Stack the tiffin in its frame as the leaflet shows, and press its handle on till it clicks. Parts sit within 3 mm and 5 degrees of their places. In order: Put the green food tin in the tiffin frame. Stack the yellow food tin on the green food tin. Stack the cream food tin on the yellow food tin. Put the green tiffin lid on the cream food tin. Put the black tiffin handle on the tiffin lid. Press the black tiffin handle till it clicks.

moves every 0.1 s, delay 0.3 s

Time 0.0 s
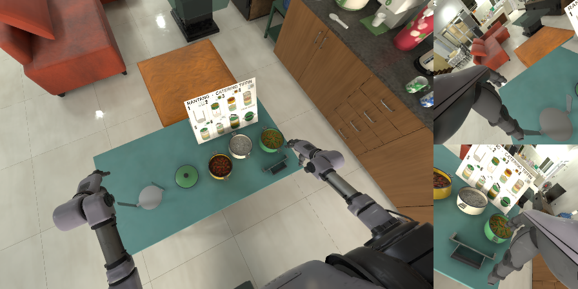C569 R600723326500600500456500590096t515488623i526605624m505606625r484606622l460602603e620630237 L394683278500600500544500410096t515512623i526395624m505394625r484394622l460398603e448648190

hold
R500494500t500503501i500497501m500496500r500496500l501497501 L496496501501500501500
R500486500t500507501i499493501m500493500r501493500l501495503 L490489502501500503500
R499473501501501500500t500510501i499490501m500490500r501490500l502493503 L483478503502500506500
R498461503502502500500t500511500i499490500m500489500r501490500l501494503 L477469504504501508500
R496454504503505500500t500511500i499490500m500489500r501489500l501495502 L473462505505501509500
R493449506505508500500t500511500i499490500m500489500r501489500l501495502 L471457505505501511500
R488449508507510500500t500511500i499489500m500489500r501489500l502493502 L472455504504500511500
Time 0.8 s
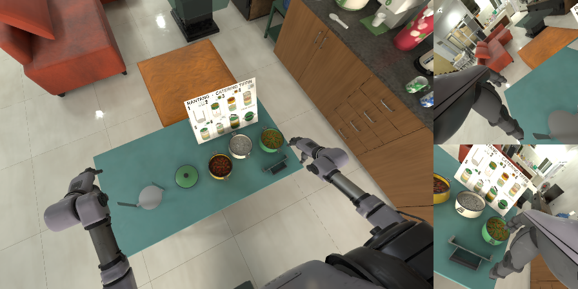C569 R600712326500600502458499591083t515498624i525595626m505596625r485596622l462595607e627623236 L387674279492600504543507410096t515512623i526395624m505394625r484394622l460398603e443647190

R485452510509513500500t500511500i499490500m500489500r501489500l502491502 L474455503504500511500
R483459512510515500500t500511500i499490500m500489500r501489500l502490501 L475453502505501512500
R483466513511515500500t500510500i499489500m500489500r501489500l502489500 L477451501505501512500
R484474513511516500500t500509500i499493500m500493500r500495500l502489500 L480451501505501511500
R484479513511516500500t500504500i499494500m500495500r500495500l502490500 L482451500505501511500
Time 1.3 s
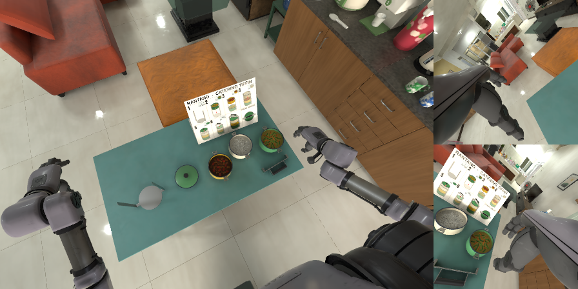C569 R594686332503599515477486596050t515515624i523579626m505579625r486579622l464583610e637610237 L371649282472595513539523411096t515512623i526395624m505394625r484394622l460398603e429642190

R483484513511516500500t500502500i500496500m500496500r500496500l501496500 L483451499504501512500
R483487513511516499500i500498500m500499500l501497500 L486451498504501512500
R483490514512516499500t500510498i499493498m500497499 L488450497505501511500
R483494513511515499500t500501500i500499500m500499500 L491454496504501510500
R484496513510515500500t500503500i500498500 L494463497503501509500
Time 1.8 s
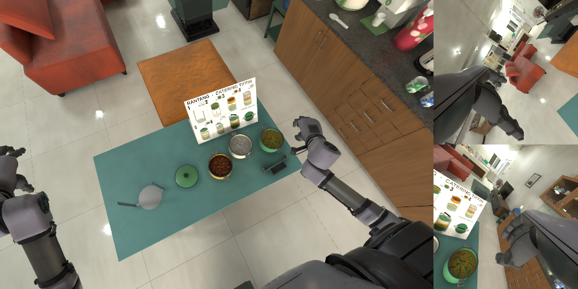C569 R585674339510594533507466594032t515522624i522569626m505570625r487570622l467571609e620630230 L361621282452585521530539413096t515512623i526395624m505394625r484394622l460398603e417635189

R485498512510514500500t500497501i500503501 L496474498502500506500
R489499509508511499500 L498486499501500503500
R491500506505508499500t500499500
R495501504503504500500 L500500500
hold
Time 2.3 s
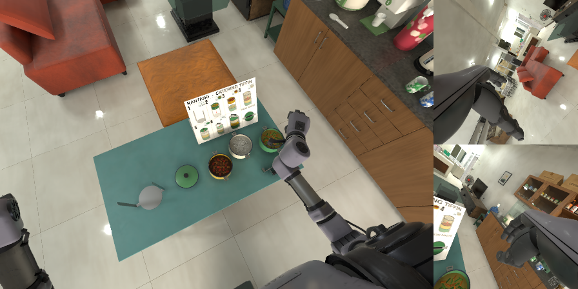C569 R577672346521586546529450581028t515525624i522568626m505569625r487569622l467570610e594644230 L357603280441577526523547415096t515512623i526395624m505394625r484394622l460398603e409629188

hold
hold
hold
R500502500 L500503500
R500507500e500507500 L500507500e500507499
R500512499e500513500 L500511500e499512499
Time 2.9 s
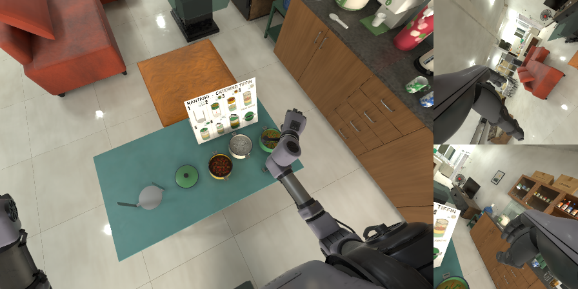C569 R576672347523585547532448579029t515525624i522569626m505569625r487569622l467570610e590646230 L357603280441577526523547415096t515512623i526395624m505394625r484394622l460398603e409629188

R500515499e500517500 L500515500e499517500
R500518500e500519500 L500518500e500519499
R500522500e500520500 L500523500e501521498
R500526500e499520500 L500526500e503523497
R500524500e499520500 L500524500e502522498
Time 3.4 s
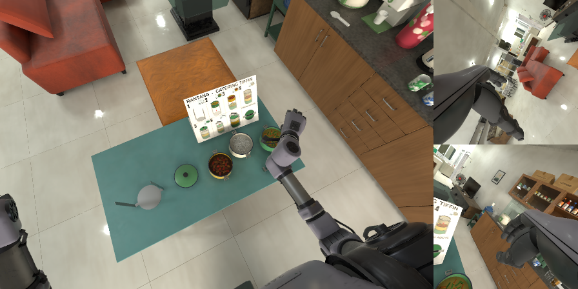C569 R576678346523585547533448579029t515525624i522569626m505569625r487569622l467570610e590652229 L357609280441577526523547415096t515512623i526395624m505394625r484394622l460398603e408635187

R500520500e500520500 L500520500e500520499
R500519500e500520500 L500518500e500520500
R501520500e500520500 L500520500e500521500
R501520500e500520500 L500520500e500520499
R500519500e500520500 L500519500e500520500
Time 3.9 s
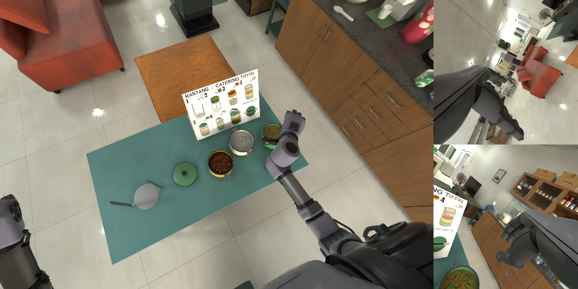C569 R577678344523585547533448579029t515525624i522569626m505569625r487569622l467570610e590650227 L358609278441577526523547414096t515512623i526395624m505394625r484394622l460398603e410634185

R500520500e499520500 L500520500e500520500
R500520500e499520500 L500520500e500520500
R500519500e500521500 L500520500e500520500
R500519500e500520500 L500519500e500520500
R500520500e500520500 L500519500e500520500
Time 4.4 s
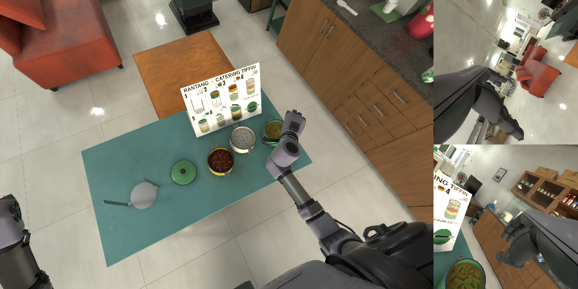C569 R573681343523585547533448579029t515525624i522569626m505569625r487569622l467570610e586653226 L353612278441577526523547414096t515512623i526395624m505394625r484394622l460398603e406637184

R500521500e499520500 L500521500e501521499
R500520500e499520500 L500520500e500520499
R500520500e499521500 L500521500e500521499
R500520500e500521500 L500520500e500521500
R500520500e500521500 L500520500e500521500
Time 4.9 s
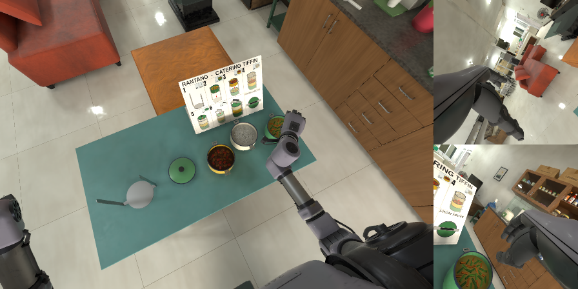C569 R575679343523585547532448579029t515525624i522569626m505569625r487569622l467570610e589651226 L356610276441577526523547415096t515512623i526395624m505394625r484394622l460398603e409635183

R500520500e500521500 L500519500e500521500
R500521500e500521500 L500521500e500521500
R500520500e500520500 L500520500e501520500
R500520500e500520500 L500520500e501521500
R500519500e500520500 L500519500e500520500
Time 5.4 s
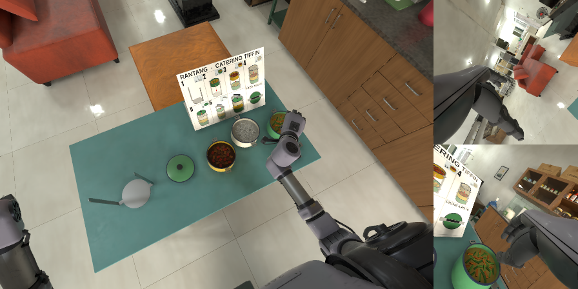C569 R579675345523585547532448579029t515525624i522569626m505569625r487569622l467570610e593647228 L360606279441576526523547415096t515512623i526395624m505394625r484394622l460398603e413632186

R500520500e500521500 L500520500e500521499
R500518500e500520500 L500519500e499520500
R500516500e500520500 L500516500e498519502
R500511500e500516500 L500510500e498514502
R500506500e500509500 L500506500e499508501
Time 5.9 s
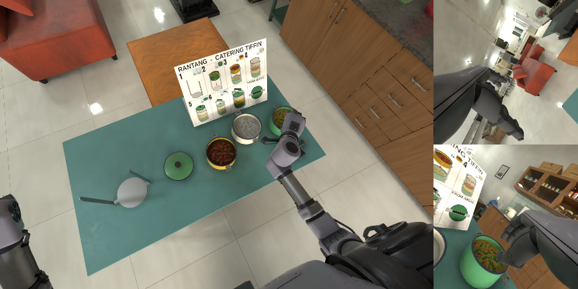C568 R576680346523585547533448579029t515525624i522569626m505569625r487569622l467570610e590652229 L357611279441577526523547414096t515512623i526395624m505394625r484394622l460398603e409637187

hold
hold
R498502502501502500500
R496503503502503500500
R494503504503505500500
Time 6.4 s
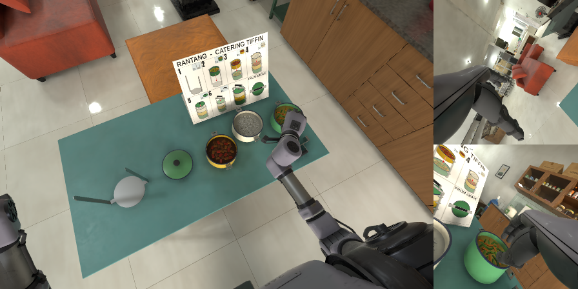C569 R574673346523585547533448579029t515525624i522569626m505569625r487569622l467570610e588647229 L355605280441576526522547414096t515512623i526395624m505394625r484394622l460398603e406631188

R494504505504506500500
R495506504503505500500
R497506503502503500500
R499505501
hold
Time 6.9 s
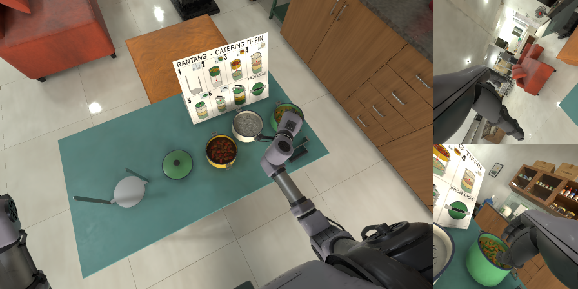C569 R572675348527583549539444572029t515525624i522569626m505569625r487569622l467570610e581650231 L355605280441576526522547414096t515512623i526395624m505394625r484394622l460398603e406631188

R500500500
hold
hold
R500509499
R500519498
R501524497
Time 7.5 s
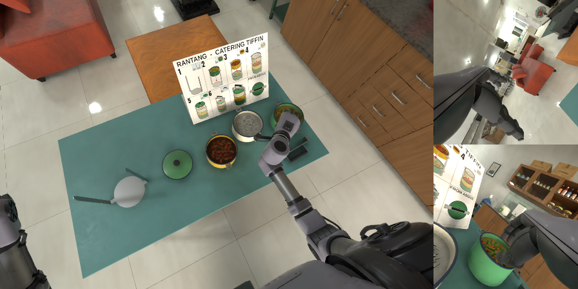C569 R572676348528582550540443572029t515525624i522569626m505569625r487569622l467570610e580650232 L355605280441577526522547414096t515512623i526395624m505394625r484394622l460398603e406631188

R501524498501500500500t500501500i500498500m500498500r500498500l500498500
R500520499t500503500i500497500m500499500l501497500
R499515500500500500500t501512497i499492498m500497499
R500508500t500502500i500499500m500499500
hold
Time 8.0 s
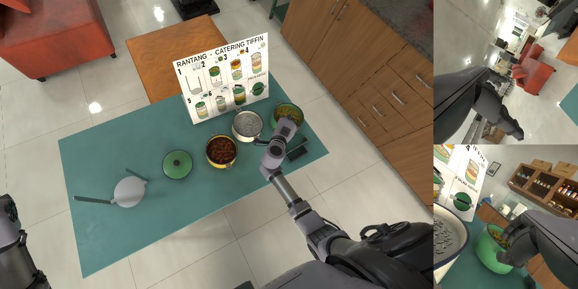C569 R572688347528582551540442571027t515526624i522567626m505568625r487568622l467569610e579650231 L355605280441577526522547414096t515512623i526395624m505394625r484394622l460398603e406631188

hold
Ri500498500m500499500r500498500l500498500
Rt500503500i499494500m500495500r500495500l501495500
Rr500495500l501495500
Rt500504500i499494500m500495500r500495500l501494500
Rt500503500i499494500m500495500r500495500l501494500
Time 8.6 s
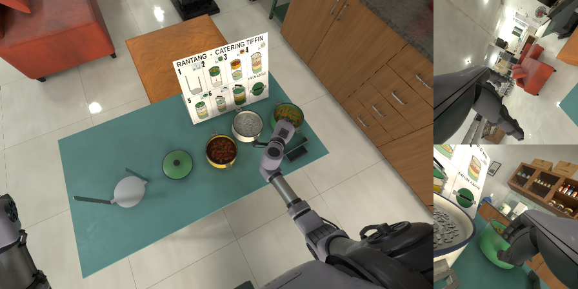C569 R572690347528582550540442571022t515528624i522565626m505566625r488566622l468566610e579650232 L355605280441577526522547414096t515512623i526395624m505394625r484394622l460398603e406631188

Rt500503500i499494500m500495500r500495500l501494500
Rt500504500i499493499m500495500r500495500l500500499
Rt500504500i500498499m500495500r500494500
R499501499t500499500m500495500r500494500
Rm500495500
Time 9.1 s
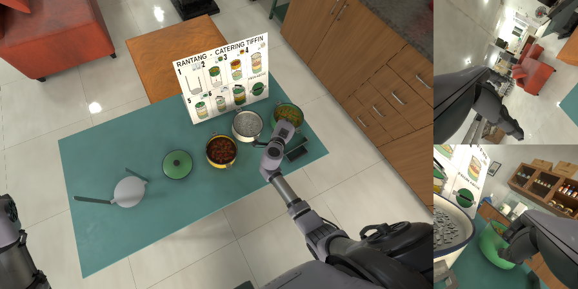C569 R572690348528582550540442571009t515533624i521556626m505558625r488558622l469560610e579650232 L355605281441577526522547414096t515512623i526395624m505394625r484394622l460398603e406631188

Rt501516495i499488496m500497498r500497499
Rt504533485i498480492m500494495r500494497
Rt506543475i498474487m500490493r501492496l500499500
Rt506540476m500491495l500499500
Rt504534482i498477489m500493497r501493497l500499500
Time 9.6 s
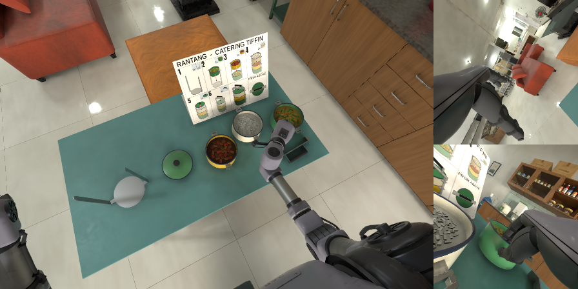C569 R572690348528582550540442571002t515536624i521554625m505552625r489553622l469561609e579650232 L355605281441577526522547414096t515512623i526395624m505394625r484394622l460398603e406631188

Rt503527487i498481491m500495498
hold
R500499500
R500492500
R500483500
R500472501t504532483i498479490m500494497
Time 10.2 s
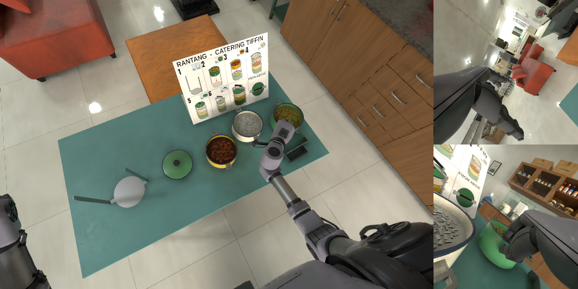C569 R572690347528582550540443572000t515539623i521554625m505551624r489552622l469561609e579650232 L355605280441577526522547414096t515512623i526395624m505394625r484394622l460398603e406631188

R500465502t505536480i498476488r501492496l500499500
R499456501t506540476i498474486m500492495r501491496 L500500501
R498449500501499499500l500499500
R496446501501498499500m500492496l500499500
R494449503501497498500m500493496l500499500
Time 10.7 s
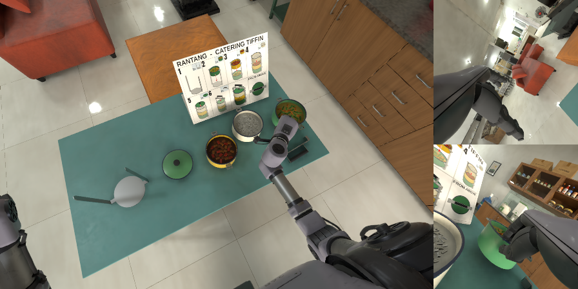C569 R572678348527583549541444572000t515538623i521553625m505551624r489553622l469560609e580650231 L355605281441577526522547414096t515512623i526395624m505394625r484394622l460398603e406631188

R491452504501495499500
R490458504502494499500
R492469503502495499500
R494480502501497499500
R496490501
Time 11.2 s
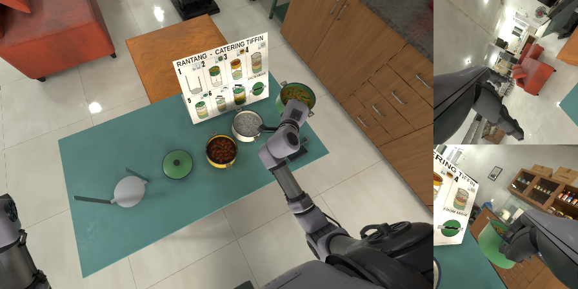C569 R568650348524583551536444574000t515539623i521553625m505550624r489552622l469560609e579650235 L355605281441577526522547414096t515512623i526395624m505394625r484394622l460398603e406631188

Rm500494497r501490495l500498500
R500498500502500499500
hold
hold
Rl500497499
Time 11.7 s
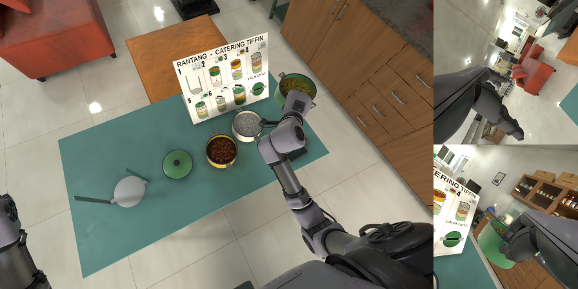C569 R566644349522582552533443576000t515539623i521553625m505550624r489552622l469559609e577650237 L355605280441577526522547414096t515512623i526395624m505394625r484394622l460398603e406631188

hold
hold
R501498501l499499500
hold
hold
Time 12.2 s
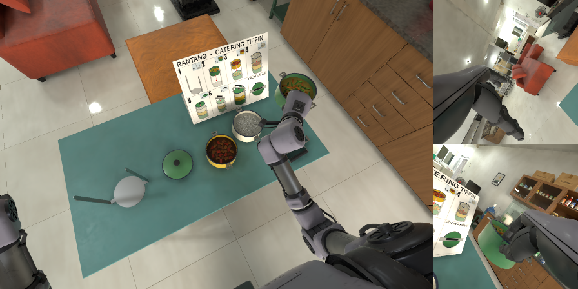C569 R566644349523582552533443575000t516539623i521553625m505550624r489552622l470558609e577650237 L355605281441577526522547414096t515512623i526395624m505394625r484394622l460398603e406631188

hold
Rl499499500 B500500501
Rm500495498l499499500 B496504507
Rl499499500 B489510518
Rl499498500 B482516531
R499500497501500499500l499498500 B475523544
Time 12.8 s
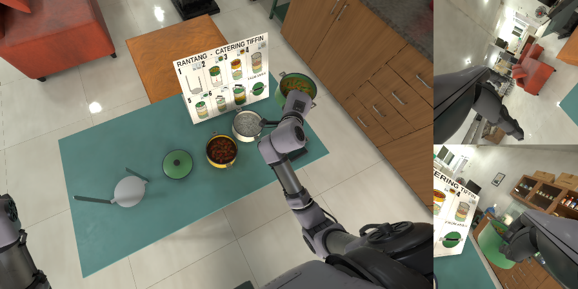C569 R565643349522582553532443575000t515539623i521553625m505550624r489552622l470558609e577650237 L354605279441577526523547415096t515512623i526395624m505394625r484394622l460398603e406631187

Rr501490495l499498500 B468528555
Rl499498499 B464531562
Rt505539477l499497499 B460534568
Rl499498499 B457536572
Rm500496498l498499500 B457537573
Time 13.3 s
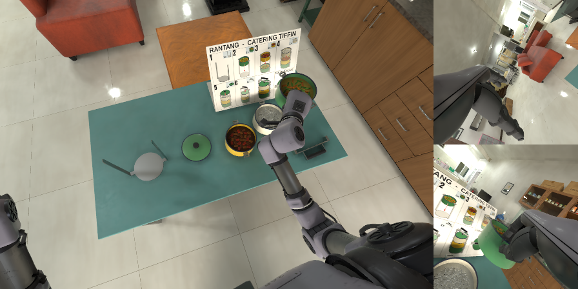C569 R560645344521582554529443577000t516539623i521553625m505550624r489552622l470558609e576652232 L352607266440577524526547415096t515512623i526395624m505394625r484394622l460398603e407633176

Rl498500500 B457536572
Rl498500500 B459535570
Rl498499500 B464531562
Rr501489494l498499500 B468528556
Rl498499500 B473523546
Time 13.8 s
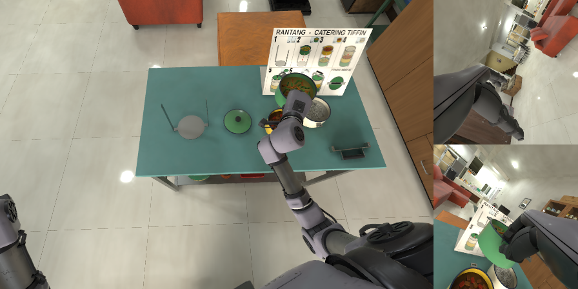C569 R557644341520582554528443577000t515539623i521553625m505550624r489552622l470558609e575650229 L350605260440577523527547416096t515512623i526395624m505394625r484394622l460398603e407631170

Rl498499500 B480518535
Rl498499500 B488511522
Rl498499500
R501497503l497499500
Rl497499500
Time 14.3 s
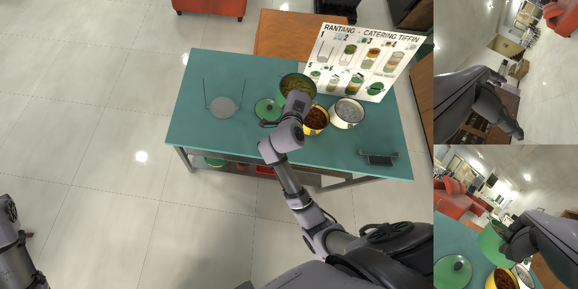C569 R567645346523582552533443575000t515539623i521552625m505550624r489552622l470558609e577651234 L355606278442577527522547414096t515512623i526395624m505394625r484394622l460398603e406632186

Rl497499500
Rl497499500
Rm500496498l497499500
Rl497499500
Rl497499500
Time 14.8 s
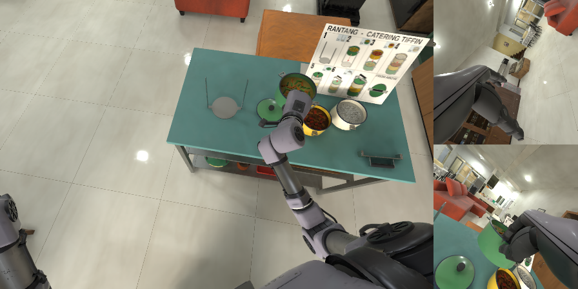C569 R566643349522582553531443576000t515539623i521552625m505550624r489552622l470558609e579649237 L356604278441577525523547415096t515512623i526395624m505394625r484394622l460398603e409630186

Rl497499500
Rl497499500
R499497500l497499500
R496491501501498499500l497499500
R492482502501496499500m500497498r501488494l497499500
R486472505501492499500l496499500
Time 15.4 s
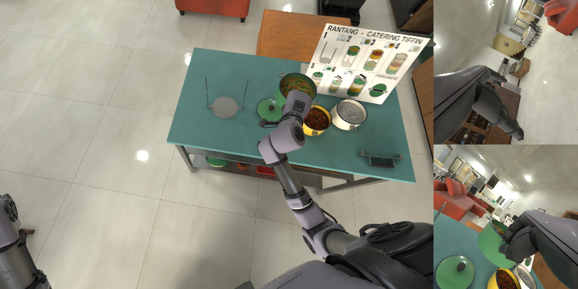C569 R566643349522582553531443576000t515539623i521552625m505550624r489552622l470558609e579649237 L356604278441577526523547415096t515512623i526395624m505394625r484394622l460398603e409630186

R479465507501488499500l496499500
R473463508501485499500l496499500
R468466509501482499500l496499500
R466471509501481499500m500497499l496499500
R468477509501482499500l496499500
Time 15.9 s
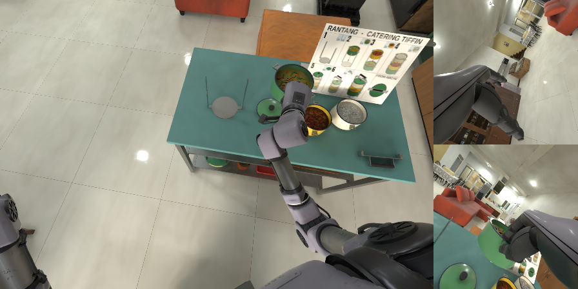C569 R558630352515582555520443580000t515539623i521553625m505551624r489552622l470558609e571650244 L356604278441577525523547415096t515512623i526395624m505394625r484394622l460398603e409630186

R467482510501481500500l496499500
R467487510502481500500l496499500
R467493510501481500500l496499500
R467498510501482500500r501488493l496499500
R467504511501482500500l496499500
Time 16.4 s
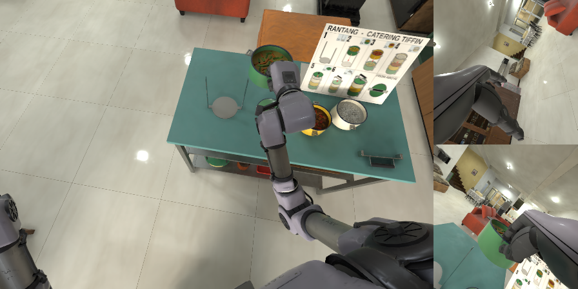C569 R539618357496582557490443582000t515539623i521553625m505551624r489552622l470558609e561648255 L356604278441576525523547415096t515512623i526395624m505394625r484394622l460398603e409630186

R467510510501482500500l496499500
R471519509501483500500t505538478l495500500
R478526507501487500500l495500500
R489525504500493500500l495500500
R495519501
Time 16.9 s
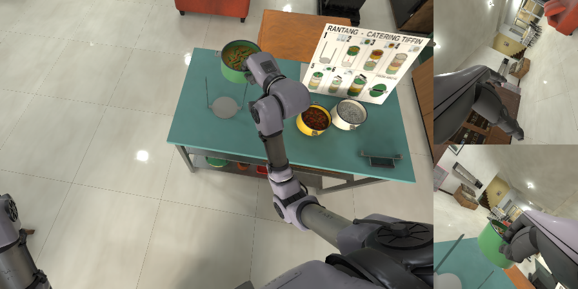C569 R520620362478582552463443574000t515539623i521552625m505551624r489552622l470558608e559646260 L356604278441577525523547415096t515512623i526395624m505394625r484394622l460398603e409630186

R499510500
hold
R501499501502500501500
hold
R500498500501500501500
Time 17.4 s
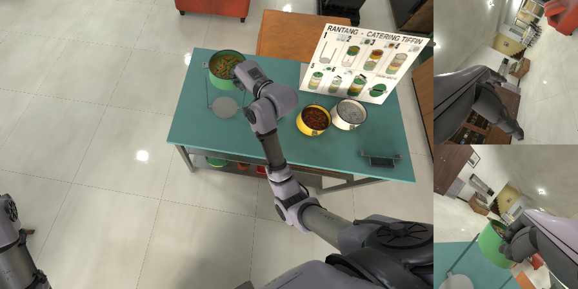C569 R515630363474583549456444570000t515539623i521552625m505551624r489552622l469559608e560647258 L356604278441577525523547415096t515512623i526395624m505394625r484394622l460398603e409630186

hold
R500498500
hold
R501500500501500501500
R501507501
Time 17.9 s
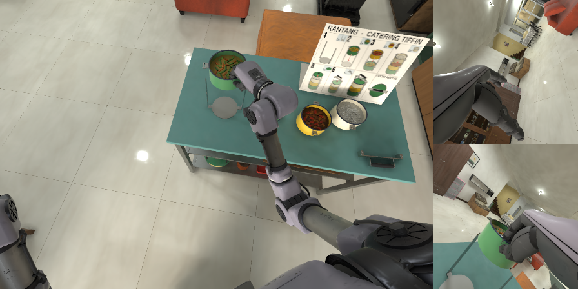C569 R515630363473583549456444570000t515539623i521552625m505551624r489552622l469559608e560647258 L356604278441577526523547415096t515512623i526395624m505394625r484394622l460398603e409630186

R501515502501500502500
R501523503
R501527503501500502500
R500525502
R500519500
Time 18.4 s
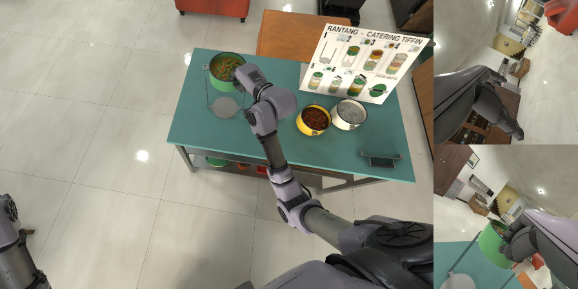C569 R516635363472582549457443570000t515539623i521552625m505551624r489552622l469559608e563648255 L356604278441577526523547415096t515512623i526395624m505394625r484394622l460398603e409630186

R500513500
R500509500
R500507500m500498499
R500507500
hold
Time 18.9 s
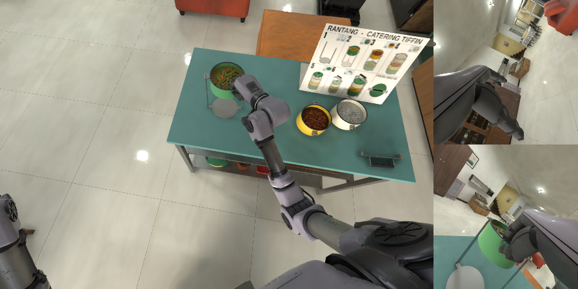C569 R516647364471582549458443571000t515539623i521552625m505551624r489552622l469559608e564649252 L356604278441577525523547415096t515512623i526395624m505394625r484394622l460398603e409630186

hold
hold
hold
hold
R500505501
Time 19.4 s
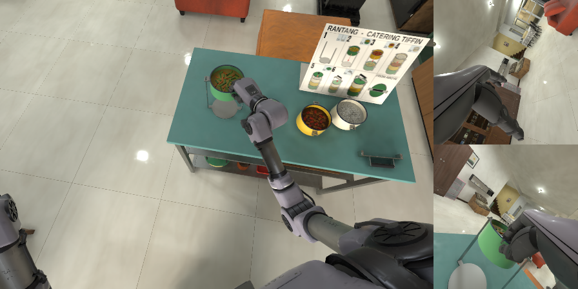C569 R516650364471582549458443571000t515539623i521552625m505551624r489552622l469559608e565649251 L356604278441577526523547415096t515512623i526395624m505394625r484394622l460398603e409630186

R500513501
R500521500501500500500
R500525500
R501530500
R501534500
R500535500
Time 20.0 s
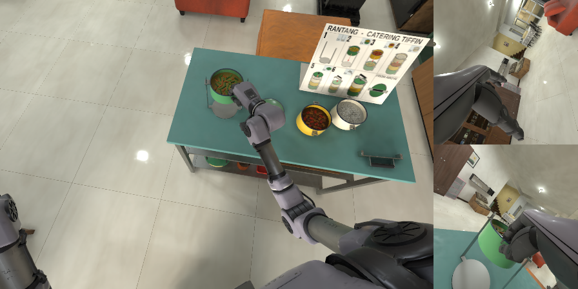C569 R516659364471582549457443571000t515539623i521552625m505551624r489552622l469559608e565649249 L356604278441577525523547415096t515512623i526395624m505394625r484394622l460398603e409630186

R500535501m500499500l499500500
R500534501
R501530500
R500522500
R500514500
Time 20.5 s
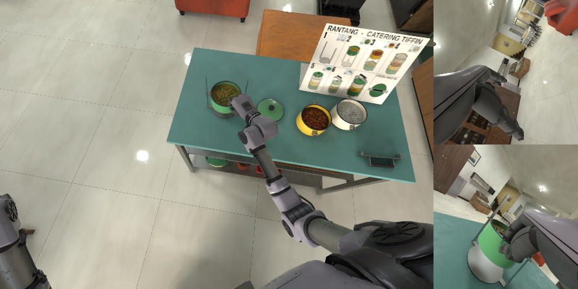C569 R516679364471582549457443570000t515539623i521552625m505551624r489552622l469559608e564649247 L356604278441577525523547415096t515512623i526395624m505394625r484394622l460398603e409630186

R500508500
R500506500500500500500t503530486i498480491r501491496l499500500
R500503501t501511496i499493497r500497499
Rt500499500i500500499m500501500r500501500
Ri500500499l500501500
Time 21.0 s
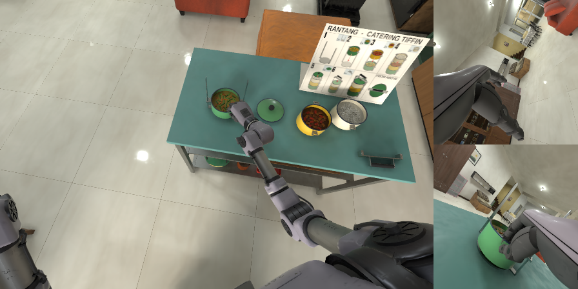C569 R516688364471583548457444571000t515539623i521553625m505551624r489552622l469559608e564649248 L356604278441577526523547415096t515512623i526395624m505394625r484394622l460398603e409630186

Ri500501500m500501500r500501499
Rt500500499m500502500l500502500
Rt500498500i500502500m500503500r500503500l499504500
Rt499494500i501507500m500509500r499509500l498507501
Rt499492501i501510500m500509501r499511499l498507501
Ri501507500m500508501r499507499
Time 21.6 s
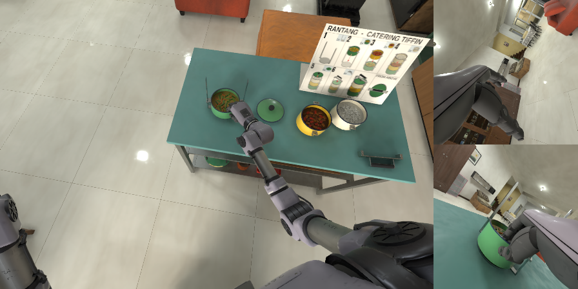C569 R516688364471582549457443570004t516535623i521556625m505553625r489555622l469562608e564649248 L356604278441577526523547415096t515512623i526395624m505394625r484394622l460398603e409630186

Rt500499501
Rl500499500
Ri500499500
Rl501498500
Rl501497500
hold
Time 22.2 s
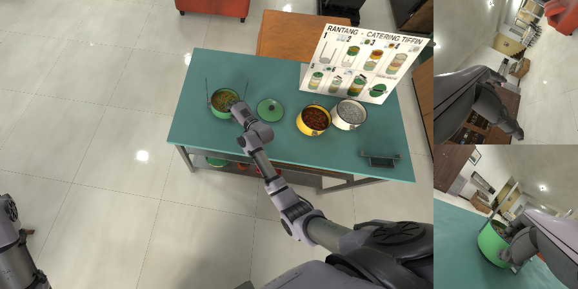C569 R516688364471582549458443570019t515530625i522563625m505563626r488564621l468566609e564649248 L356604278441577526523547415096t515512623i526395624m505394625r484394622l460398603e409630186

hold
hold
hold
R500501499
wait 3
R499491500t500499500i500502500m500502500r500501501l500501500
R500481499
R503475495t500495500i500505500m500505500r500504500l499505500
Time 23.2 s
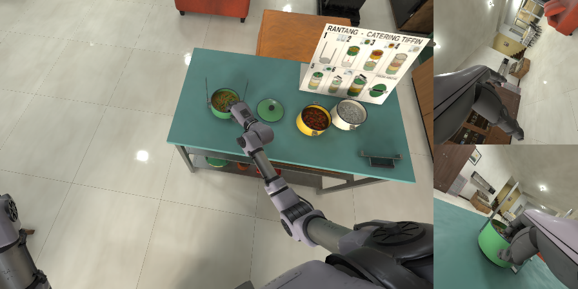C569 R516688364471582549458443570019t515530625i522563625m505563626r488564621l468565609e564649248 L356604278441577526523547415096t515512623i526395624m505394625r484394622l460398603e409630186

R509472490500501500500r500504500
R522478480500506500500
R533485472500512500500
R538491474500516500500i500501500
R537493482500518500500
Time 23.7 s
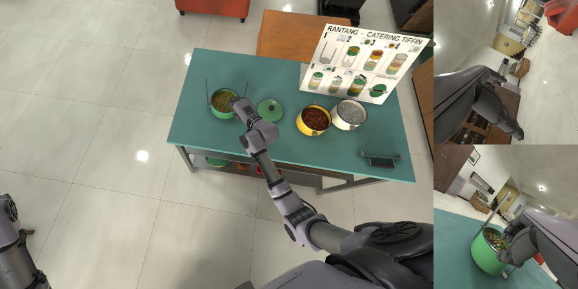C569 R521675359473582550460443572028t515525625i522568625m505568626r487569622l467569609e568650241 L356604278441577526523547415096t515512623i526395624m505394625r484394622l460398603e409630186

R533495489500518499500
R531496493501519499500
R531497495501520500500
R530498497501520500500
R529498499501519500500
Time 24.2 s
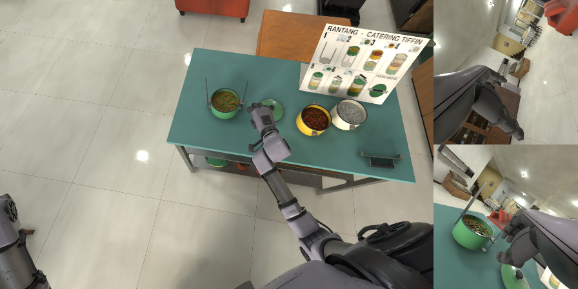C569 R541671350491583556486444581029t515525625i522569625m505569626r487569622l467570609e577649228 L356604278441577526523547415096t515512623i526395624m505394625r484394622l460398603e408630186

R528499500500519500500
R528499500500520499500
R527499502500519499500
R527500503500520500500
R527500504500520500500
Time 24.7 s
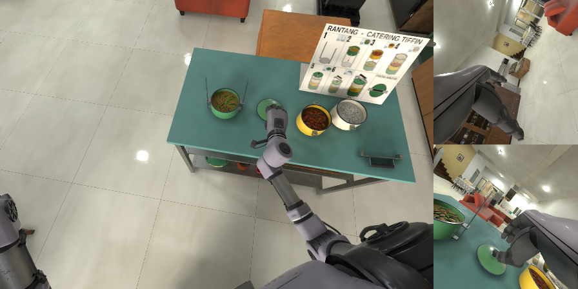C569 R557670349511582556516443580029t515525625i522569625m505569626r487569622l467570609e581649228 L356604278441577526523547415096t515512623i526395624m505394625r484394622l460398603e409630186

R527501504499520499500
R526501504499519499500
R525502505500519499500
R525502506500519499500
R525502507499520500500
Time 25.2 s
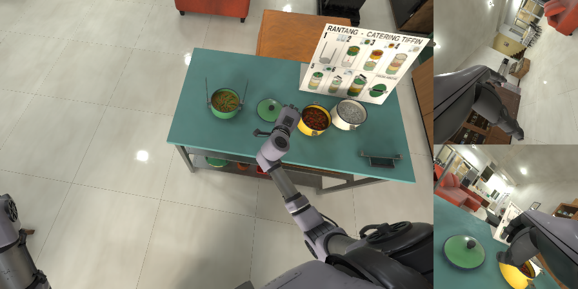C569 R573670351530582548544443569029t515525625i522569625m505569626r487569622l467570609e580649235 L356604278441577526523547415096t515512623i526395624m505394625r484394622l460398603e409630186

R525502507499519500500
R525503507499519500500
R525504507499519500500
R523505508499518500500
R521506507500516499500
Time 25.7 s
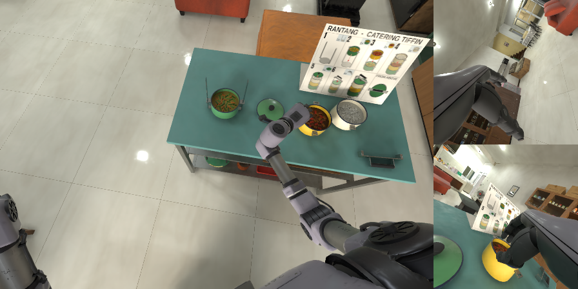C569 R588671354546582534566443549029t515525625i522569625m505569626r487569622l467570609e578648248 L356604278441577526523547415096t515512623i526395624m505394625r484394622l460398603e409630186

R515506505500512499500
R509506503499508500500
R504504502499504500500
hold
hold
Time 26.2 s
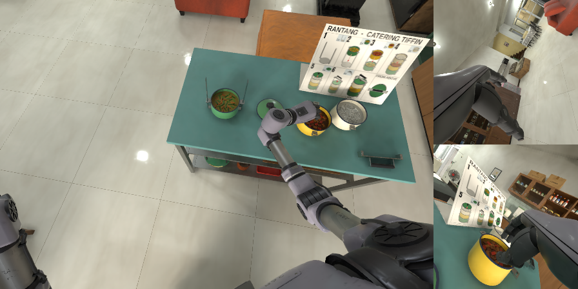C569 R598674356553582521576443531029t515525625i522569625m505569626r487569622l467570609e576646260 L356604278441577526523547415096t515512623i526395624m505394625r484394622l460398603e409630186

hold
R500500500
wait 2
R501510500
R501520500501500500500
R500525499
R499525499t500502500i500499500m500498500r500498500l500498500
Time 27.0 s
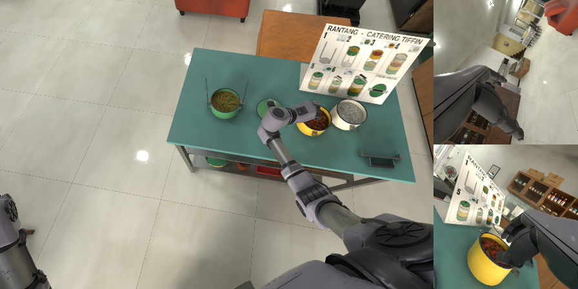C569 R598676357554582520576443530029t515525625i522569625m505569626r487569622l467570609e576645261 L356604278441577526523547415096t515512623i526395624m505394625r484394622l460398603e409630186

R500521500t500503499m500499499
R500516500t501511497i500495499m500497499
R500508500t500501500i500498500m500499500
R500502500t500505499i500498500m500498500
Rt501511497i500495499m500496499
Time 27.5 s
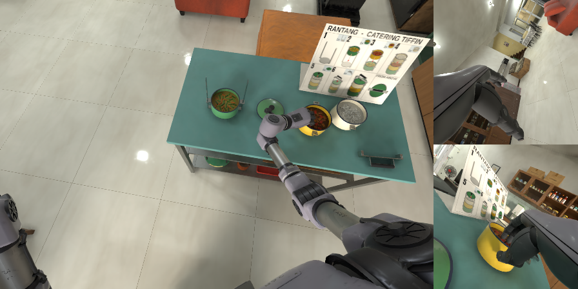C569 R598688356554582521576442530024t515529624i522567625m505567625r487567622l468568609e573646262 L356604278441577526523547415096t515512623i526395624m505394625r484394622l460398603e409630186

Rt500499501i500499500m500498500r500498500l500498500
Rt500499502i500497501m500496501r500495500l501495500
Rt499496503m500497501r500495500l501495500
Rt500502500i500496500m500495500r500494500l501495500
Rt500505500i499494500m500494500r500494500l501495500
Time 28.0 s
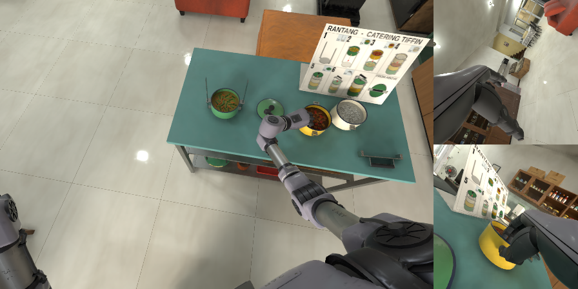C569 R598689356554582521576442530016t515533624i522564625m505564625r488565622l468566609e573646262 L356604278441577526523547415096t515512623i526395624m505394625r484394622l460398603e409630186

Rt500505500i499494500m500495500r500494500l501495500
Ri499495500m500495500r501494500l501495500
Rt500501500i500499500m500494500r501494500l501495500
Rt500500499i500499499m500495500r500495500l500498500
Rt502519493i499489496m500497498r500495499l500498499
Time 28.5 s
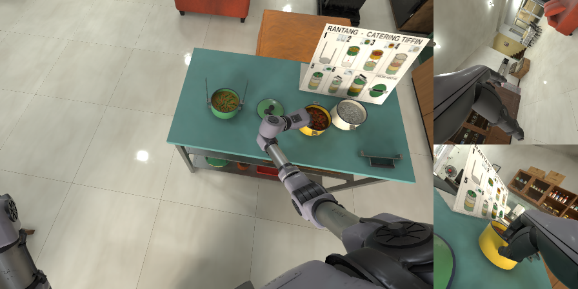C569 R598688356554582521576442530006t515536625i521558626m505556625r488556622l470559610e573646262 L356604278441577526523547415096t515512623i526395624m505394625r484394622l460398603e409630186

Rt504535483i498480491m500494495r500494497l500496499
Rt507544473i498474488m500491493r501492496l500496499
Rt506542474l500496499
Rm500490494l500495499
Rt506540475l500495499
R500500500501500500500i498475487l500495499
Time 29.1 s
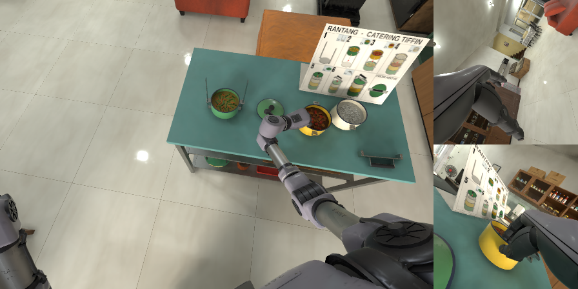C569 R598688356554582520576443530000t516540623i521555625m505552624r489553622l470558610e573646262 L356604278441577526523547415096t515512623i526395624m505394625r484394622l460398603e409630186

Rl500495499
R500499500
R500492501
R500482501
R501469501
R500459501m500491495r501491496l500496499
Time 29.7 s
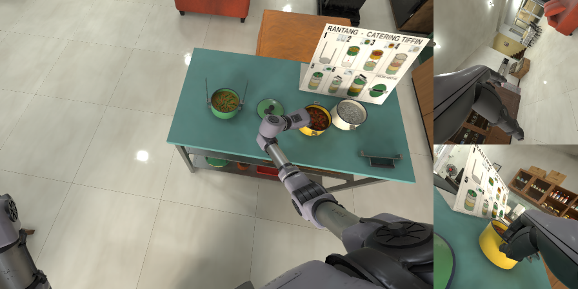C569 R598688356553582520577443530000t516541623i521555625m505552624r489553622l470557610e573646261 L356604278441577526523547415096t515512623i526395624m505394625r484394622l460398603e409630186

R497453501500499499500
R493447501500496499500t506539476l499497499
R488447501500492499500l499497499
R481448501500488498500l499498499
R475453502501484498500r501491495l499499500
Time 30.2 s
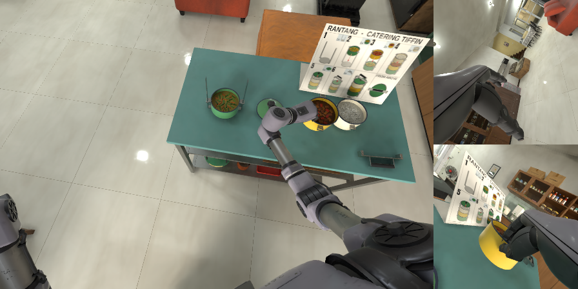C569 R597668356552583522577444531000t516541623i521555625m505551624r489552622l470555609e578645260 L356604278441577526523547415096t515512623i526395624m505394625r484394622l460398603e409630186

R471460502501482499500l499499500
R470468502500482499500t505539476l498499500
R469472502500481499500m500492495l499498500
R470477503501480499500i498476488l498498499
R470481502501480499500l498498499
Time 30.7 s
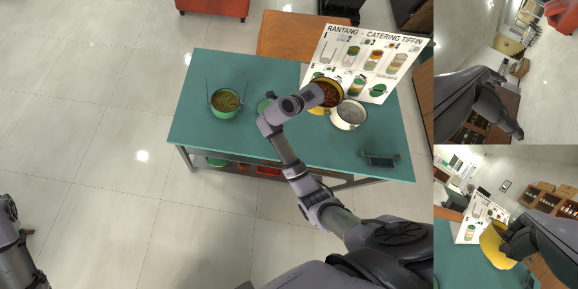C569 R584644357544583535565444551000t516541623i521555625m505551624r489552622l470555609e576647257 L356604278441577525523547415096t515512623i526395624m505394625r484394622l460398603e409630186

R470484502501481499500l498498499
R470486503501481500500l498500500
R470487503501481500500l498500500
R470488503501481500500l498500500
R470490503501480500500l498499500
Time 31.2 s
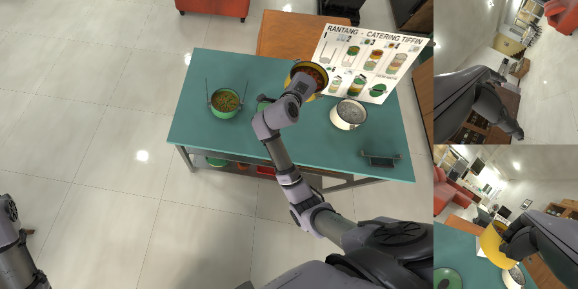C569 R567633359529583548542444571000t516541623i521555625m505551624r489552622l470554608e569648253 L356604278441577525523547415096t515512623i526395624m505394625r484394622l460398603e409630186

R470491503501480500500m500492496l498500500
R471492503501481500500l498500500
R470493504501480500500r501490495l497499500
R469495504500480500500l497500500
R470495503500481500500l497500500
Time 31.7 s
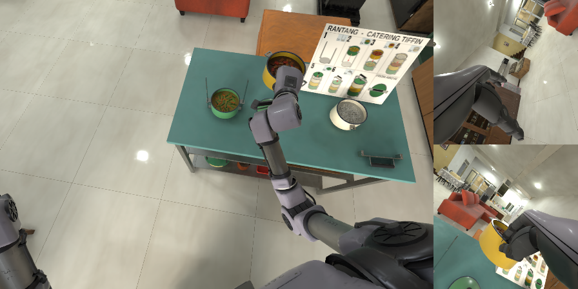C569 R550627360510583555514444581000t516541623i521555625m505551624r489552622l470555608e563649252 L356604278441577525523547415096t515512623i526395624m505394625r484394622l460398603e409630186

R470496504501481500500l497500500
R469498504501480501500t505539477l497500500
R470499504501480501500l497500500
R470500504501480501500l497500500
R472503504500482501500l497500500
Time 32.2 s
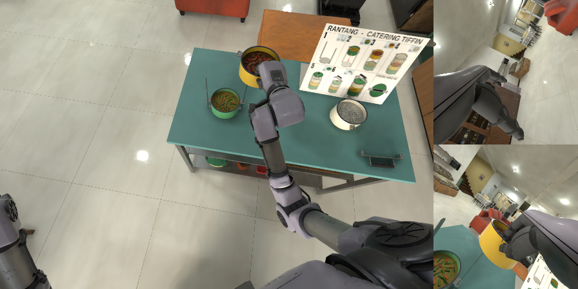C569 R532625362490583555484444581000t516541623i521555625m505551624r489552622l470556608e561648255 L356604278441577525523547415096t515512623i526395624m505394625r484394622l460398603e409630186

R475505504500484501500l497500500
R483509503501488501500
R491511502501494501500
R497508500
R499502500500499501500
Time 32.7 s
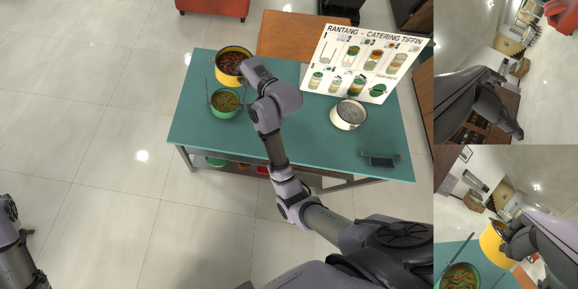C569 R517627363473583549458444572000t516541623i521555625m505551624r489552622l470557608e562647260 L356604278441577525523547415096t515512623i526395624m505394625r484394622l460398603e409630186

hold
hold
R500499500502500501500t504538477r501489494l499501501
hold
hold
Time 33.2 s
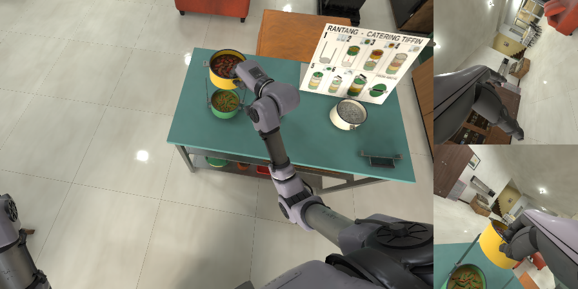C569 R516630364471583547456445571000t516541623i521555625m505551624r489552622l470557608e563647260 L356604278441577526523547415096t515512623i526395624m505394625r484394622l460398603e409630186

Rm500493496l500498500
hold
hold
R500506501501500500500l500497499
R500516501501499499500
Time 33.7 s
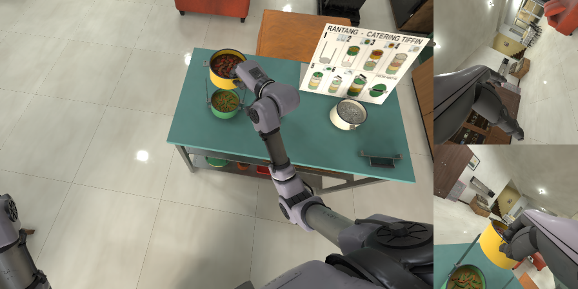C569 R516630363470583548456444570000t515541623i521555625m505551624r489552622l470558609e563647259 L356604278441577526523547415096t515512623i526395624m505394625r484394622l460398603e409630186

R500524501
R500527501501499500500
R500525500
R500518500501500500500
R500513500
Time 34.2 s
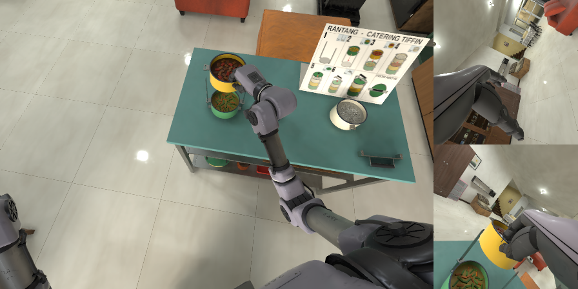C569 R515639364471583547455445570000t515541623i521555625m505551624r489552622l470556609e565648256 L356604278441577526523547415096t515512623i526395624m505394625r484394622l460398603e409630186

R500509500
R500507500
R500507501
hold
hold
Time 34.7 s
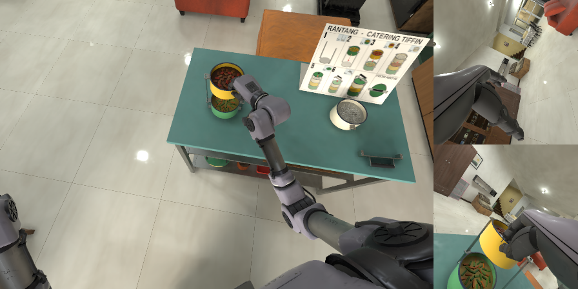C569 R515648364471583547454445570000t515541623i521555625m505551624r489552622l470556609e565649253 L356604278441577526523547415096t515512623i526395624m505394625r484394622l460398603e409630186

R501498500501500500500
hold
Rt504537478m500494497r501489494l500499500
hold
hold
R499506501501500500500
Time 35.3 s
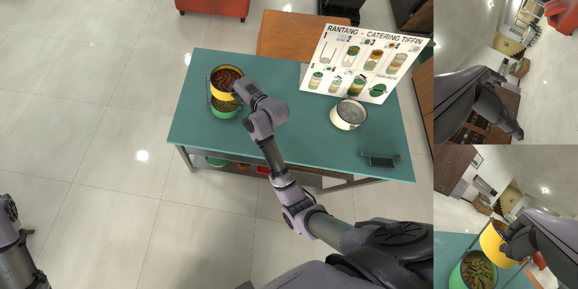C569 R516650364471584547454445570000t515541623i521555625m505551625r489552622l470556609e565649253 L356604278441577526523547415096t515512623i526395624m505394625r484394622l460398603e409630186

R499514501501499499500
R500522500l500498499
R500527500
R500531500500500500500
R500531500l499499500
R500524500
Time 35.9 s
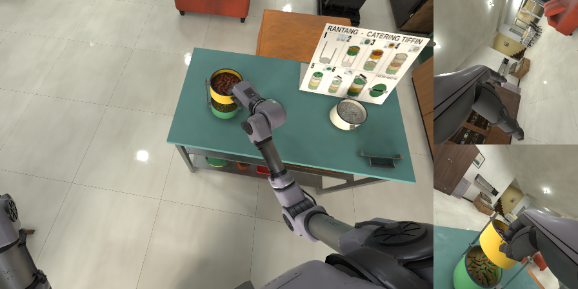C569 R515659364472584546453446569000t515541623i521555625m505551625r489552622l470556608e565649251 L356604278441577526523547415096t515512623i526395624m505394625r484394622l460398603e409630186

R500516500
R500510500
R500508501500500500500t502529486i499482492m500496498r501492496l499499500
Rt501510496i500494497m500498499r500497499
R500501500t500499500i500501500m500501500r500501500l500501500
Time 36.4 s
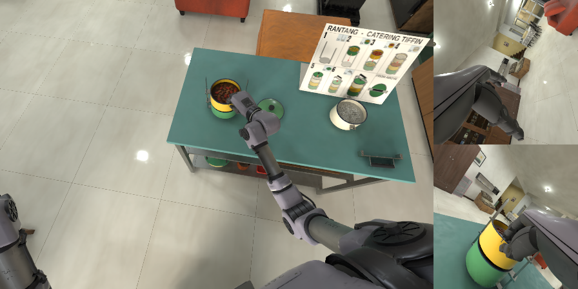C569 R515672364472584546453446570000t515541623i521555625m505551625r489552622l470556609e565649249 L356604278441577526523547415096t515512623i526395624m505394625r484394622l460398603e409630186

R500501500501500500500
Rm500501500r500501500l500502500
Rt499500500i500501500m500501500r500501500
R500501500t499498500i500502500m500503500r500503499l499503500
Rt499493500i501506499m500508500r499509499l499507500
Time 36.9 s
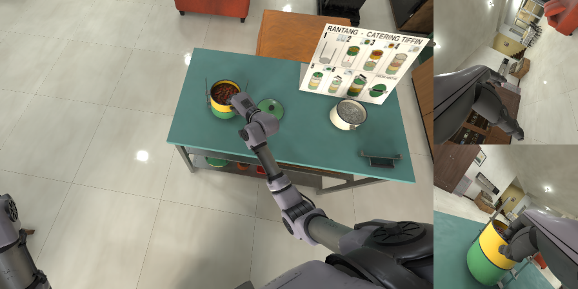C569 R515673364472584546452446570002t516538624i521558626m505553625r489554622l470558609e565649249 L356604278441577526523547415096t515512623i526395624m505394625r484394622l460398603e409630186

Rt499491500i501508499m500509500r499509500l498508501
Ri501506499l499505501
Rt500497500i500501500
Rt500500501l500499500
Ri500498501
Rm500501500
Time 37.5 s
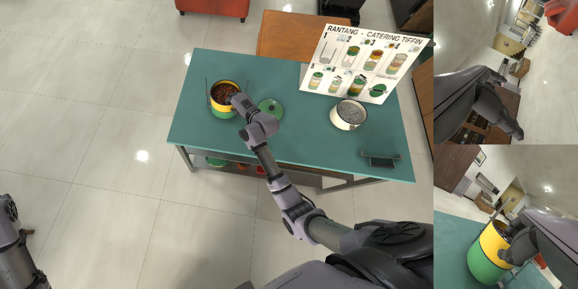C569 R515673364472584546452446570019t515529624i522564625m505563625r488564622l468565609e565649249 L356604278441577526523547415096t515512623i526395624m505394625r484394622l460398603e409630186

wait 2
R500491500t500499500i500501500m500501501r500502500l500501500
R501482499
R504475495t500495500i500505500m500505500r500505500l499505500
R510474489500501500500
R525480480500506500500
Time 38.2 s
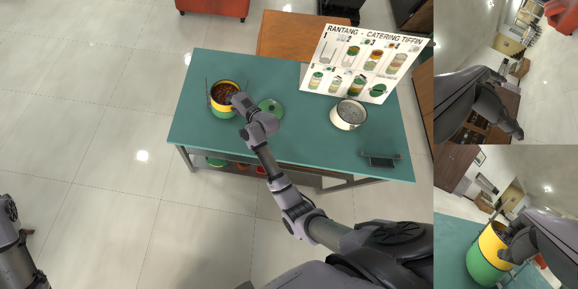C569 R515669364472584546453446570020t515529625i522564626m505564626r488565622l468565609e565649249 L356604278441577526523547415096t515512623i526395624m505394625r484394622l460398603e409630186

R540489475500510500500
R549495477500514500500
R551496485500517500500
R551497491501519500500
R551498494501519500500
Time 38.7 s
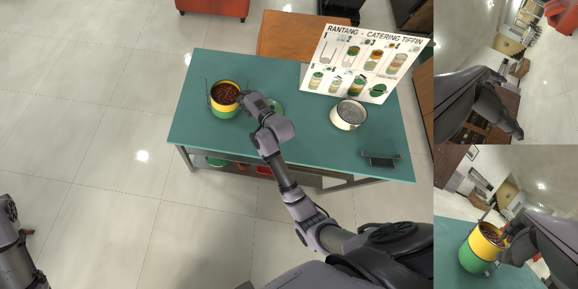C569 R532660354479584550463446576029t515525625i522568626m505569625r487569622l467569609e579649238 L356604278441577526523547415096t515512623i526395624m505394625r484394622l460398603e409630186

R549499496501519500500
R549500499501520500500
R547501501501520500500
R547501503501520499500
R547502504501520499500
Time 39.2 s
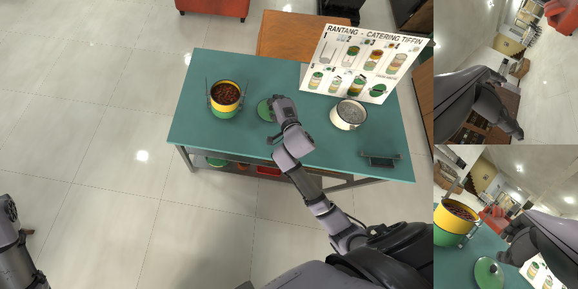C569 R560659351497584555492445583029t515525625i522568626m505569625r487569622l467569609e600643233 L356604278441577526523547415096t515512623i526395624m505394625r484394622l460398603e408630186

R545502504501519500500
R546503505500520500500
R545503506500520499500
R546504507501520499500
R544504507501520499500
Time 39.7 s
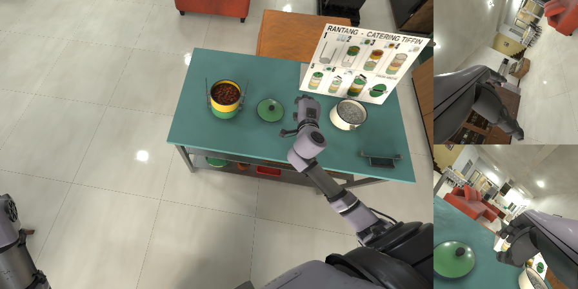C569 R586659353516583553522444580029t515525625i522568626m505569625r487569622l467569609e614635237 L356604278441577526523547415096t515512623i526395624m505394625r484394622l460398603e409630186

R544505507500520500500
R544506508500520500500
R545507509500520499500
R544509509500520499500
R543510510501520499500
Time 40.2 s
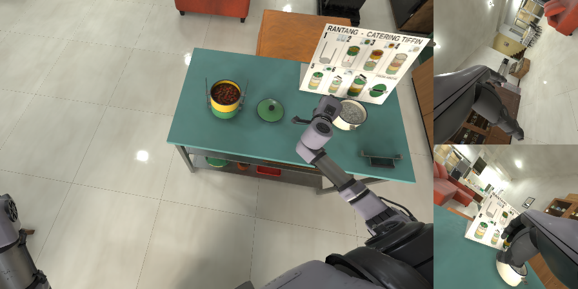C569 R611661357535583544550444566029t515525625i522568626m505569625r487569622l467569609e618631245 L356604278441577526523547415096t515512623i526395624m505394625r484394622l460398603e409630186

R543513510501519500500
R541517510500518500500
R536520509500517499500
R524519506500511500500
R512517502500506500500
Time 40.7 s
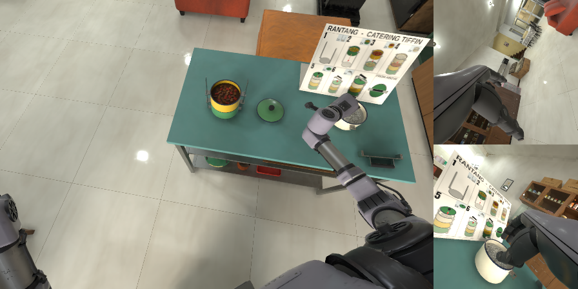C569 R635668362548582530570443544029t515525625i522568626m505569625r487569622l467569609e613632257 L356604278441577526523547415096t515512623i526395624m505394625r484394622l460398603e409630186

R506511500
hold
hold
hold
hold
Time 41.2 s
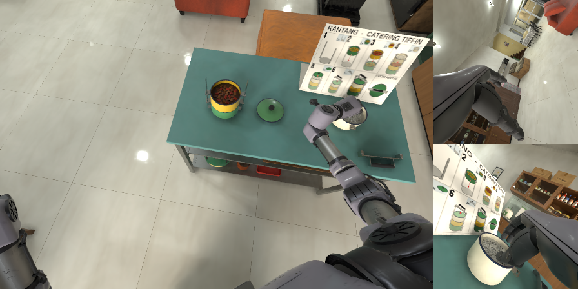C569 R642675363552582525574443535029t515525625i522568626m505569625r487569622l467569609e607634262 L356604278441577526523547415096t515512623i526395624m505394625r484394622l460398603e409630186

R500510500
R500519500
R499524500
R500525500t500502500i500498500m500499500r500498500l500498500
R500520500m500498500
R500515500
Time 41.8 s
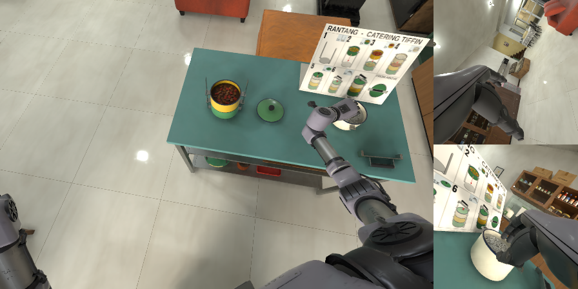C569 R642682363552582525574443535029t515525625i522568626m505569625r487569622l467569609e603635264 L356604278441577525523547415096t515512623i526395624m505394625r484394622l460398603e409630186

R500508500
hold
hold
R500500500t500504500i500496500m500497500r500496500l501497500
Rt500506500i499494500m500495500r501494500l501495500
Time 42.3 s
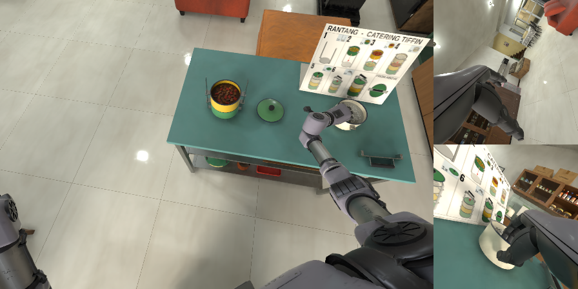C569 R642688363552582525574443535025t515527625i522566626m505567625r487567622l468568609e599637265 L356604278441577526523547415096t515512623i526395624m505394625r484394622l460398603e409630186

Rl501495500
Rt500506500i499494500m500495500r501494500l501495500
Rt500505500i499494500m500495500r501494500l501495500
Rt500506500i499494500m500495500r501494500l501495500
Rt500506499i500499499m500495500r501494499l501495500
Rt500501499m500495500r501494499l501495500
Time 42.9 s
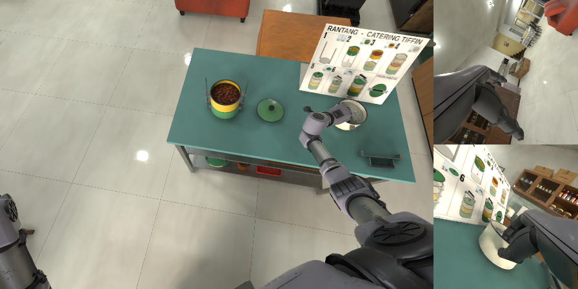C569 R642688363552582525574443535010t515535625i521559626m505560625r488559622l469561609e599637265 L356604278441577526523547415096t515512623i526395624m505394625r484394622l460398603e409630186

Rm500495500r500498500l500499500
Rm500495500r500499500
Rt502519494i499491497m500497498r500497499l500497499
Rt504534484i499482493m500494495r500494497
Rt507544474i498476489m500490493r501492496l500495499
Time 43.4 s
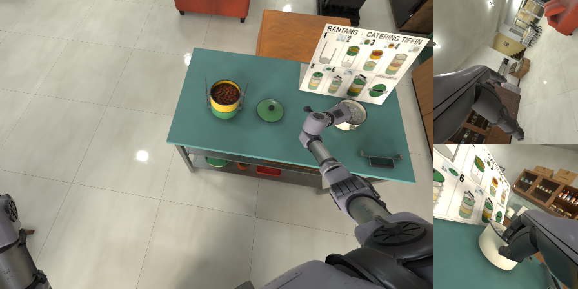C569 R642688364552582525574443536005t515536624i521559625m505553626r489554622l470558610e599637265 L356604278441577526523547415096t515512623i526395624m505394625r484394622l460398603e409630186

Rt507541475
Ri498477488r501492496l501494498
Ri498476488l501494498
Rt506539476m500489494
Rl500495499
hold
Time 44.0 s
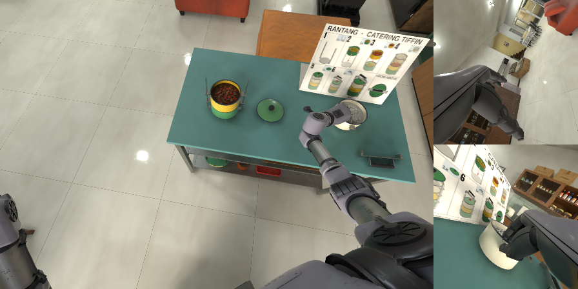C569 R642688363551582524574443536000t515542623i521557625m505552624r489554622l470558610e599637265 L356604278441577526523547415096t515512623i526395624m505394625r484394622l460398603e409630186

R500495500
R500487500
R500476501
R501465502
R499456501
R495449500500498499500
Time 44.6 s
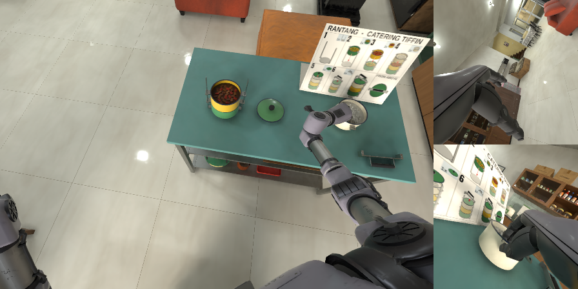C569 R641685363551583524574444536000t515541623i521557625m505552625r489554622l470555609e602636264 L356604278441577526523547415096t515512623i526395624m505394625r484394622l460398603e409630186

R487448500500495499500
R479449501500492498500r501491496l499498500
R471454501500489498500
R464458500500486499500
R458463499500483499500r501490495l499497499
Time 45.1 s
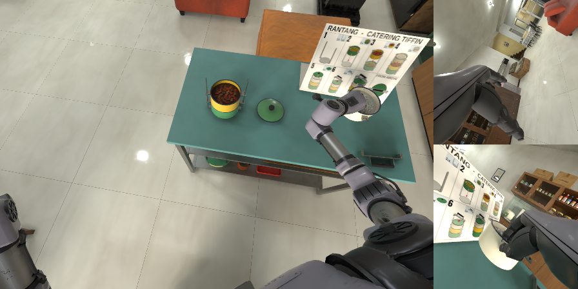C569 R637661363549583527573444539000t515541623i521557625m505552625r489554622l470555609e616628260 L356604278441577526523547415096t515512623i526395624m505394625r484394622l460398603e409630186

R456469500500482499500l499497499
R453472500501481499500l499498499
R453476500501481499500l499499500
R452479500501481499500l498499500
R451481501501481499500l498499500
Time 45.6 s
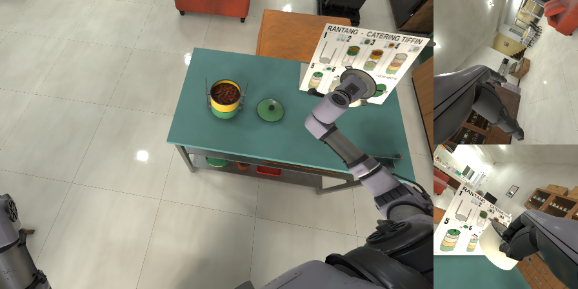C569 R615641363539583540558444559000t515541623i521557625m505552625r489553622l471554609e622624258 L356604278441577525523547415096t515512623i526395624m505394625r484394622l460398603e409630186

R451484501501480499500l498499500
R452486501501480499500l498499500
R452487501501481500500t506539476r501490495l498499500
R450488501501480500500l498499500
R452490501502480500500l498498500
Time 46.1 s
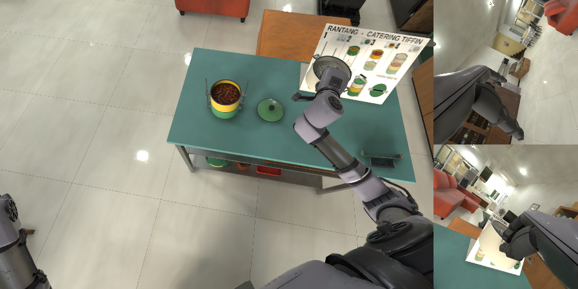C569 R588632363523583551533444576000t515541623i521557625m505552625r489553622l470554609e613632256 L356604278441576525523547415096t515512623i526395624m505394625r484394622l460398603e409630186

R452491501502481500500l498498500
R451492501501481500500l498498500
R451493501501480500500l498498499
R451494502502480500500l498498499
R452495502502481500500t505538477r501489494l498498499
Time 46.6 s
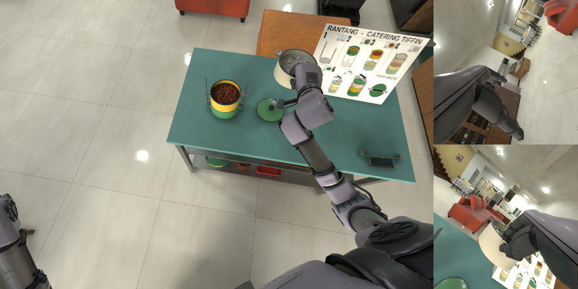C569 R561627363504583556504444583000t515541623i521557625m505552625r489553622l471554609e593643256 L356604278441577525524546415096t515512623i526395624m505394625r484394622l460398603e409630186

R451496502501480501500l497499500
R451498502501480501500l497500500
R453500502501481501500l497500500
R457502501501483501500l497500500
R467505501502487501500l497500500
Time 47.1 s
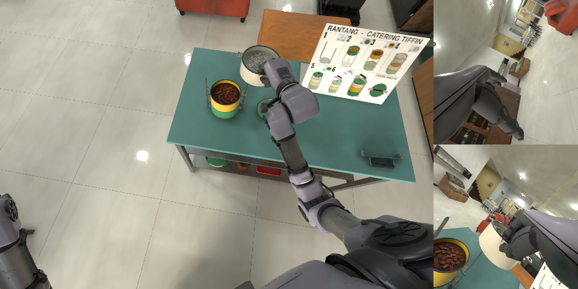C569 R534626363483583553473445579000t515541623i521557625m505552625r489553622l471554609e572647259 L356604278441576525523547415096t515512623i526395624m505394625r484394622l460398603e409630186

R480509501502492501500l497500500
R491509501501496501500l497500500
Rl496500500
Rl496500500
Rl496501500
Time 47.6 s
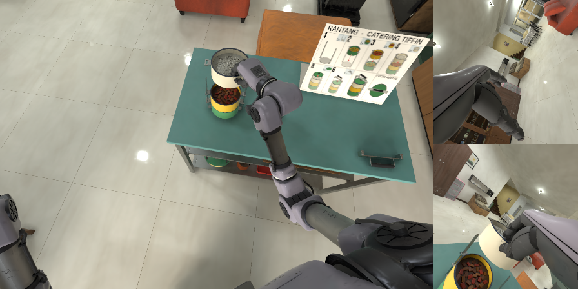C569 R516630363471583548456444570000t515541623i521557625m505552625r489553622l470554608e563647260 L356604278441577525523547415096t515512623i526395624m505394625r484394622l460398603e409630186

Rl496501500
Rl496501500
R500498500502500500500l496501500
hold
hold
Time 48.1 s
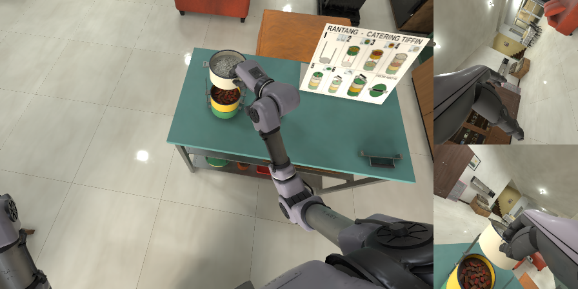C569 R515630363470583547456444570000t515541623i521557625m505552625r489553622l470556608e563647260 L356604278441577526523547415096t515512623i526395624m505394625r484394622l460398603e409630186

R500507501502499501500
R500516501503499501500
R500525500
R500527500503499500500
R500524501t505537478m500490494l499501501
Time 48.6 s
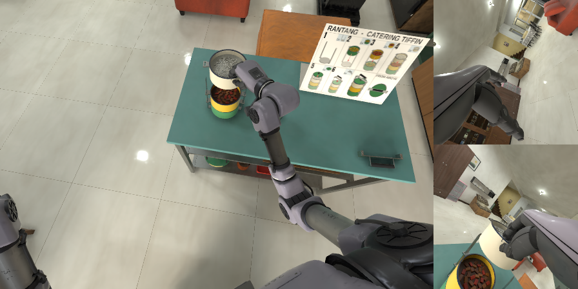C569 R515633364470582548455443569000t515541623i521557625m505552625r489553622l470557608e564647257 L356604278441577526523547415096t515512623i526395624m505394625r484394622l460398603e409630186

R501519501
R500513500
R500510500l500498500
R500508500
R500506500
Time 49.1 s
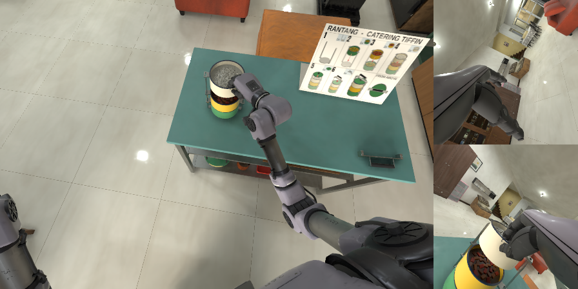C569 R515646364470582549454442568000t515541623i521557625m505552624r489553622l470559609e566649252 L356604278441577526523547415096t515512623i526395624m505394625r484394622l460398603e409630186

R500502500
Rr501489494l500498500
hold
hold
hold
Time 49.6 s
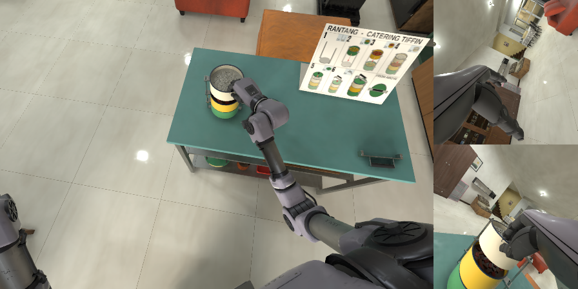C569 R515650364470582549454442568000t515541623i521557625m505552624r489553622l470557609e566649251 L356604278441577526523547415096t515512623i526395624m505394625r484394622l460398603e409630186

R500498501l500497499
R500499501
R500505501
R501510500
R501512500500500500500t504537478l500499500
R500511500
R500509500
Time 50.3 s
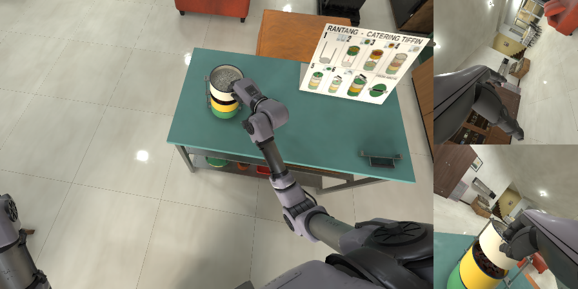C569 R515652364470581549454442567000t515541623i521557625m505552624r489553622l470555609e566649251 L356604278441577526523547415096t515512623i526395624m505394625r484394622l460398603e409630186

R500508500500500500500t503529485i499482492m500492496r501492496l500499500
R500504501t501510497i500494498m500497499r500497499
R500501501t500499500i500501500m500501500r500501500l500501500
hold
Rt500500499m500501499
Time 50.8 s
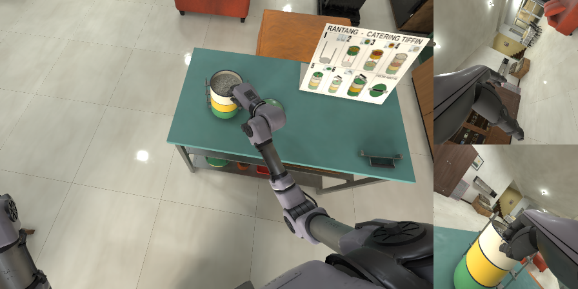C569 R515657364470582548454443568000t515541623i521557625m505552625r489553622l470556609e566649250 L356604278441577525523547415096t515512623i526395624m505394625r484394622l460398603e409630186

Rt500500499i500500499m500501500r500501499l500502500
Rt499498500i500502500m500503500r500503499l499503500
Rt499493500i501507500m500509500r499506500l499507500
Rt499491501i501508500r499509500l499506500
Ri501506500r499507500l499505500
Rt500497501i500501501r500503500
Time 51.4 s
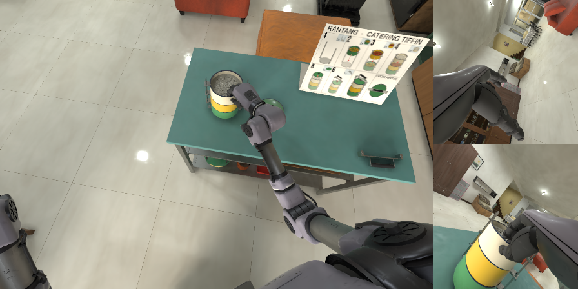C569 R515658364470582549454443568005t515537623i522560625m505555625r488556621l470559609e566649250 L356604278441577526523547415096t515512623i526395624m505394625r484394622l460398603e409630186

Ri500498500
Ri500496500m500501501
hold
hold
R500492500t500497500i500503500m500503500r500504500l499504500
R500483499t500499500i500502500m500501500r500502500l500501500
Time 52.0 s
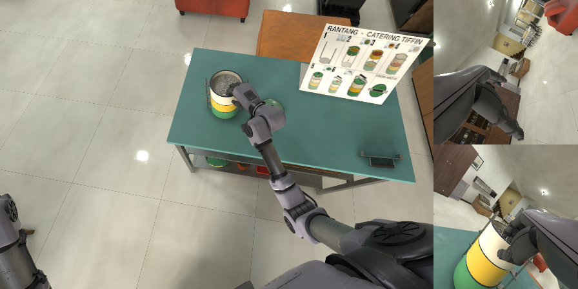C569 R515658364470582549454443568019t515530625i522564625m505564625r488564622l468565609e566649250 L356604278441577526523547415096t515512623i526395624m505394625r484394622l460398603e409630186

R502476497t500496500i500505500m500504500r500504500l499504500
R507473493t500494500i501506500m500506500r499506500l499506500
R519479483498500499500t500490500i501509500m500510500r499509500l498509500
R532487475496501498500t500491500i501508500m500509500r499509500l498508500
R543493481493501496500
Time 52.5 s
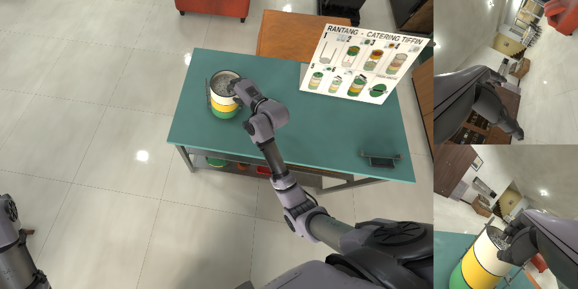C569 R517648362470582549454443568027t515526625i522568625m505568626r487568622l467569609e568649251 L356604278441577526523547415096t515512623i526395624m505394625r484394622l460398603e409630186

R548496493491501495500r500502500
R548500508489501494500
R546506517488501493500
R543513523488501493500
R539518526488501493500
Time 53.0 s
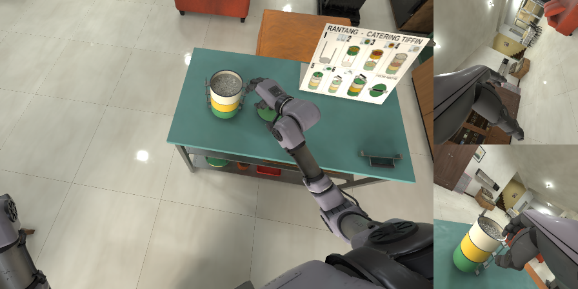C569 R540645356478590537451457576044t515517625i523576625m505577626r487577622l466577609e601640254 L356604278441577526523547415096t515512623i526395624m505394625r484394622l460398603e408630186

R535524527489502494500
R531530526490502494500
R524537523492501495500
R519542519494501496500
R512543513496501497500
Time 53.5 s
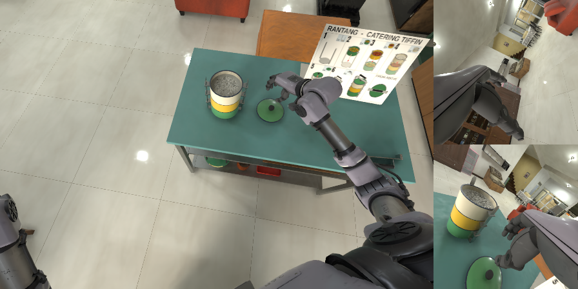C569 R561657369490598517449480584044t515517625i523576625m505577626r487576622l466577609e611628268 L356604278441577526523547415096t515512623i526395624m505394625r484394622l460398603e409630186

R507539508498500498500
R503530504
R501520501500500499500
R500509500
R500503500
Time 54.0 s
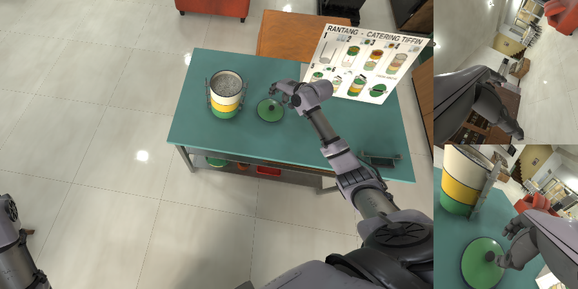C569 R568678376494599509449489585044t515517625i523576625m505577626r487576622l466577609e601633272 L356604278441577525523547415096t515512623i526395624m505394625r484394622l460398603e409630186

hold
hold
hold
R500509500
R500519500
R499524500500501500500
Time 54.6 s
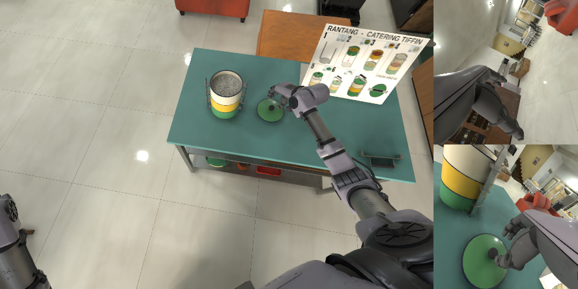C569 R568680376495599509449489585044t515517625i523576625m505577626r487576622l466577609e600633272 L356604278441577526523547415096t515512623i526395624m505394625r484394622l460398603e409630186

R500525500t500503500i500498500m500498500r500498500l501498500
R500520500500500500500i500499500m500499500r500496500l501496500
R500514500t501507499i500497500m500498499
R500507501t500502500i500499500m500498500r500499500l500499500
R500502500t500502500m500499500r500499500l500499500
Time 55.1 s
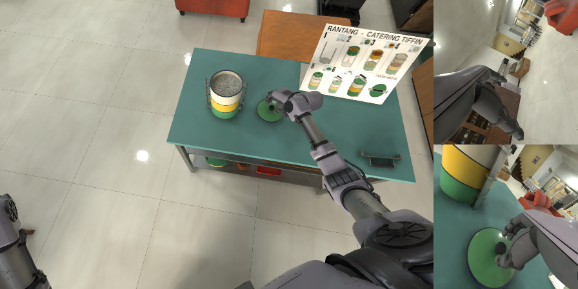C569 R568692376495599509450490586041t515519625i523575625m505575626r487575622l466575609e594636272 L356604278441577525523547415096t515512623i526395624m505394625r484394622l460398603e409630186

Rt500505499i500497500m500498500
Rt500501500m500497500r500498500l500498500
Rt500504500i500495500m500495500r500495500l501495500
Ri500495500m500495500l501495500
Rt500504500i500495500m500495500r500495500l501495500
Rt500504500i500495500m500495500r500495500l501495500
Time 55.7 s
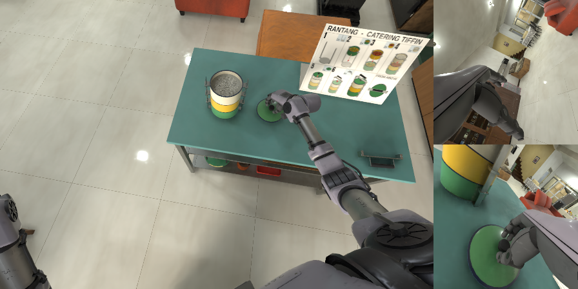C569 R568694376495599509450489586032t515524624i523571625m505572625r487572622l467572609e593636272 L356604278441577526523547415096t515512623i526395624m505394625r484394622l460398603e409630186

Rt500504500i500495500m500495500r500495500l501495500
Rt500499500i500499500m500498500r500495500l501496500
Rt500504499i500498499m500499499r500496500l501497500
Rt501509498i500497499m500499499
Rt501512497i500495499m500498499
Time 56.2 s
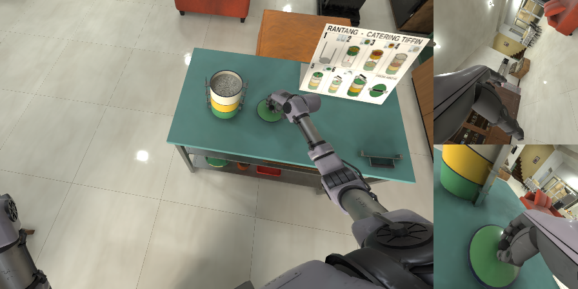C569 R568694376495599509450489586023t515528625i522565626m505566626r488564622l468564609e594636272 L356604278441577526523547415096t515512623i526395624m505394625r484394622l460398603e409630186

Rm500497499
Rt501511497i499493498m500495498r500499500l500499500
Rl500498500
Rm500495499r500499500
Rt501509498m500496499
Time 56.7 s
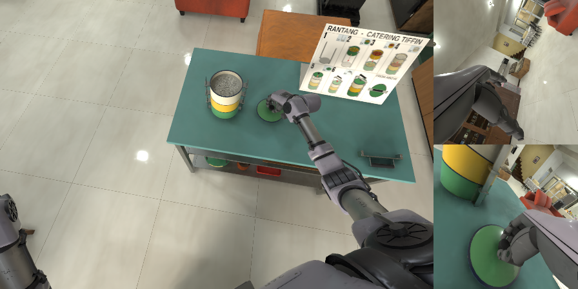C569 R568694376495599509450490586021t515530624i522565625m505566625r488560622l469560609e594636272 L356604278441577526523547415096t515512623i526395624m505394625r484394622l460398603e409630186

R500499500t501507498i500495499
R500492500
R500482500
R500473501
R500466501
R499456501t501510498i500495499
R498450500t501511498i500494499
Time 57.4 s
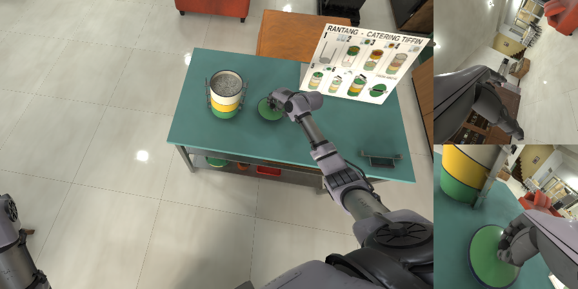C569 R568687376495599509450490586022t515529624i522565625m505566625r488559622l469560609e597635272 L356604278441577526523547415096t515512623i526395624m505394625r484394622l460398603e409630186

R495448500t501511497i500494498m500496499
R492448501
R487447502
R484450502
R479451502
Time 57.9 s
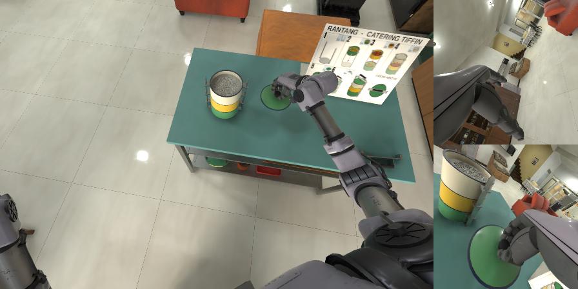C569 R565660376495599509450489586021t515529624i522565625m505566626r488559622l469560609e605628275 L356604278441577526523547415096t515512623i526395624m505394625r484394622l460398603e409630186

R474452503
R468456503
R464462503
R458467504
R453473504
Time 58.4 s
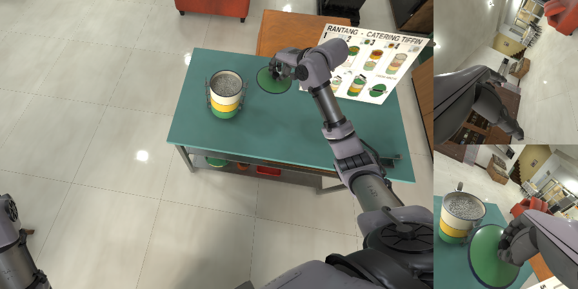C569 R553634377495599509450489586021t515529624i522565625m505566626r488559622l469560609e595626286 L356604278441576525523547415096t515512623i526395624m505394625r484394622l460398603e409630186

R450482504
R449490504
R448501504
R452513504
R463525503
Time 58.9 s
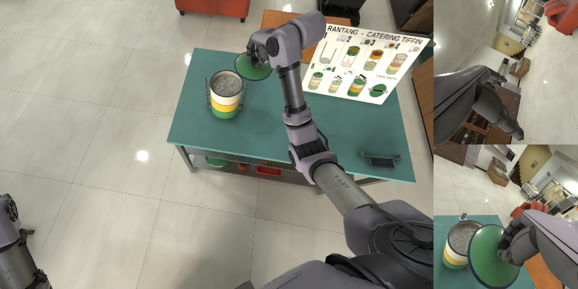C569 R527621379494599509450489586021t515529624i522565625m505566626r488559622l469560609e560626294 L356604278441576525524547415096t515512623i526395624m505394625r484394622l460398603e409630186

R475532502500500500500
R489529501
R497520500
R500510500
hold
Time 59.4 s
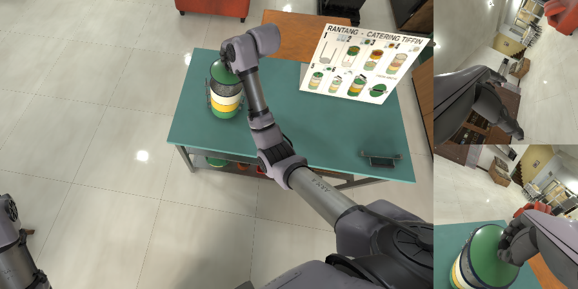C569 R510633380495600508450490586021t515529624i522565625m505566626r488559622l469560609e544628289 L356604278441577525523547415096t515512623i526395624m505394625r484394622l460398603e409630186

hold
hold
hold
R500506500
R500513500501500499500
R500518500
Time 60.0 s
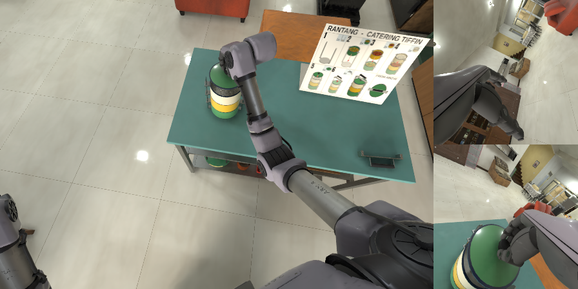C569 R510636380495599509450490586021t515529624i522565625m505566626r488559622l469560609e544629288 L356604278441577526523547415096t515512623i526395624m505394625r484394622l460398603e409630186

R500519500501500499500
R500516500501500499500
R500513500m500495498
R500508500
R500506500t501508498i500495499m500496498
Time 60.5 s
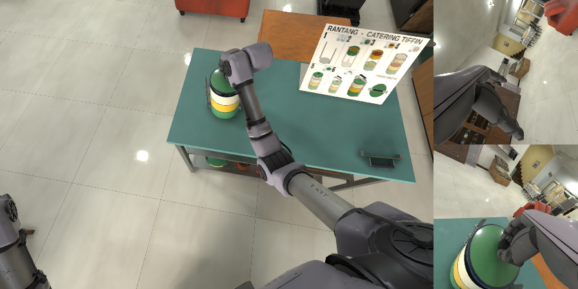C569 R510645380497599510449490586021t515529624i522565625m505566626r488559622l469560609e544632284 L356604278441577526523547415096t515512623i526395624m505394625r484394622l460398603e409630186

R500504500t500503500i500498500m500499500
Rt500499500i500501500m500501500
Rr500501500l500501500
Ri500501500m500501500r500502500l500502500
Rt500499500i500501500m500502500
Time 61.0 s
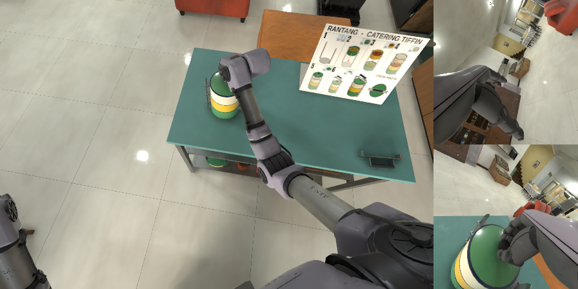C569 R510648380496599510449489586024t515527624i522566625m505567626r488561622l469561609e545632283 L356604278441577526523547415096t515512623i526395624m505394625r484394622l460398603e409630186

Rt500497500i500503500m500504500r500504500l499504500
Rt500492500i501507500m500506500r499509500l498508500
Rt500492500i501507500m500506500r499511500l498510500
Rr499510500l498510500
Rt500498500
Rl499504500
Rr500501500
hold
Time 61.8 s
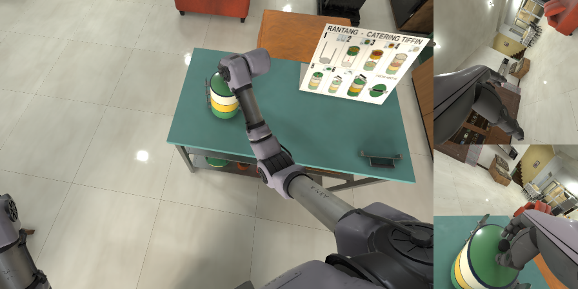C569 R510648380497599510449489586040t515519624i523574625m505574626r487573622l467573609e545632283 L356604278441577526523547415096t515512623i526395624m505394625r484394622l460398603e409630186

hold
R500494500
R500487500
R500482501
R500480500t500499500i500502500m500501500r500502500l500501500
R500483500t500495500i500505500m500505500r500505500l499505500
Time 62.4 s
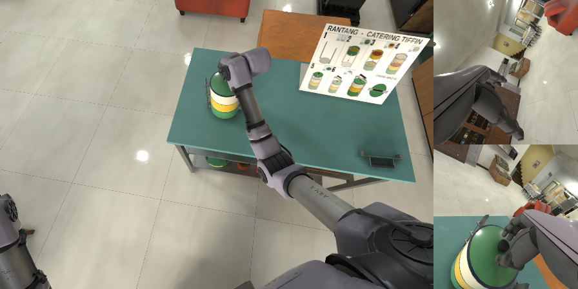C569 R510645380497599510449489586040t515519624i523574625m505575626r487574622l466575609e545632284 L356604278441577526523547415096t515512623i526395624m505394625r484394622l460398603e409630186

R500488500t500492500i501508500m500508500r499508500l498508500
R500493500t500489500i501510500m500510500r499510500l498509500
Rt500488500i501511500m500511500r499511500
Rt500488500i501511500m500511500r499511500l498510498
Rt500488500i501511500m500511500r499511500l498510497
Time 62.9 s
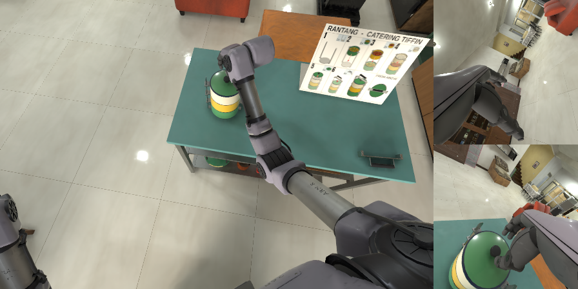C569 R510638380496599510449489586055t515512624i524582625m505582626r486582622l464583609e544629287 L356604278441577526523547415096t515512623i526395624m505394625r484394622l460398603e409630186

R500500500t500489500i501511500m500511500r499511500l498511496
Rt500489499i501510500m500511499r499510500l498509496 B500500498
Rt501491498i501507499m500510499r499508500l498507497 B500500489
Rt501494499i501505499r499507500 B500500474
B500500458
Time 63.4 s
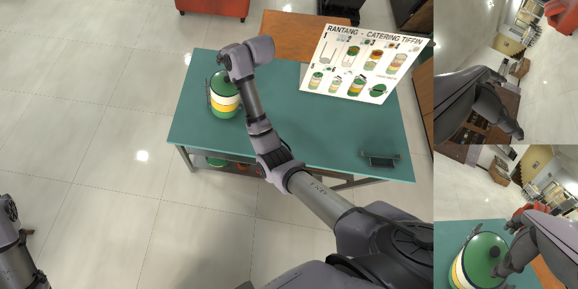C569 R510638380497599510450489586091t514494624i525600626m505599626r484600622l461598605e544629287 L356604278441577526523547415096t515512623i526395624m505394625r484394622l460398603e409630186

B499500446
B499500438
B499500433
B499499433
B499499438
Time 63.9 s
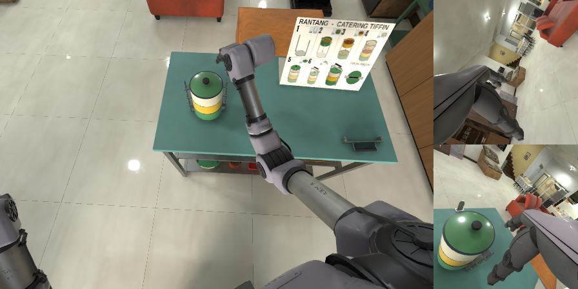C569 R520639382497599511455489588096t515488623i526605625m505606625r484607622l460602603e548631286 L360606289442577529518546413096t515512623i526395624m505394625r484394622l460398603e407632194

B500500445
B500500456
B500500473
B500500489
hold
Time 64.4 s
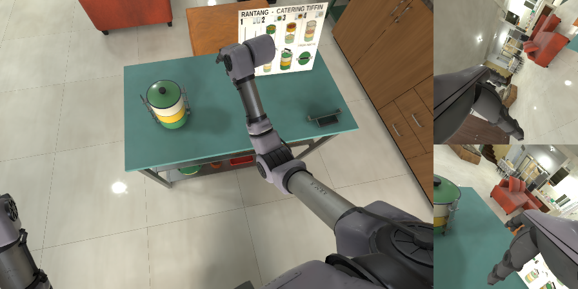C568 R516638382497599510453489587096t515488623i526605625m505606625r484607622l460602603e546630287 L359604285442577527520546414096t515512623i526395624m505394625r484394622l460398603e408631192

hold
hold
hold
R507497495500502500500
R515494490500506500500
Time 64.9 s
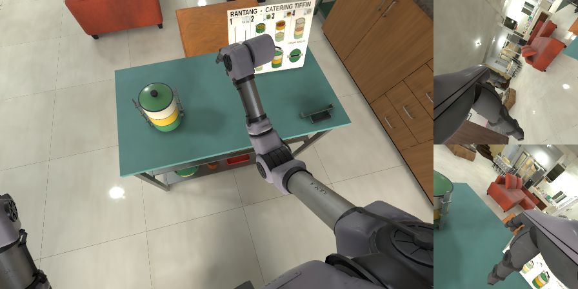C568 R511640380497599510450489586096t515488623i526605625m505606625r484607622l460602603e544632286 L356606279441577526523547414096t515512623i526395624m505394625r484394622l460398603e408633187

R528494488499511500500
R537496489499515501500
R542497491499517501500
R545499491499518500500
R545500493499519500500
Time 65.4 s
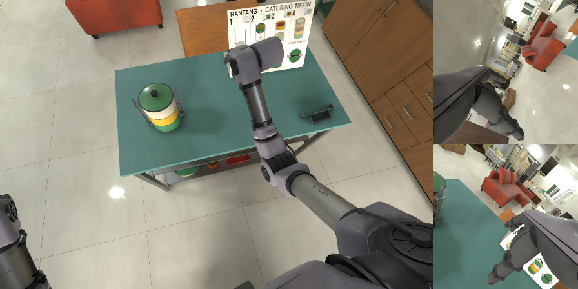C568 R522637375497599510464489593096t515488623i526605625m505606625r484607622l460602603e550636283 L356606279441577526523547414096t515512623i526395624m505394625r484394622l460398603e408633187

R543501494499519500500
R544503494499519500500
R543504495499518500500
R544505496499519500500
R543505496499519500500
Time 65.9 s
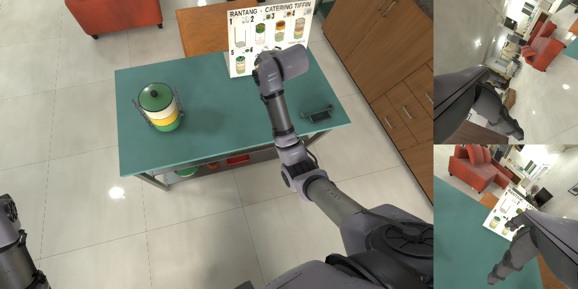C568 R546638371500600509499491600096t515488623i526605625m505606625r484607622l460602603e568639279 L356606279441577526523547414096t515512623i526395624m505394625r484394622l460398603e408633186

R543507496499519500500
R544508496499519500500
R543509496499518500500
R543510496499518500500
R543512497499519500500
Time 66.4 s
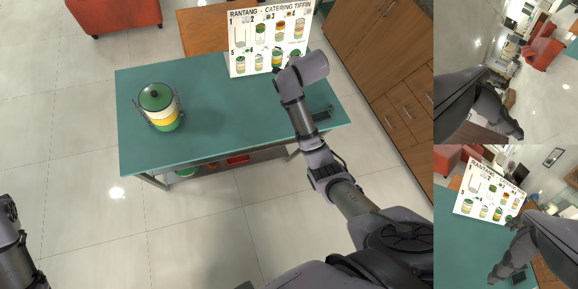C568 R571641369502600507535492593096t515488623i526605625m505606625r484607622l460602603e587637277 L356606279441577526523547414096t515512623i526395624m505394625r484394622l460398603e408633186

R543513497499519501500
R543515497499519501500
R543517497499519500500
R542521497499519500500
R543524497500519500500
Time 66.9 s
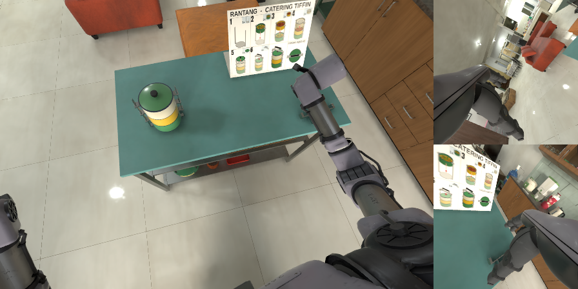C568 R595648367502600504566495575096t515488623i526605625m505606625r484607622l460602603e605631274 L356606279441577526523547414096t515512623i526395624m505394625r484394622l460398603e408633186

R543529498500519500500
R541534498499518500500
R535539498499515500500
R530543498500513500500
R522545498500510500500
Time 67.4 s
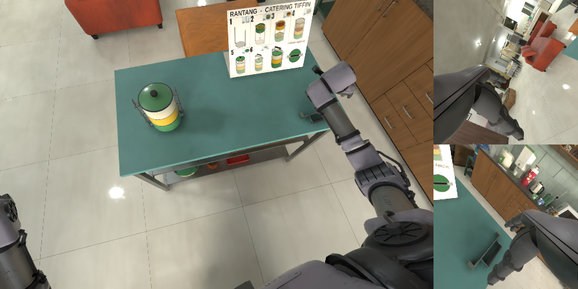C568 R619663365503600502589497546096t515488623i526605625m505606625r484607622l460602603e612627272 L356606279441577526523547414096t515512623i526395624m505394625r484394622l460398603e408633186

R513543499500506499500
R506533500500503499500
R501523500
R499510501
R499503501
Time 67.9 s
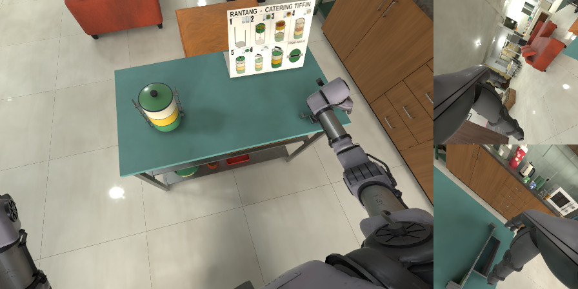C568 R630685364503600500595497531096t515488623i526605625m505606625r484607622l460602603e604631274 L356606279441577526523547414096t515512623i526395624m505394625r484394622l460398603e408633187

hold
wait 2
Rt500499500i500502499m500501500
Rt500493497i501510496m500506498r500502499l500501499
Rt500484492i502517490m500515492r499509495l499505496
Rt500479487i503523485m500520487r498515490l497512492
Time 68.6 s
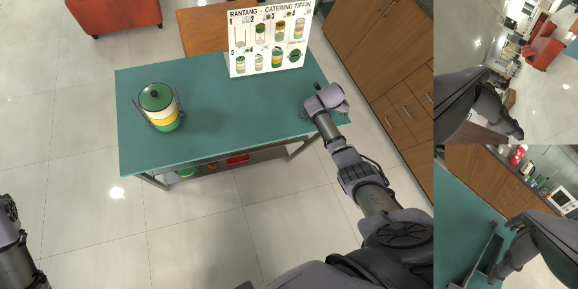C568 R629688365503600501595497531096t515487623i526605624m505606625r484607622l460602603e603632274 L356606279441577526523547414096t515512623i526395624m505394625r484394622l460398603e408633187

Rt500482487i502520484m500518486r498522483l496520483
Rt500489490m500511490r498515487l495520481
Rt500495495i501506492m500508492
Rr499505495
Rl499503496
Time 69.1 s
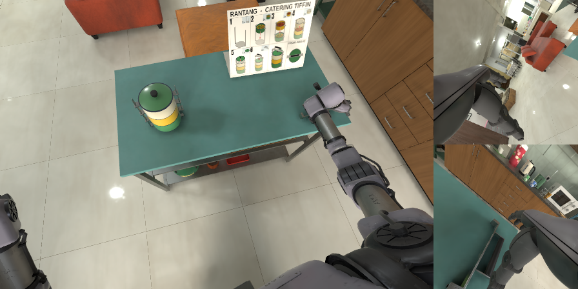C568 R629688365503600501595497531096t515464608i529630608m505629610r482628607l457617591e603632274 L356606279441577526523547414096t515512623i526395624m505394625r484394622l460398603e408633187

hold
R500505500t500504503i500496504m500496504r500496504l501496505
R500514500t500507506i499493507m500493507r501492508l502493509
R500521500t500510509i499490509m500490509r501489510l502490511
R500524499t500511508i499489509m500489509r501489509l502490510
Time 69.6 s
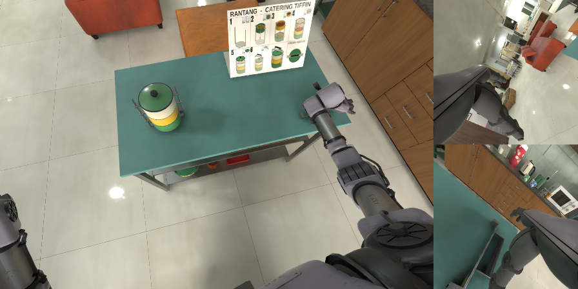C568 R629689365503600501595497531096t515463607i529632605m505633606r481632603l455624583e602632274 L356606279441577526523547414096t515512623i526395624m505394625r484394622l460398603e408633187

R500522500501500500500t500506504i499494505r501494504l501496504
R500518500i499494504m500495504r501494504l501496503
R500511500i499496503m500496503
hold
R500501500m500498501
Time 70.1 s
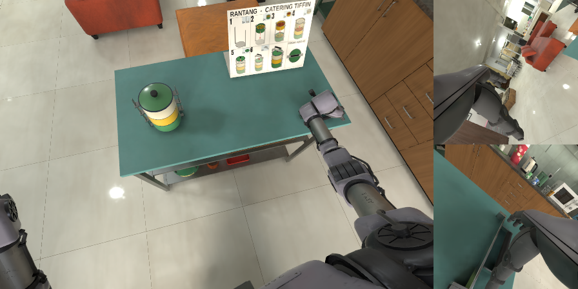C568 R629700364503600501595497532096t515475617i527619616m505619618r483619614l458613595e596634276 L356606279441577526523547414096t515512623i526395624m505394625r484394622l460398603e408633187

hold
Rt500504501i500496502m500496502r500497502l501497503
Rt500506502i499493504m500493504r501493504l501494505
Rt500509505i499490506m500490506r501490505l502491506
Rt500510505i499489505m500489504r501489504l502491506
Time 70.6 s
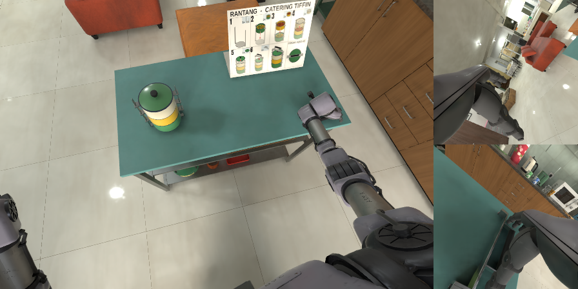C568 R629702364503600501595497531096t516477618i527615619m505616620r483615616l458611597e595635276 L356606279441577526523547414096t515512623i526395624m505394625r484394622l460398603e408633187

Ri499489503m500489502r501490502l502492505
Rt500502500i500500499m500489500r501493501l502493504
Rt500512504i500498501m500499501r500498500l500498501
Rt500533505i499490503m500495501
Rt501551503i498477505m500490501
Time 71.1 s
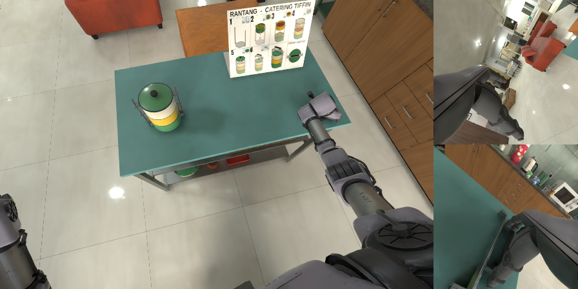C568 R629702364503600501595497531096t515483621i526604624m505603625r484600622l461598605e595635276 L356606279441577526523547414096t515512623i526395624m505394625r484394622l460398603e408633187

Rt502553501i498472505m500484501
Rt503552500i497467505m500478500r500499500l500501500
Rt504551500i497466506m500477500r500497500l500498501
R501501499t505551500
hold
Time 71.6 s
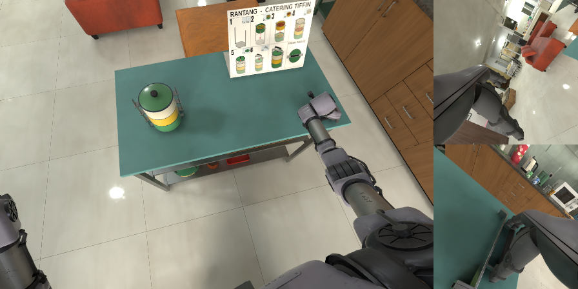C568 R629701365503600501595497531096t513491624i526608623m505607625r484601621l461597606e595634276 L356606279441577526523547414096t515512623i526395624m505394625r484394622l460398603e408633187

hold
R500493499
R500484499
R501473500t506553501r500499500
R501465501
R502455501500499499500
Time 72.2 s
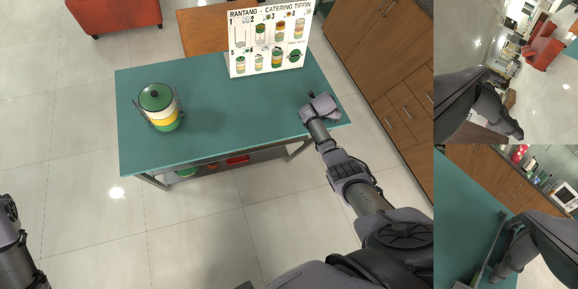C568 R629699364503600501595497531096t514489623i526607624m505606625r485598621l462595607e598634275 L356606279441577526523547414096t515512623i526395624m505394625r484394622l460398603e408633186

R504450501500498497500
R507447503500495494500
R510449504499492492500
R512453505499490489500
R513459506500488487500
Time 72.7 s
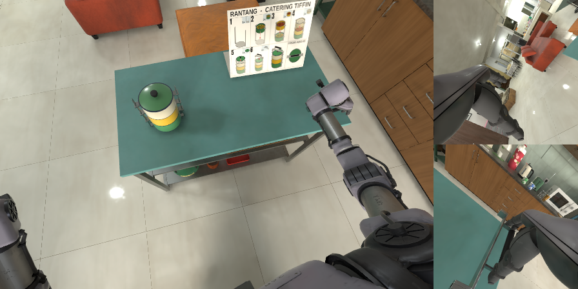C568 R631677365507600502594493534096t515489623i526608624m505606625r485597621l462595607e610628272 L356606279441577526523547414096t515512623i526395624m505394625r484394622l460398603e408633186

R512468506500488486500
R510473507501488486500t505552501
R507477508501487487500
R505479508500487486500
R504483507500488486500
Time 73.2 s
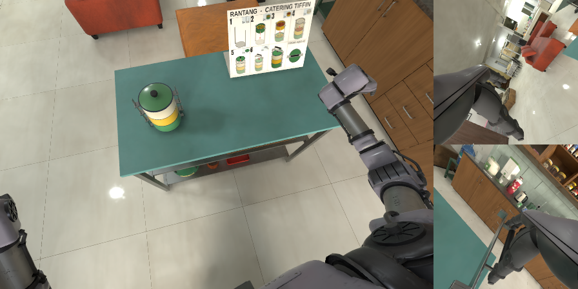C568 R638654368528596505581473552096t515489623i526607624m505606625r485597621l462595607e620621271 L356606279441577526523547414096t515512623i526395624m505394625r484394622l460398603e408633186

R501485507501488487500
R499486507501488487500
R498487507501488487500
R496489507501488486500
R494491506501488486500
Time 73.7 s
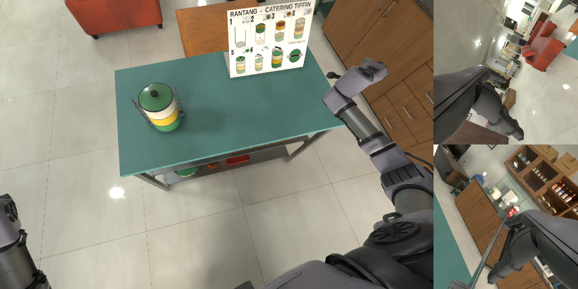C568 R641644372550585516557454568096t516489623i526607624m505606625r485597621l462595607e624618268 L356606279441577526523547414096t515512623i526395624m505394625r484394622l460398603e408633187

R491492506501487487500
R489492506500487487500
R488492506500488486500
R486493505501488486500
R484494504501488487500
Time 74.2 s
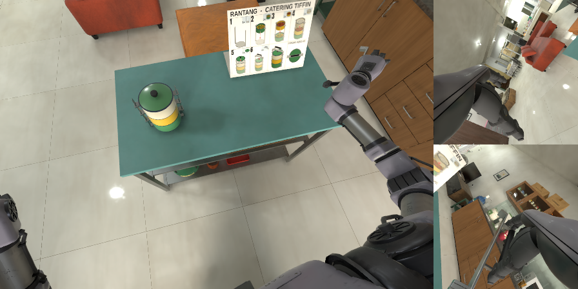C568 R638637376565569531525442578096t516489623i526607624m505606625r485597621l462595607e626617264 L356606279441577526523547414096t515512623i526395624m505394625r484394622l460398603e408633187

R483495503500488487500
R482496503500487487500t504551501i497466505m500478501
R481496502501487487500
R479496501501487487500
R478496500501488487500
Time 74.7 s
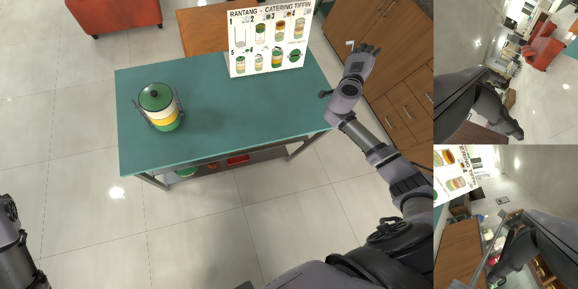C568 R629633379572551547491440579096t516489623i526607624m505606625r485597621l462595607e627618261 L356606279441577526523547414096t515512623i526395624m505394625r484394622l460398603e408633187

R477497499501488486500
R476498498500487486500
R475498496500487487500
R476498496500488487500
R476498495501488487500
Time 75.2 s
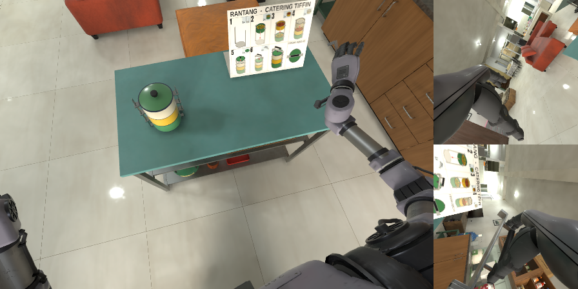C568 R617631380570531565457446572096t516488623i526607624m505605625r485597621l462595607e629617258 L356606279441577526523547414096t515512623i526395624m505394625r484394622l460398603e408633187

R479499495501490489500
R484499496500492492500t503551501
R489500498500495495500
R495499499500498498500
hold
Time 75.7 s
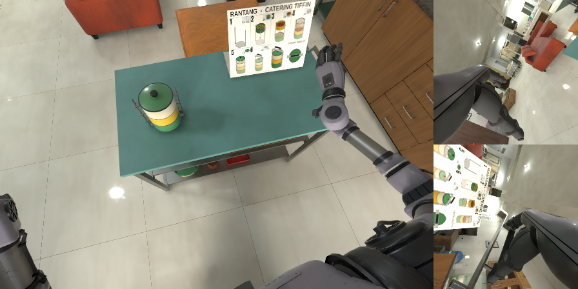C568 R604629378560515579432459560096t516488623i526607624m505605625r485597621l462595607e632614257 L356606279441577526523547414096t515512623i526395624m505394625r484394622l460398603e408633187

hold
hold
Rt502550502 B500500501
B501502507
B503505518
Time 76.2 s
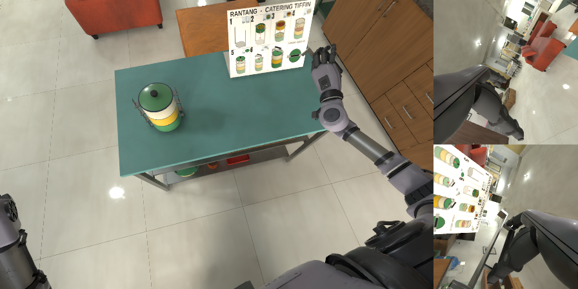C568 R602629377558513580429461558096t516488623i526607624m505605625r485597621l462595607e632614257 L356606279441577526523547414096t515512623i526395624m505394625r484394622l460398603e408633187

B505509532
B507513544
B508516554
B509518563
B509520568
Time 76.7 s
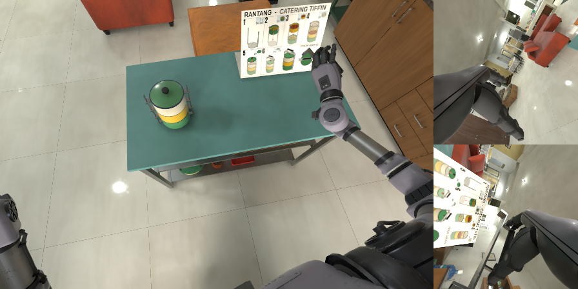C569 R591630381555513583426461555096t515488623i526606624m505605625r485597621l462595607e625615261 L349607272440577524526547415096t515512623i526395624m505394625r484394622l460398603e404634182

B510521573
B511522574
B511522575
B509520569
B508518563
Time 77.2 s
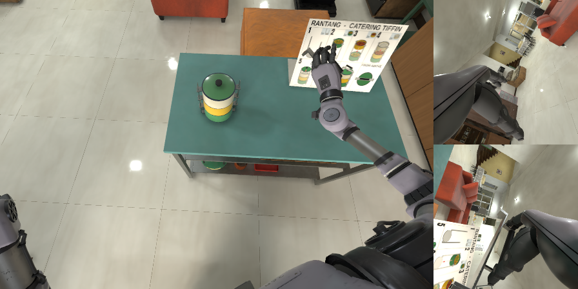C569 R593629387553513584425461553096t515488623i526606624m505605625r485597621l462595607e630614268 L354606272440577522528547416096t515512623i526395624m505394625r484394622l460398603e411632183

B508516557
B507513546
B506510535
B503506522
Rt505550502 B501502509
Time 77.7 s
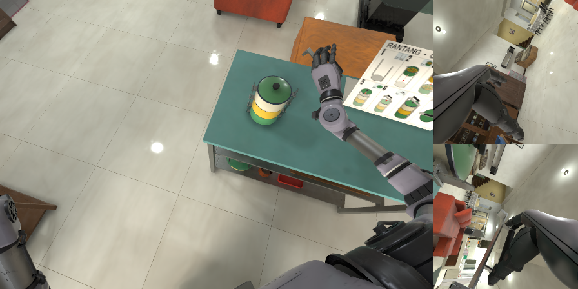C569 R593630381555513582427461556096t515488623i526606624m505605625r485597621l462595607e628615261 L351607273440577524526547415096t515512623i526395624m505394625r484394622l460398603e406633182

hold
hold
hold
hold
hold
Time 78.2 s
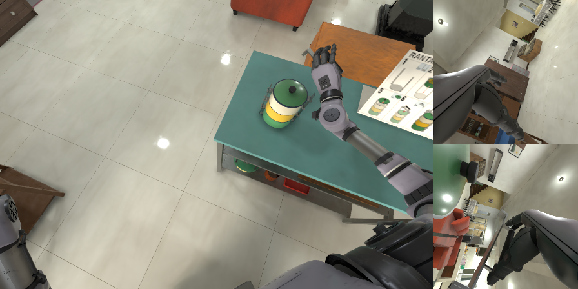C569 R607628380558513580429461558096t516488623i526606624m505604625r485597621l462595607e637613259 L361606282441577526522547414096t515512623i526395624m505394625r484394622l460398603e413632189

hold
R495500499500498498500
R490500496500496495500
R483499494499493491500
R478499492499490489500
R474500490499488487500t502550502
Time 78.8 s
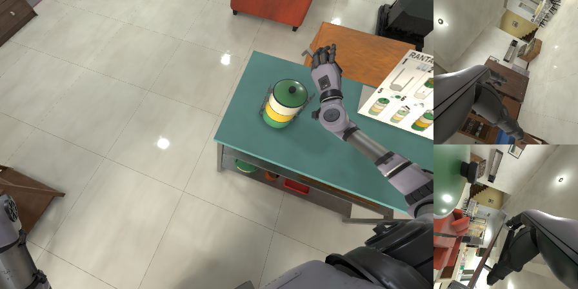C569 R606628379557512581427462557096t516488623i526606624m505604625r485597621l462595607e637613259 L361606281441577526523547414096t515512623i526395624m505394625r484394622l460398603e413632189

R473500488498488486500
R473501486498487486500
R473502486499487487500
R476505486499488488500
R480508487499490489500
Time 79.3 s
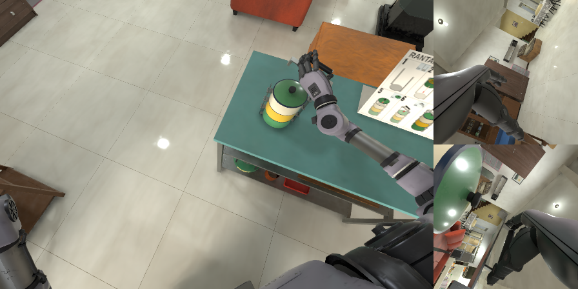C569 R592628374541502591410483541096t516488623i526606624m505605625r485597621l462595607e641607259 L361606281441577526523547414096t515512623i526395624m505394625r484394622l460398603e413632189

R488512492499494493500
R495515497
R498510500
R500503501
hold
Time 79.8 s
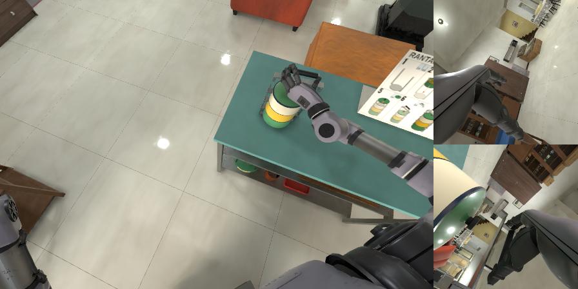C569 R581633368525498597403501525096t515488623i526606624m505605625r485597621l462595607e641607257 L361606281441577526523547414096t515512623i526395624m505394625r484394622l460398603e413632189

hold
hold
R500504500
R501508501
R501508500
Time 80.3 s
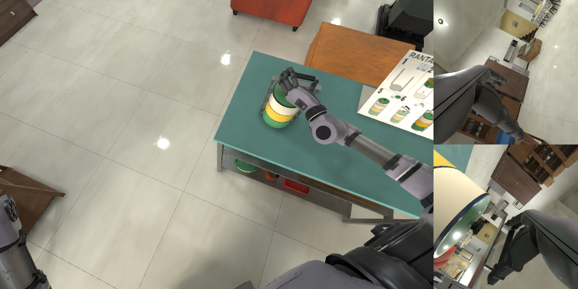C569 R581634368525498597403501525096t515488623i526606624m505605625r485597621l462595607e641608257 L361606281441577526523547414096t515512623i526395624m505394625r484394622l460398603e413632189

R501506500
R500505500
R500505501
hold
hold
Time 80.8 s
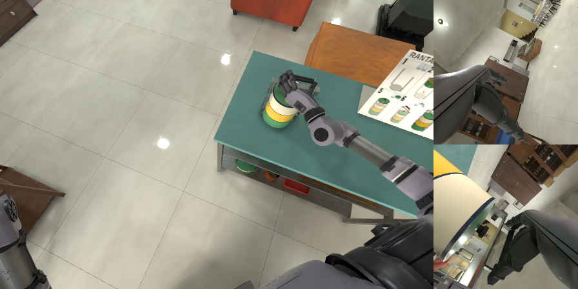C569 R581638368525498597403501525096t515488623i526606624m505605625r485597621l462595607e639611256 L361606281441577526523547414096t515512623i526395624m505394625r484394622l460398603e413632189

hold
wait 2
R500502500t502541504i497473505m500481501
R500505500t502535505i497476505m500482501
R500506499501499501500t502531505i497478505m500483501
R500505500t501522504i498484504m500488501
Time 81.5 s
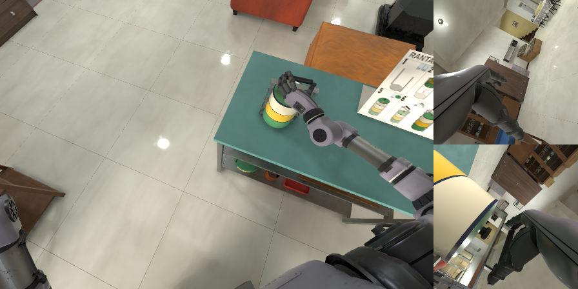C569 R581639368525498597403501525096t515488623i526606624m505605625r485597621l462595607e639612256 L361606281441577526523547414096t515512623i526395624m505394625r484394622l460398603e413632189

R500502500500500500500t500508503i499495502m500497501
Rt500501501i500501500m500501500
Rt500501500i500501499m500502500r500501500l500501500
Rt500501500i500501499r500502500l500501499
Rt500501500i500502499m500502499l500502499
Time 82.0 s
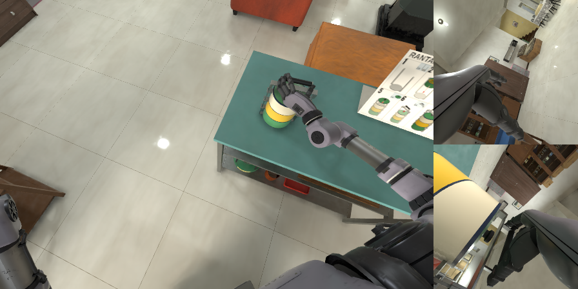C569 R581641368524497597403500524096t515485622i526606624m505604626r485597621l462595607e638613256 L361606281441577526523547414096t515512623i526395624m505394625r484394622l460398603e413632189

Rt500498499i501505497m500503498r500504500l499504498
Rt500496497i501510494m500506496r499506500l499507497
Ri501511493m500505497r499509499
Rt500499499r499510497l498508495
R500501500i500499499r499508497
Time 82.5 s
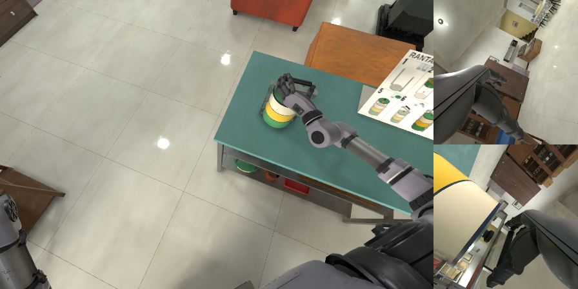C569 R581641368524497597403500524096t516484621i526608623m505608624r484600621l462596606e638613256 L361606281441577526523547414096t515512623i526395624m505394625r484394622l460398603e413632189

R500502501500500501500i499495502
R501502502501500503500l499504497
R501502502501500503500
R500502501501500503500
R500503501501500504500
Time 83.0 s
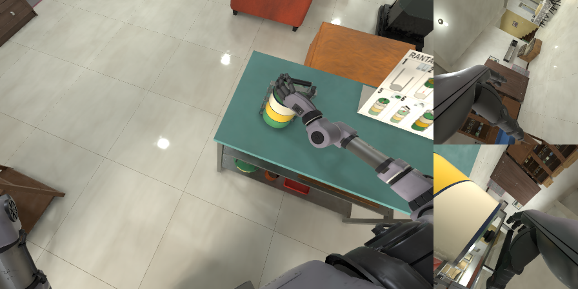C569 R581642368524497597403499524096t516482620i527613620m505612622r483612619l460601604e638614256 L361606281441577526523547414096t515512623i526395624m505394625r484394622l460398603e413632189

R501504501501500503500
R501506501501500502500
R500508501500500502500
R499509501
R500510500t501500500
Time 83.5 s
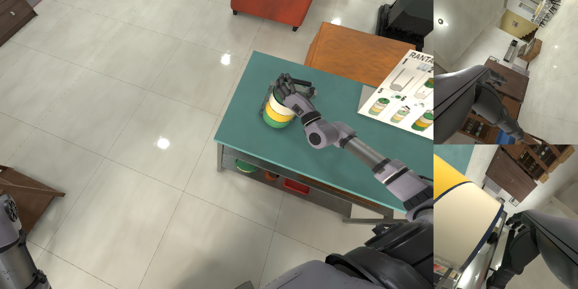C569 R581643369524497597403492524096t516482620i527611621m505612622r483612618l460602603e636616255 L361606281441577526523547414096t515512623i526395624m505394625r484394622l460398603e413632189

R501512499
R501515499t505500500
R501514498t508500500l499504498
Rt510500501i500501500
R502508498t509500501i500502499l499505497
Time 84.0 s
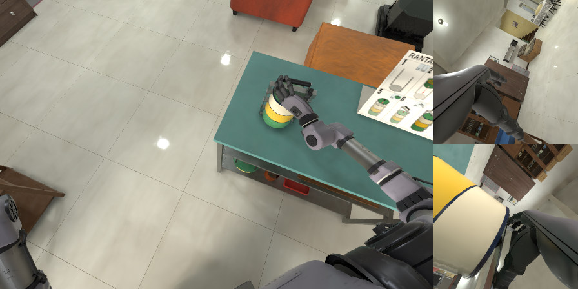C569 R581646369524496597403489524096t509482619i527611621m505612622r483612618l460602603e634619255 L361606282441577526523547414096t515512623i526395624m505394625r484394622l460398603e413632189

R501502498t507507503i500499500m500499500
R501498499t506514504i500495502m500496501
R501495499t504518505i500492503m500495501r501495503l501496503
R500495499t503518504i500491503m500495501
R499496500t501516503i500493502m500496501
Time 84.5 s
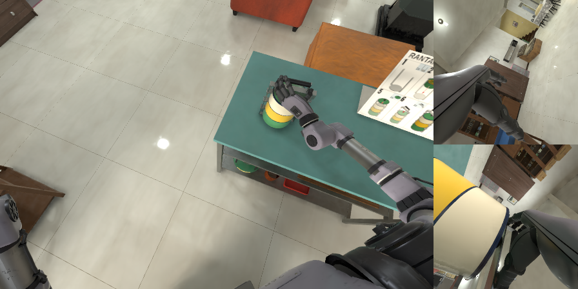C569 R581646369524498597404489524096t511485620i527611621m505612622r483612618l459607600e635618255 L361606281441577526523547414096t515512623i526395624m505394625r484394622l460398603e413632189

R499495501i500493502m500495501r500498501
R499494501t498516502i500493502l500499501
R499494501i500492503m500494502r500499500
Rt495516503i500492503r500499500
Ri500492503r500499500
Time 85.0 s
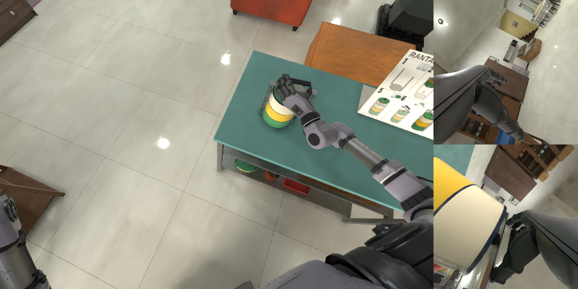C569 R581644369525498597403491524096t516491623i526607622m505609623r484607621l460603603e636616255 L361606281441577526523547414096t515512623i526395624m505394625r484394622l460398603e413632189

Rt494518503i500491503r500499500
Ri500491502m501494501r500498500l500499500
Rt495519502i500491502m501494501
Ri501491502m501494501
Ri501491503m501493502
Rt496514502i501493502m501495501
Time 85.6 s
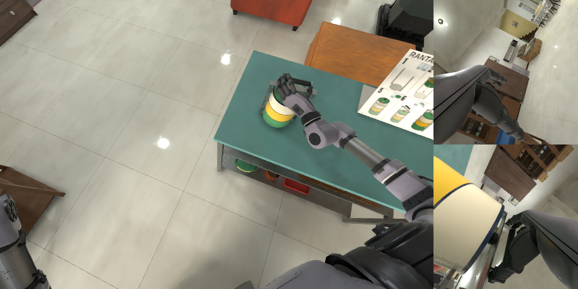C569 R581643369524498597403491524096t515490623i526607623m505608624r484605622l461599605e636616256 L361606281441577526523546414096t515512623i526395624m505394625r484394622l460398603e413632189

Rt499504501i500498501m500498500l500501499
Rt500499500i500499500m500500499
Ri500500499m500501499r500501500
Rt499500499i500501499r500502500l499504498
Rt499500499m500502499r500502500
Rt499498498i500504498m500503498r500504499l499506497
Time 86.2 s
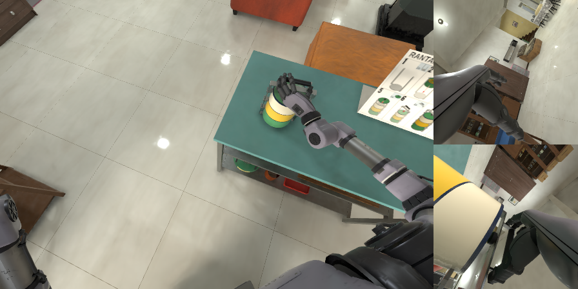C569 R581643369524497597403491524096t516488622i526608622m505609623r484604622l462595607e636616256 L361606281441577526523547414096t515512623i526395624m505394625r484394622l460398603e413632189

Rt499493497i501506497m500505497r499506497l499506497
Rt500491496m500505497r499509495l499506497
Rt500493497r499508495l498509494
R500501499l498510493
R499501493i500501500m500501500
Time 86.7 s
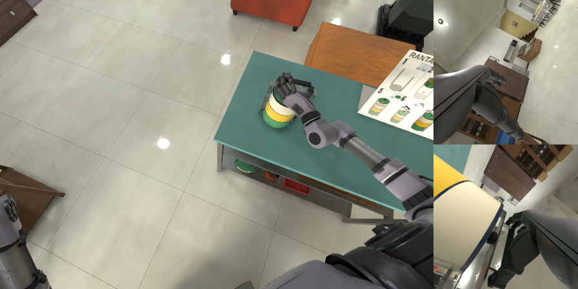C569 R581643369524497597403491524096t514482619i527613619m505614620r483611619l460601604e636616256 L361606281441577526523547414096t515512623i526395624m505394625r484394622l460398603e413632189

R497499485l498507495
R494496477t500499500l499504497
R492491471
R492486469
R492483468
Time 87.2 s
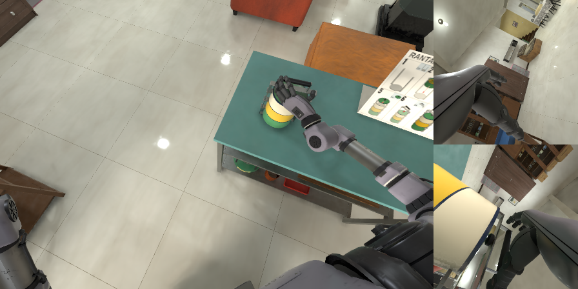C569 R580642363524498597403491524096t515479618i527615619m505616619r483617616l458611597e638614252 L361606281441577526523547414096t515512623i526395624m505394625r484394622l460398603e413632189

R493483469
R493485472
R494489479
R496493487
R498496494
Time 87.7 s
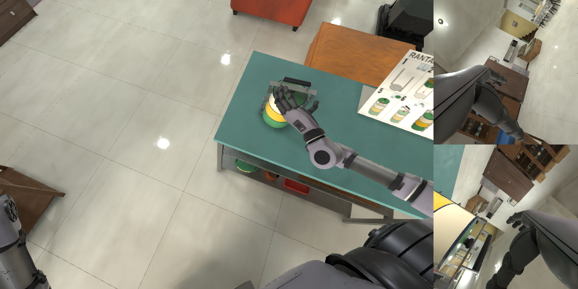C569 R575634346524498597403491524096t515478618i527615619m505616619r483617616l458611597e645604248 L361606281441577526523547414096t515512623i526395624m505394625r484394622l460398603e413632189

R500498498
hold
hold
hold
hold
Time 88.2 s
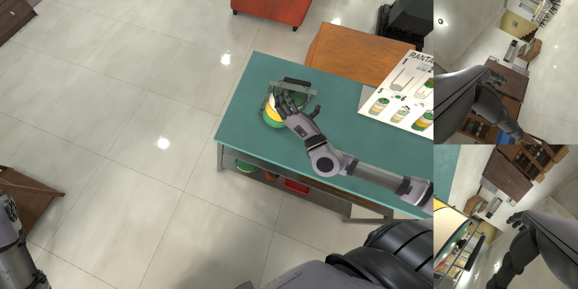C569 R574632342524497597403491524096t515478618i527615619m505616619r483617616l458611597e647601248 L361606281441577526523547414096t515512623i526395624m505394625r484394622l460398603e413632189

hold
hold
hold
hold
hold
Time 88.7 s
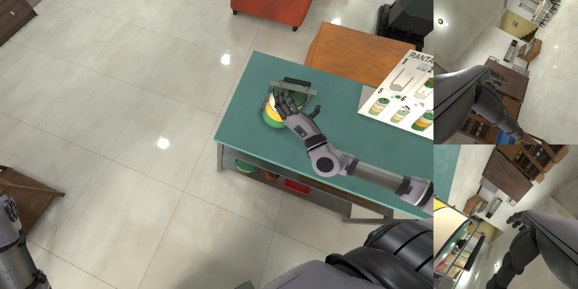C569 R574632342524497597403491524096t515478618i527615619m505616619r483617616l458611597e647601248 L361606281441577526523547414096t515512623i526395624m505394625r484394622l460398603e413632189

hold
hold
hold
hold
hold
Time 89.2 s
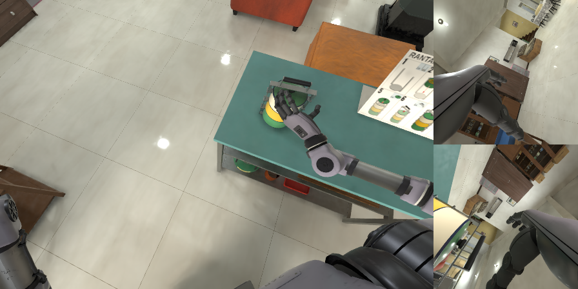C569 R574632342524497597403491524096t515478618i527615619m505616619r483617616l458611597e647601248 L361606281441577526523547414096t515512623i526395624m505394625r484394622l460398603e413632189

done
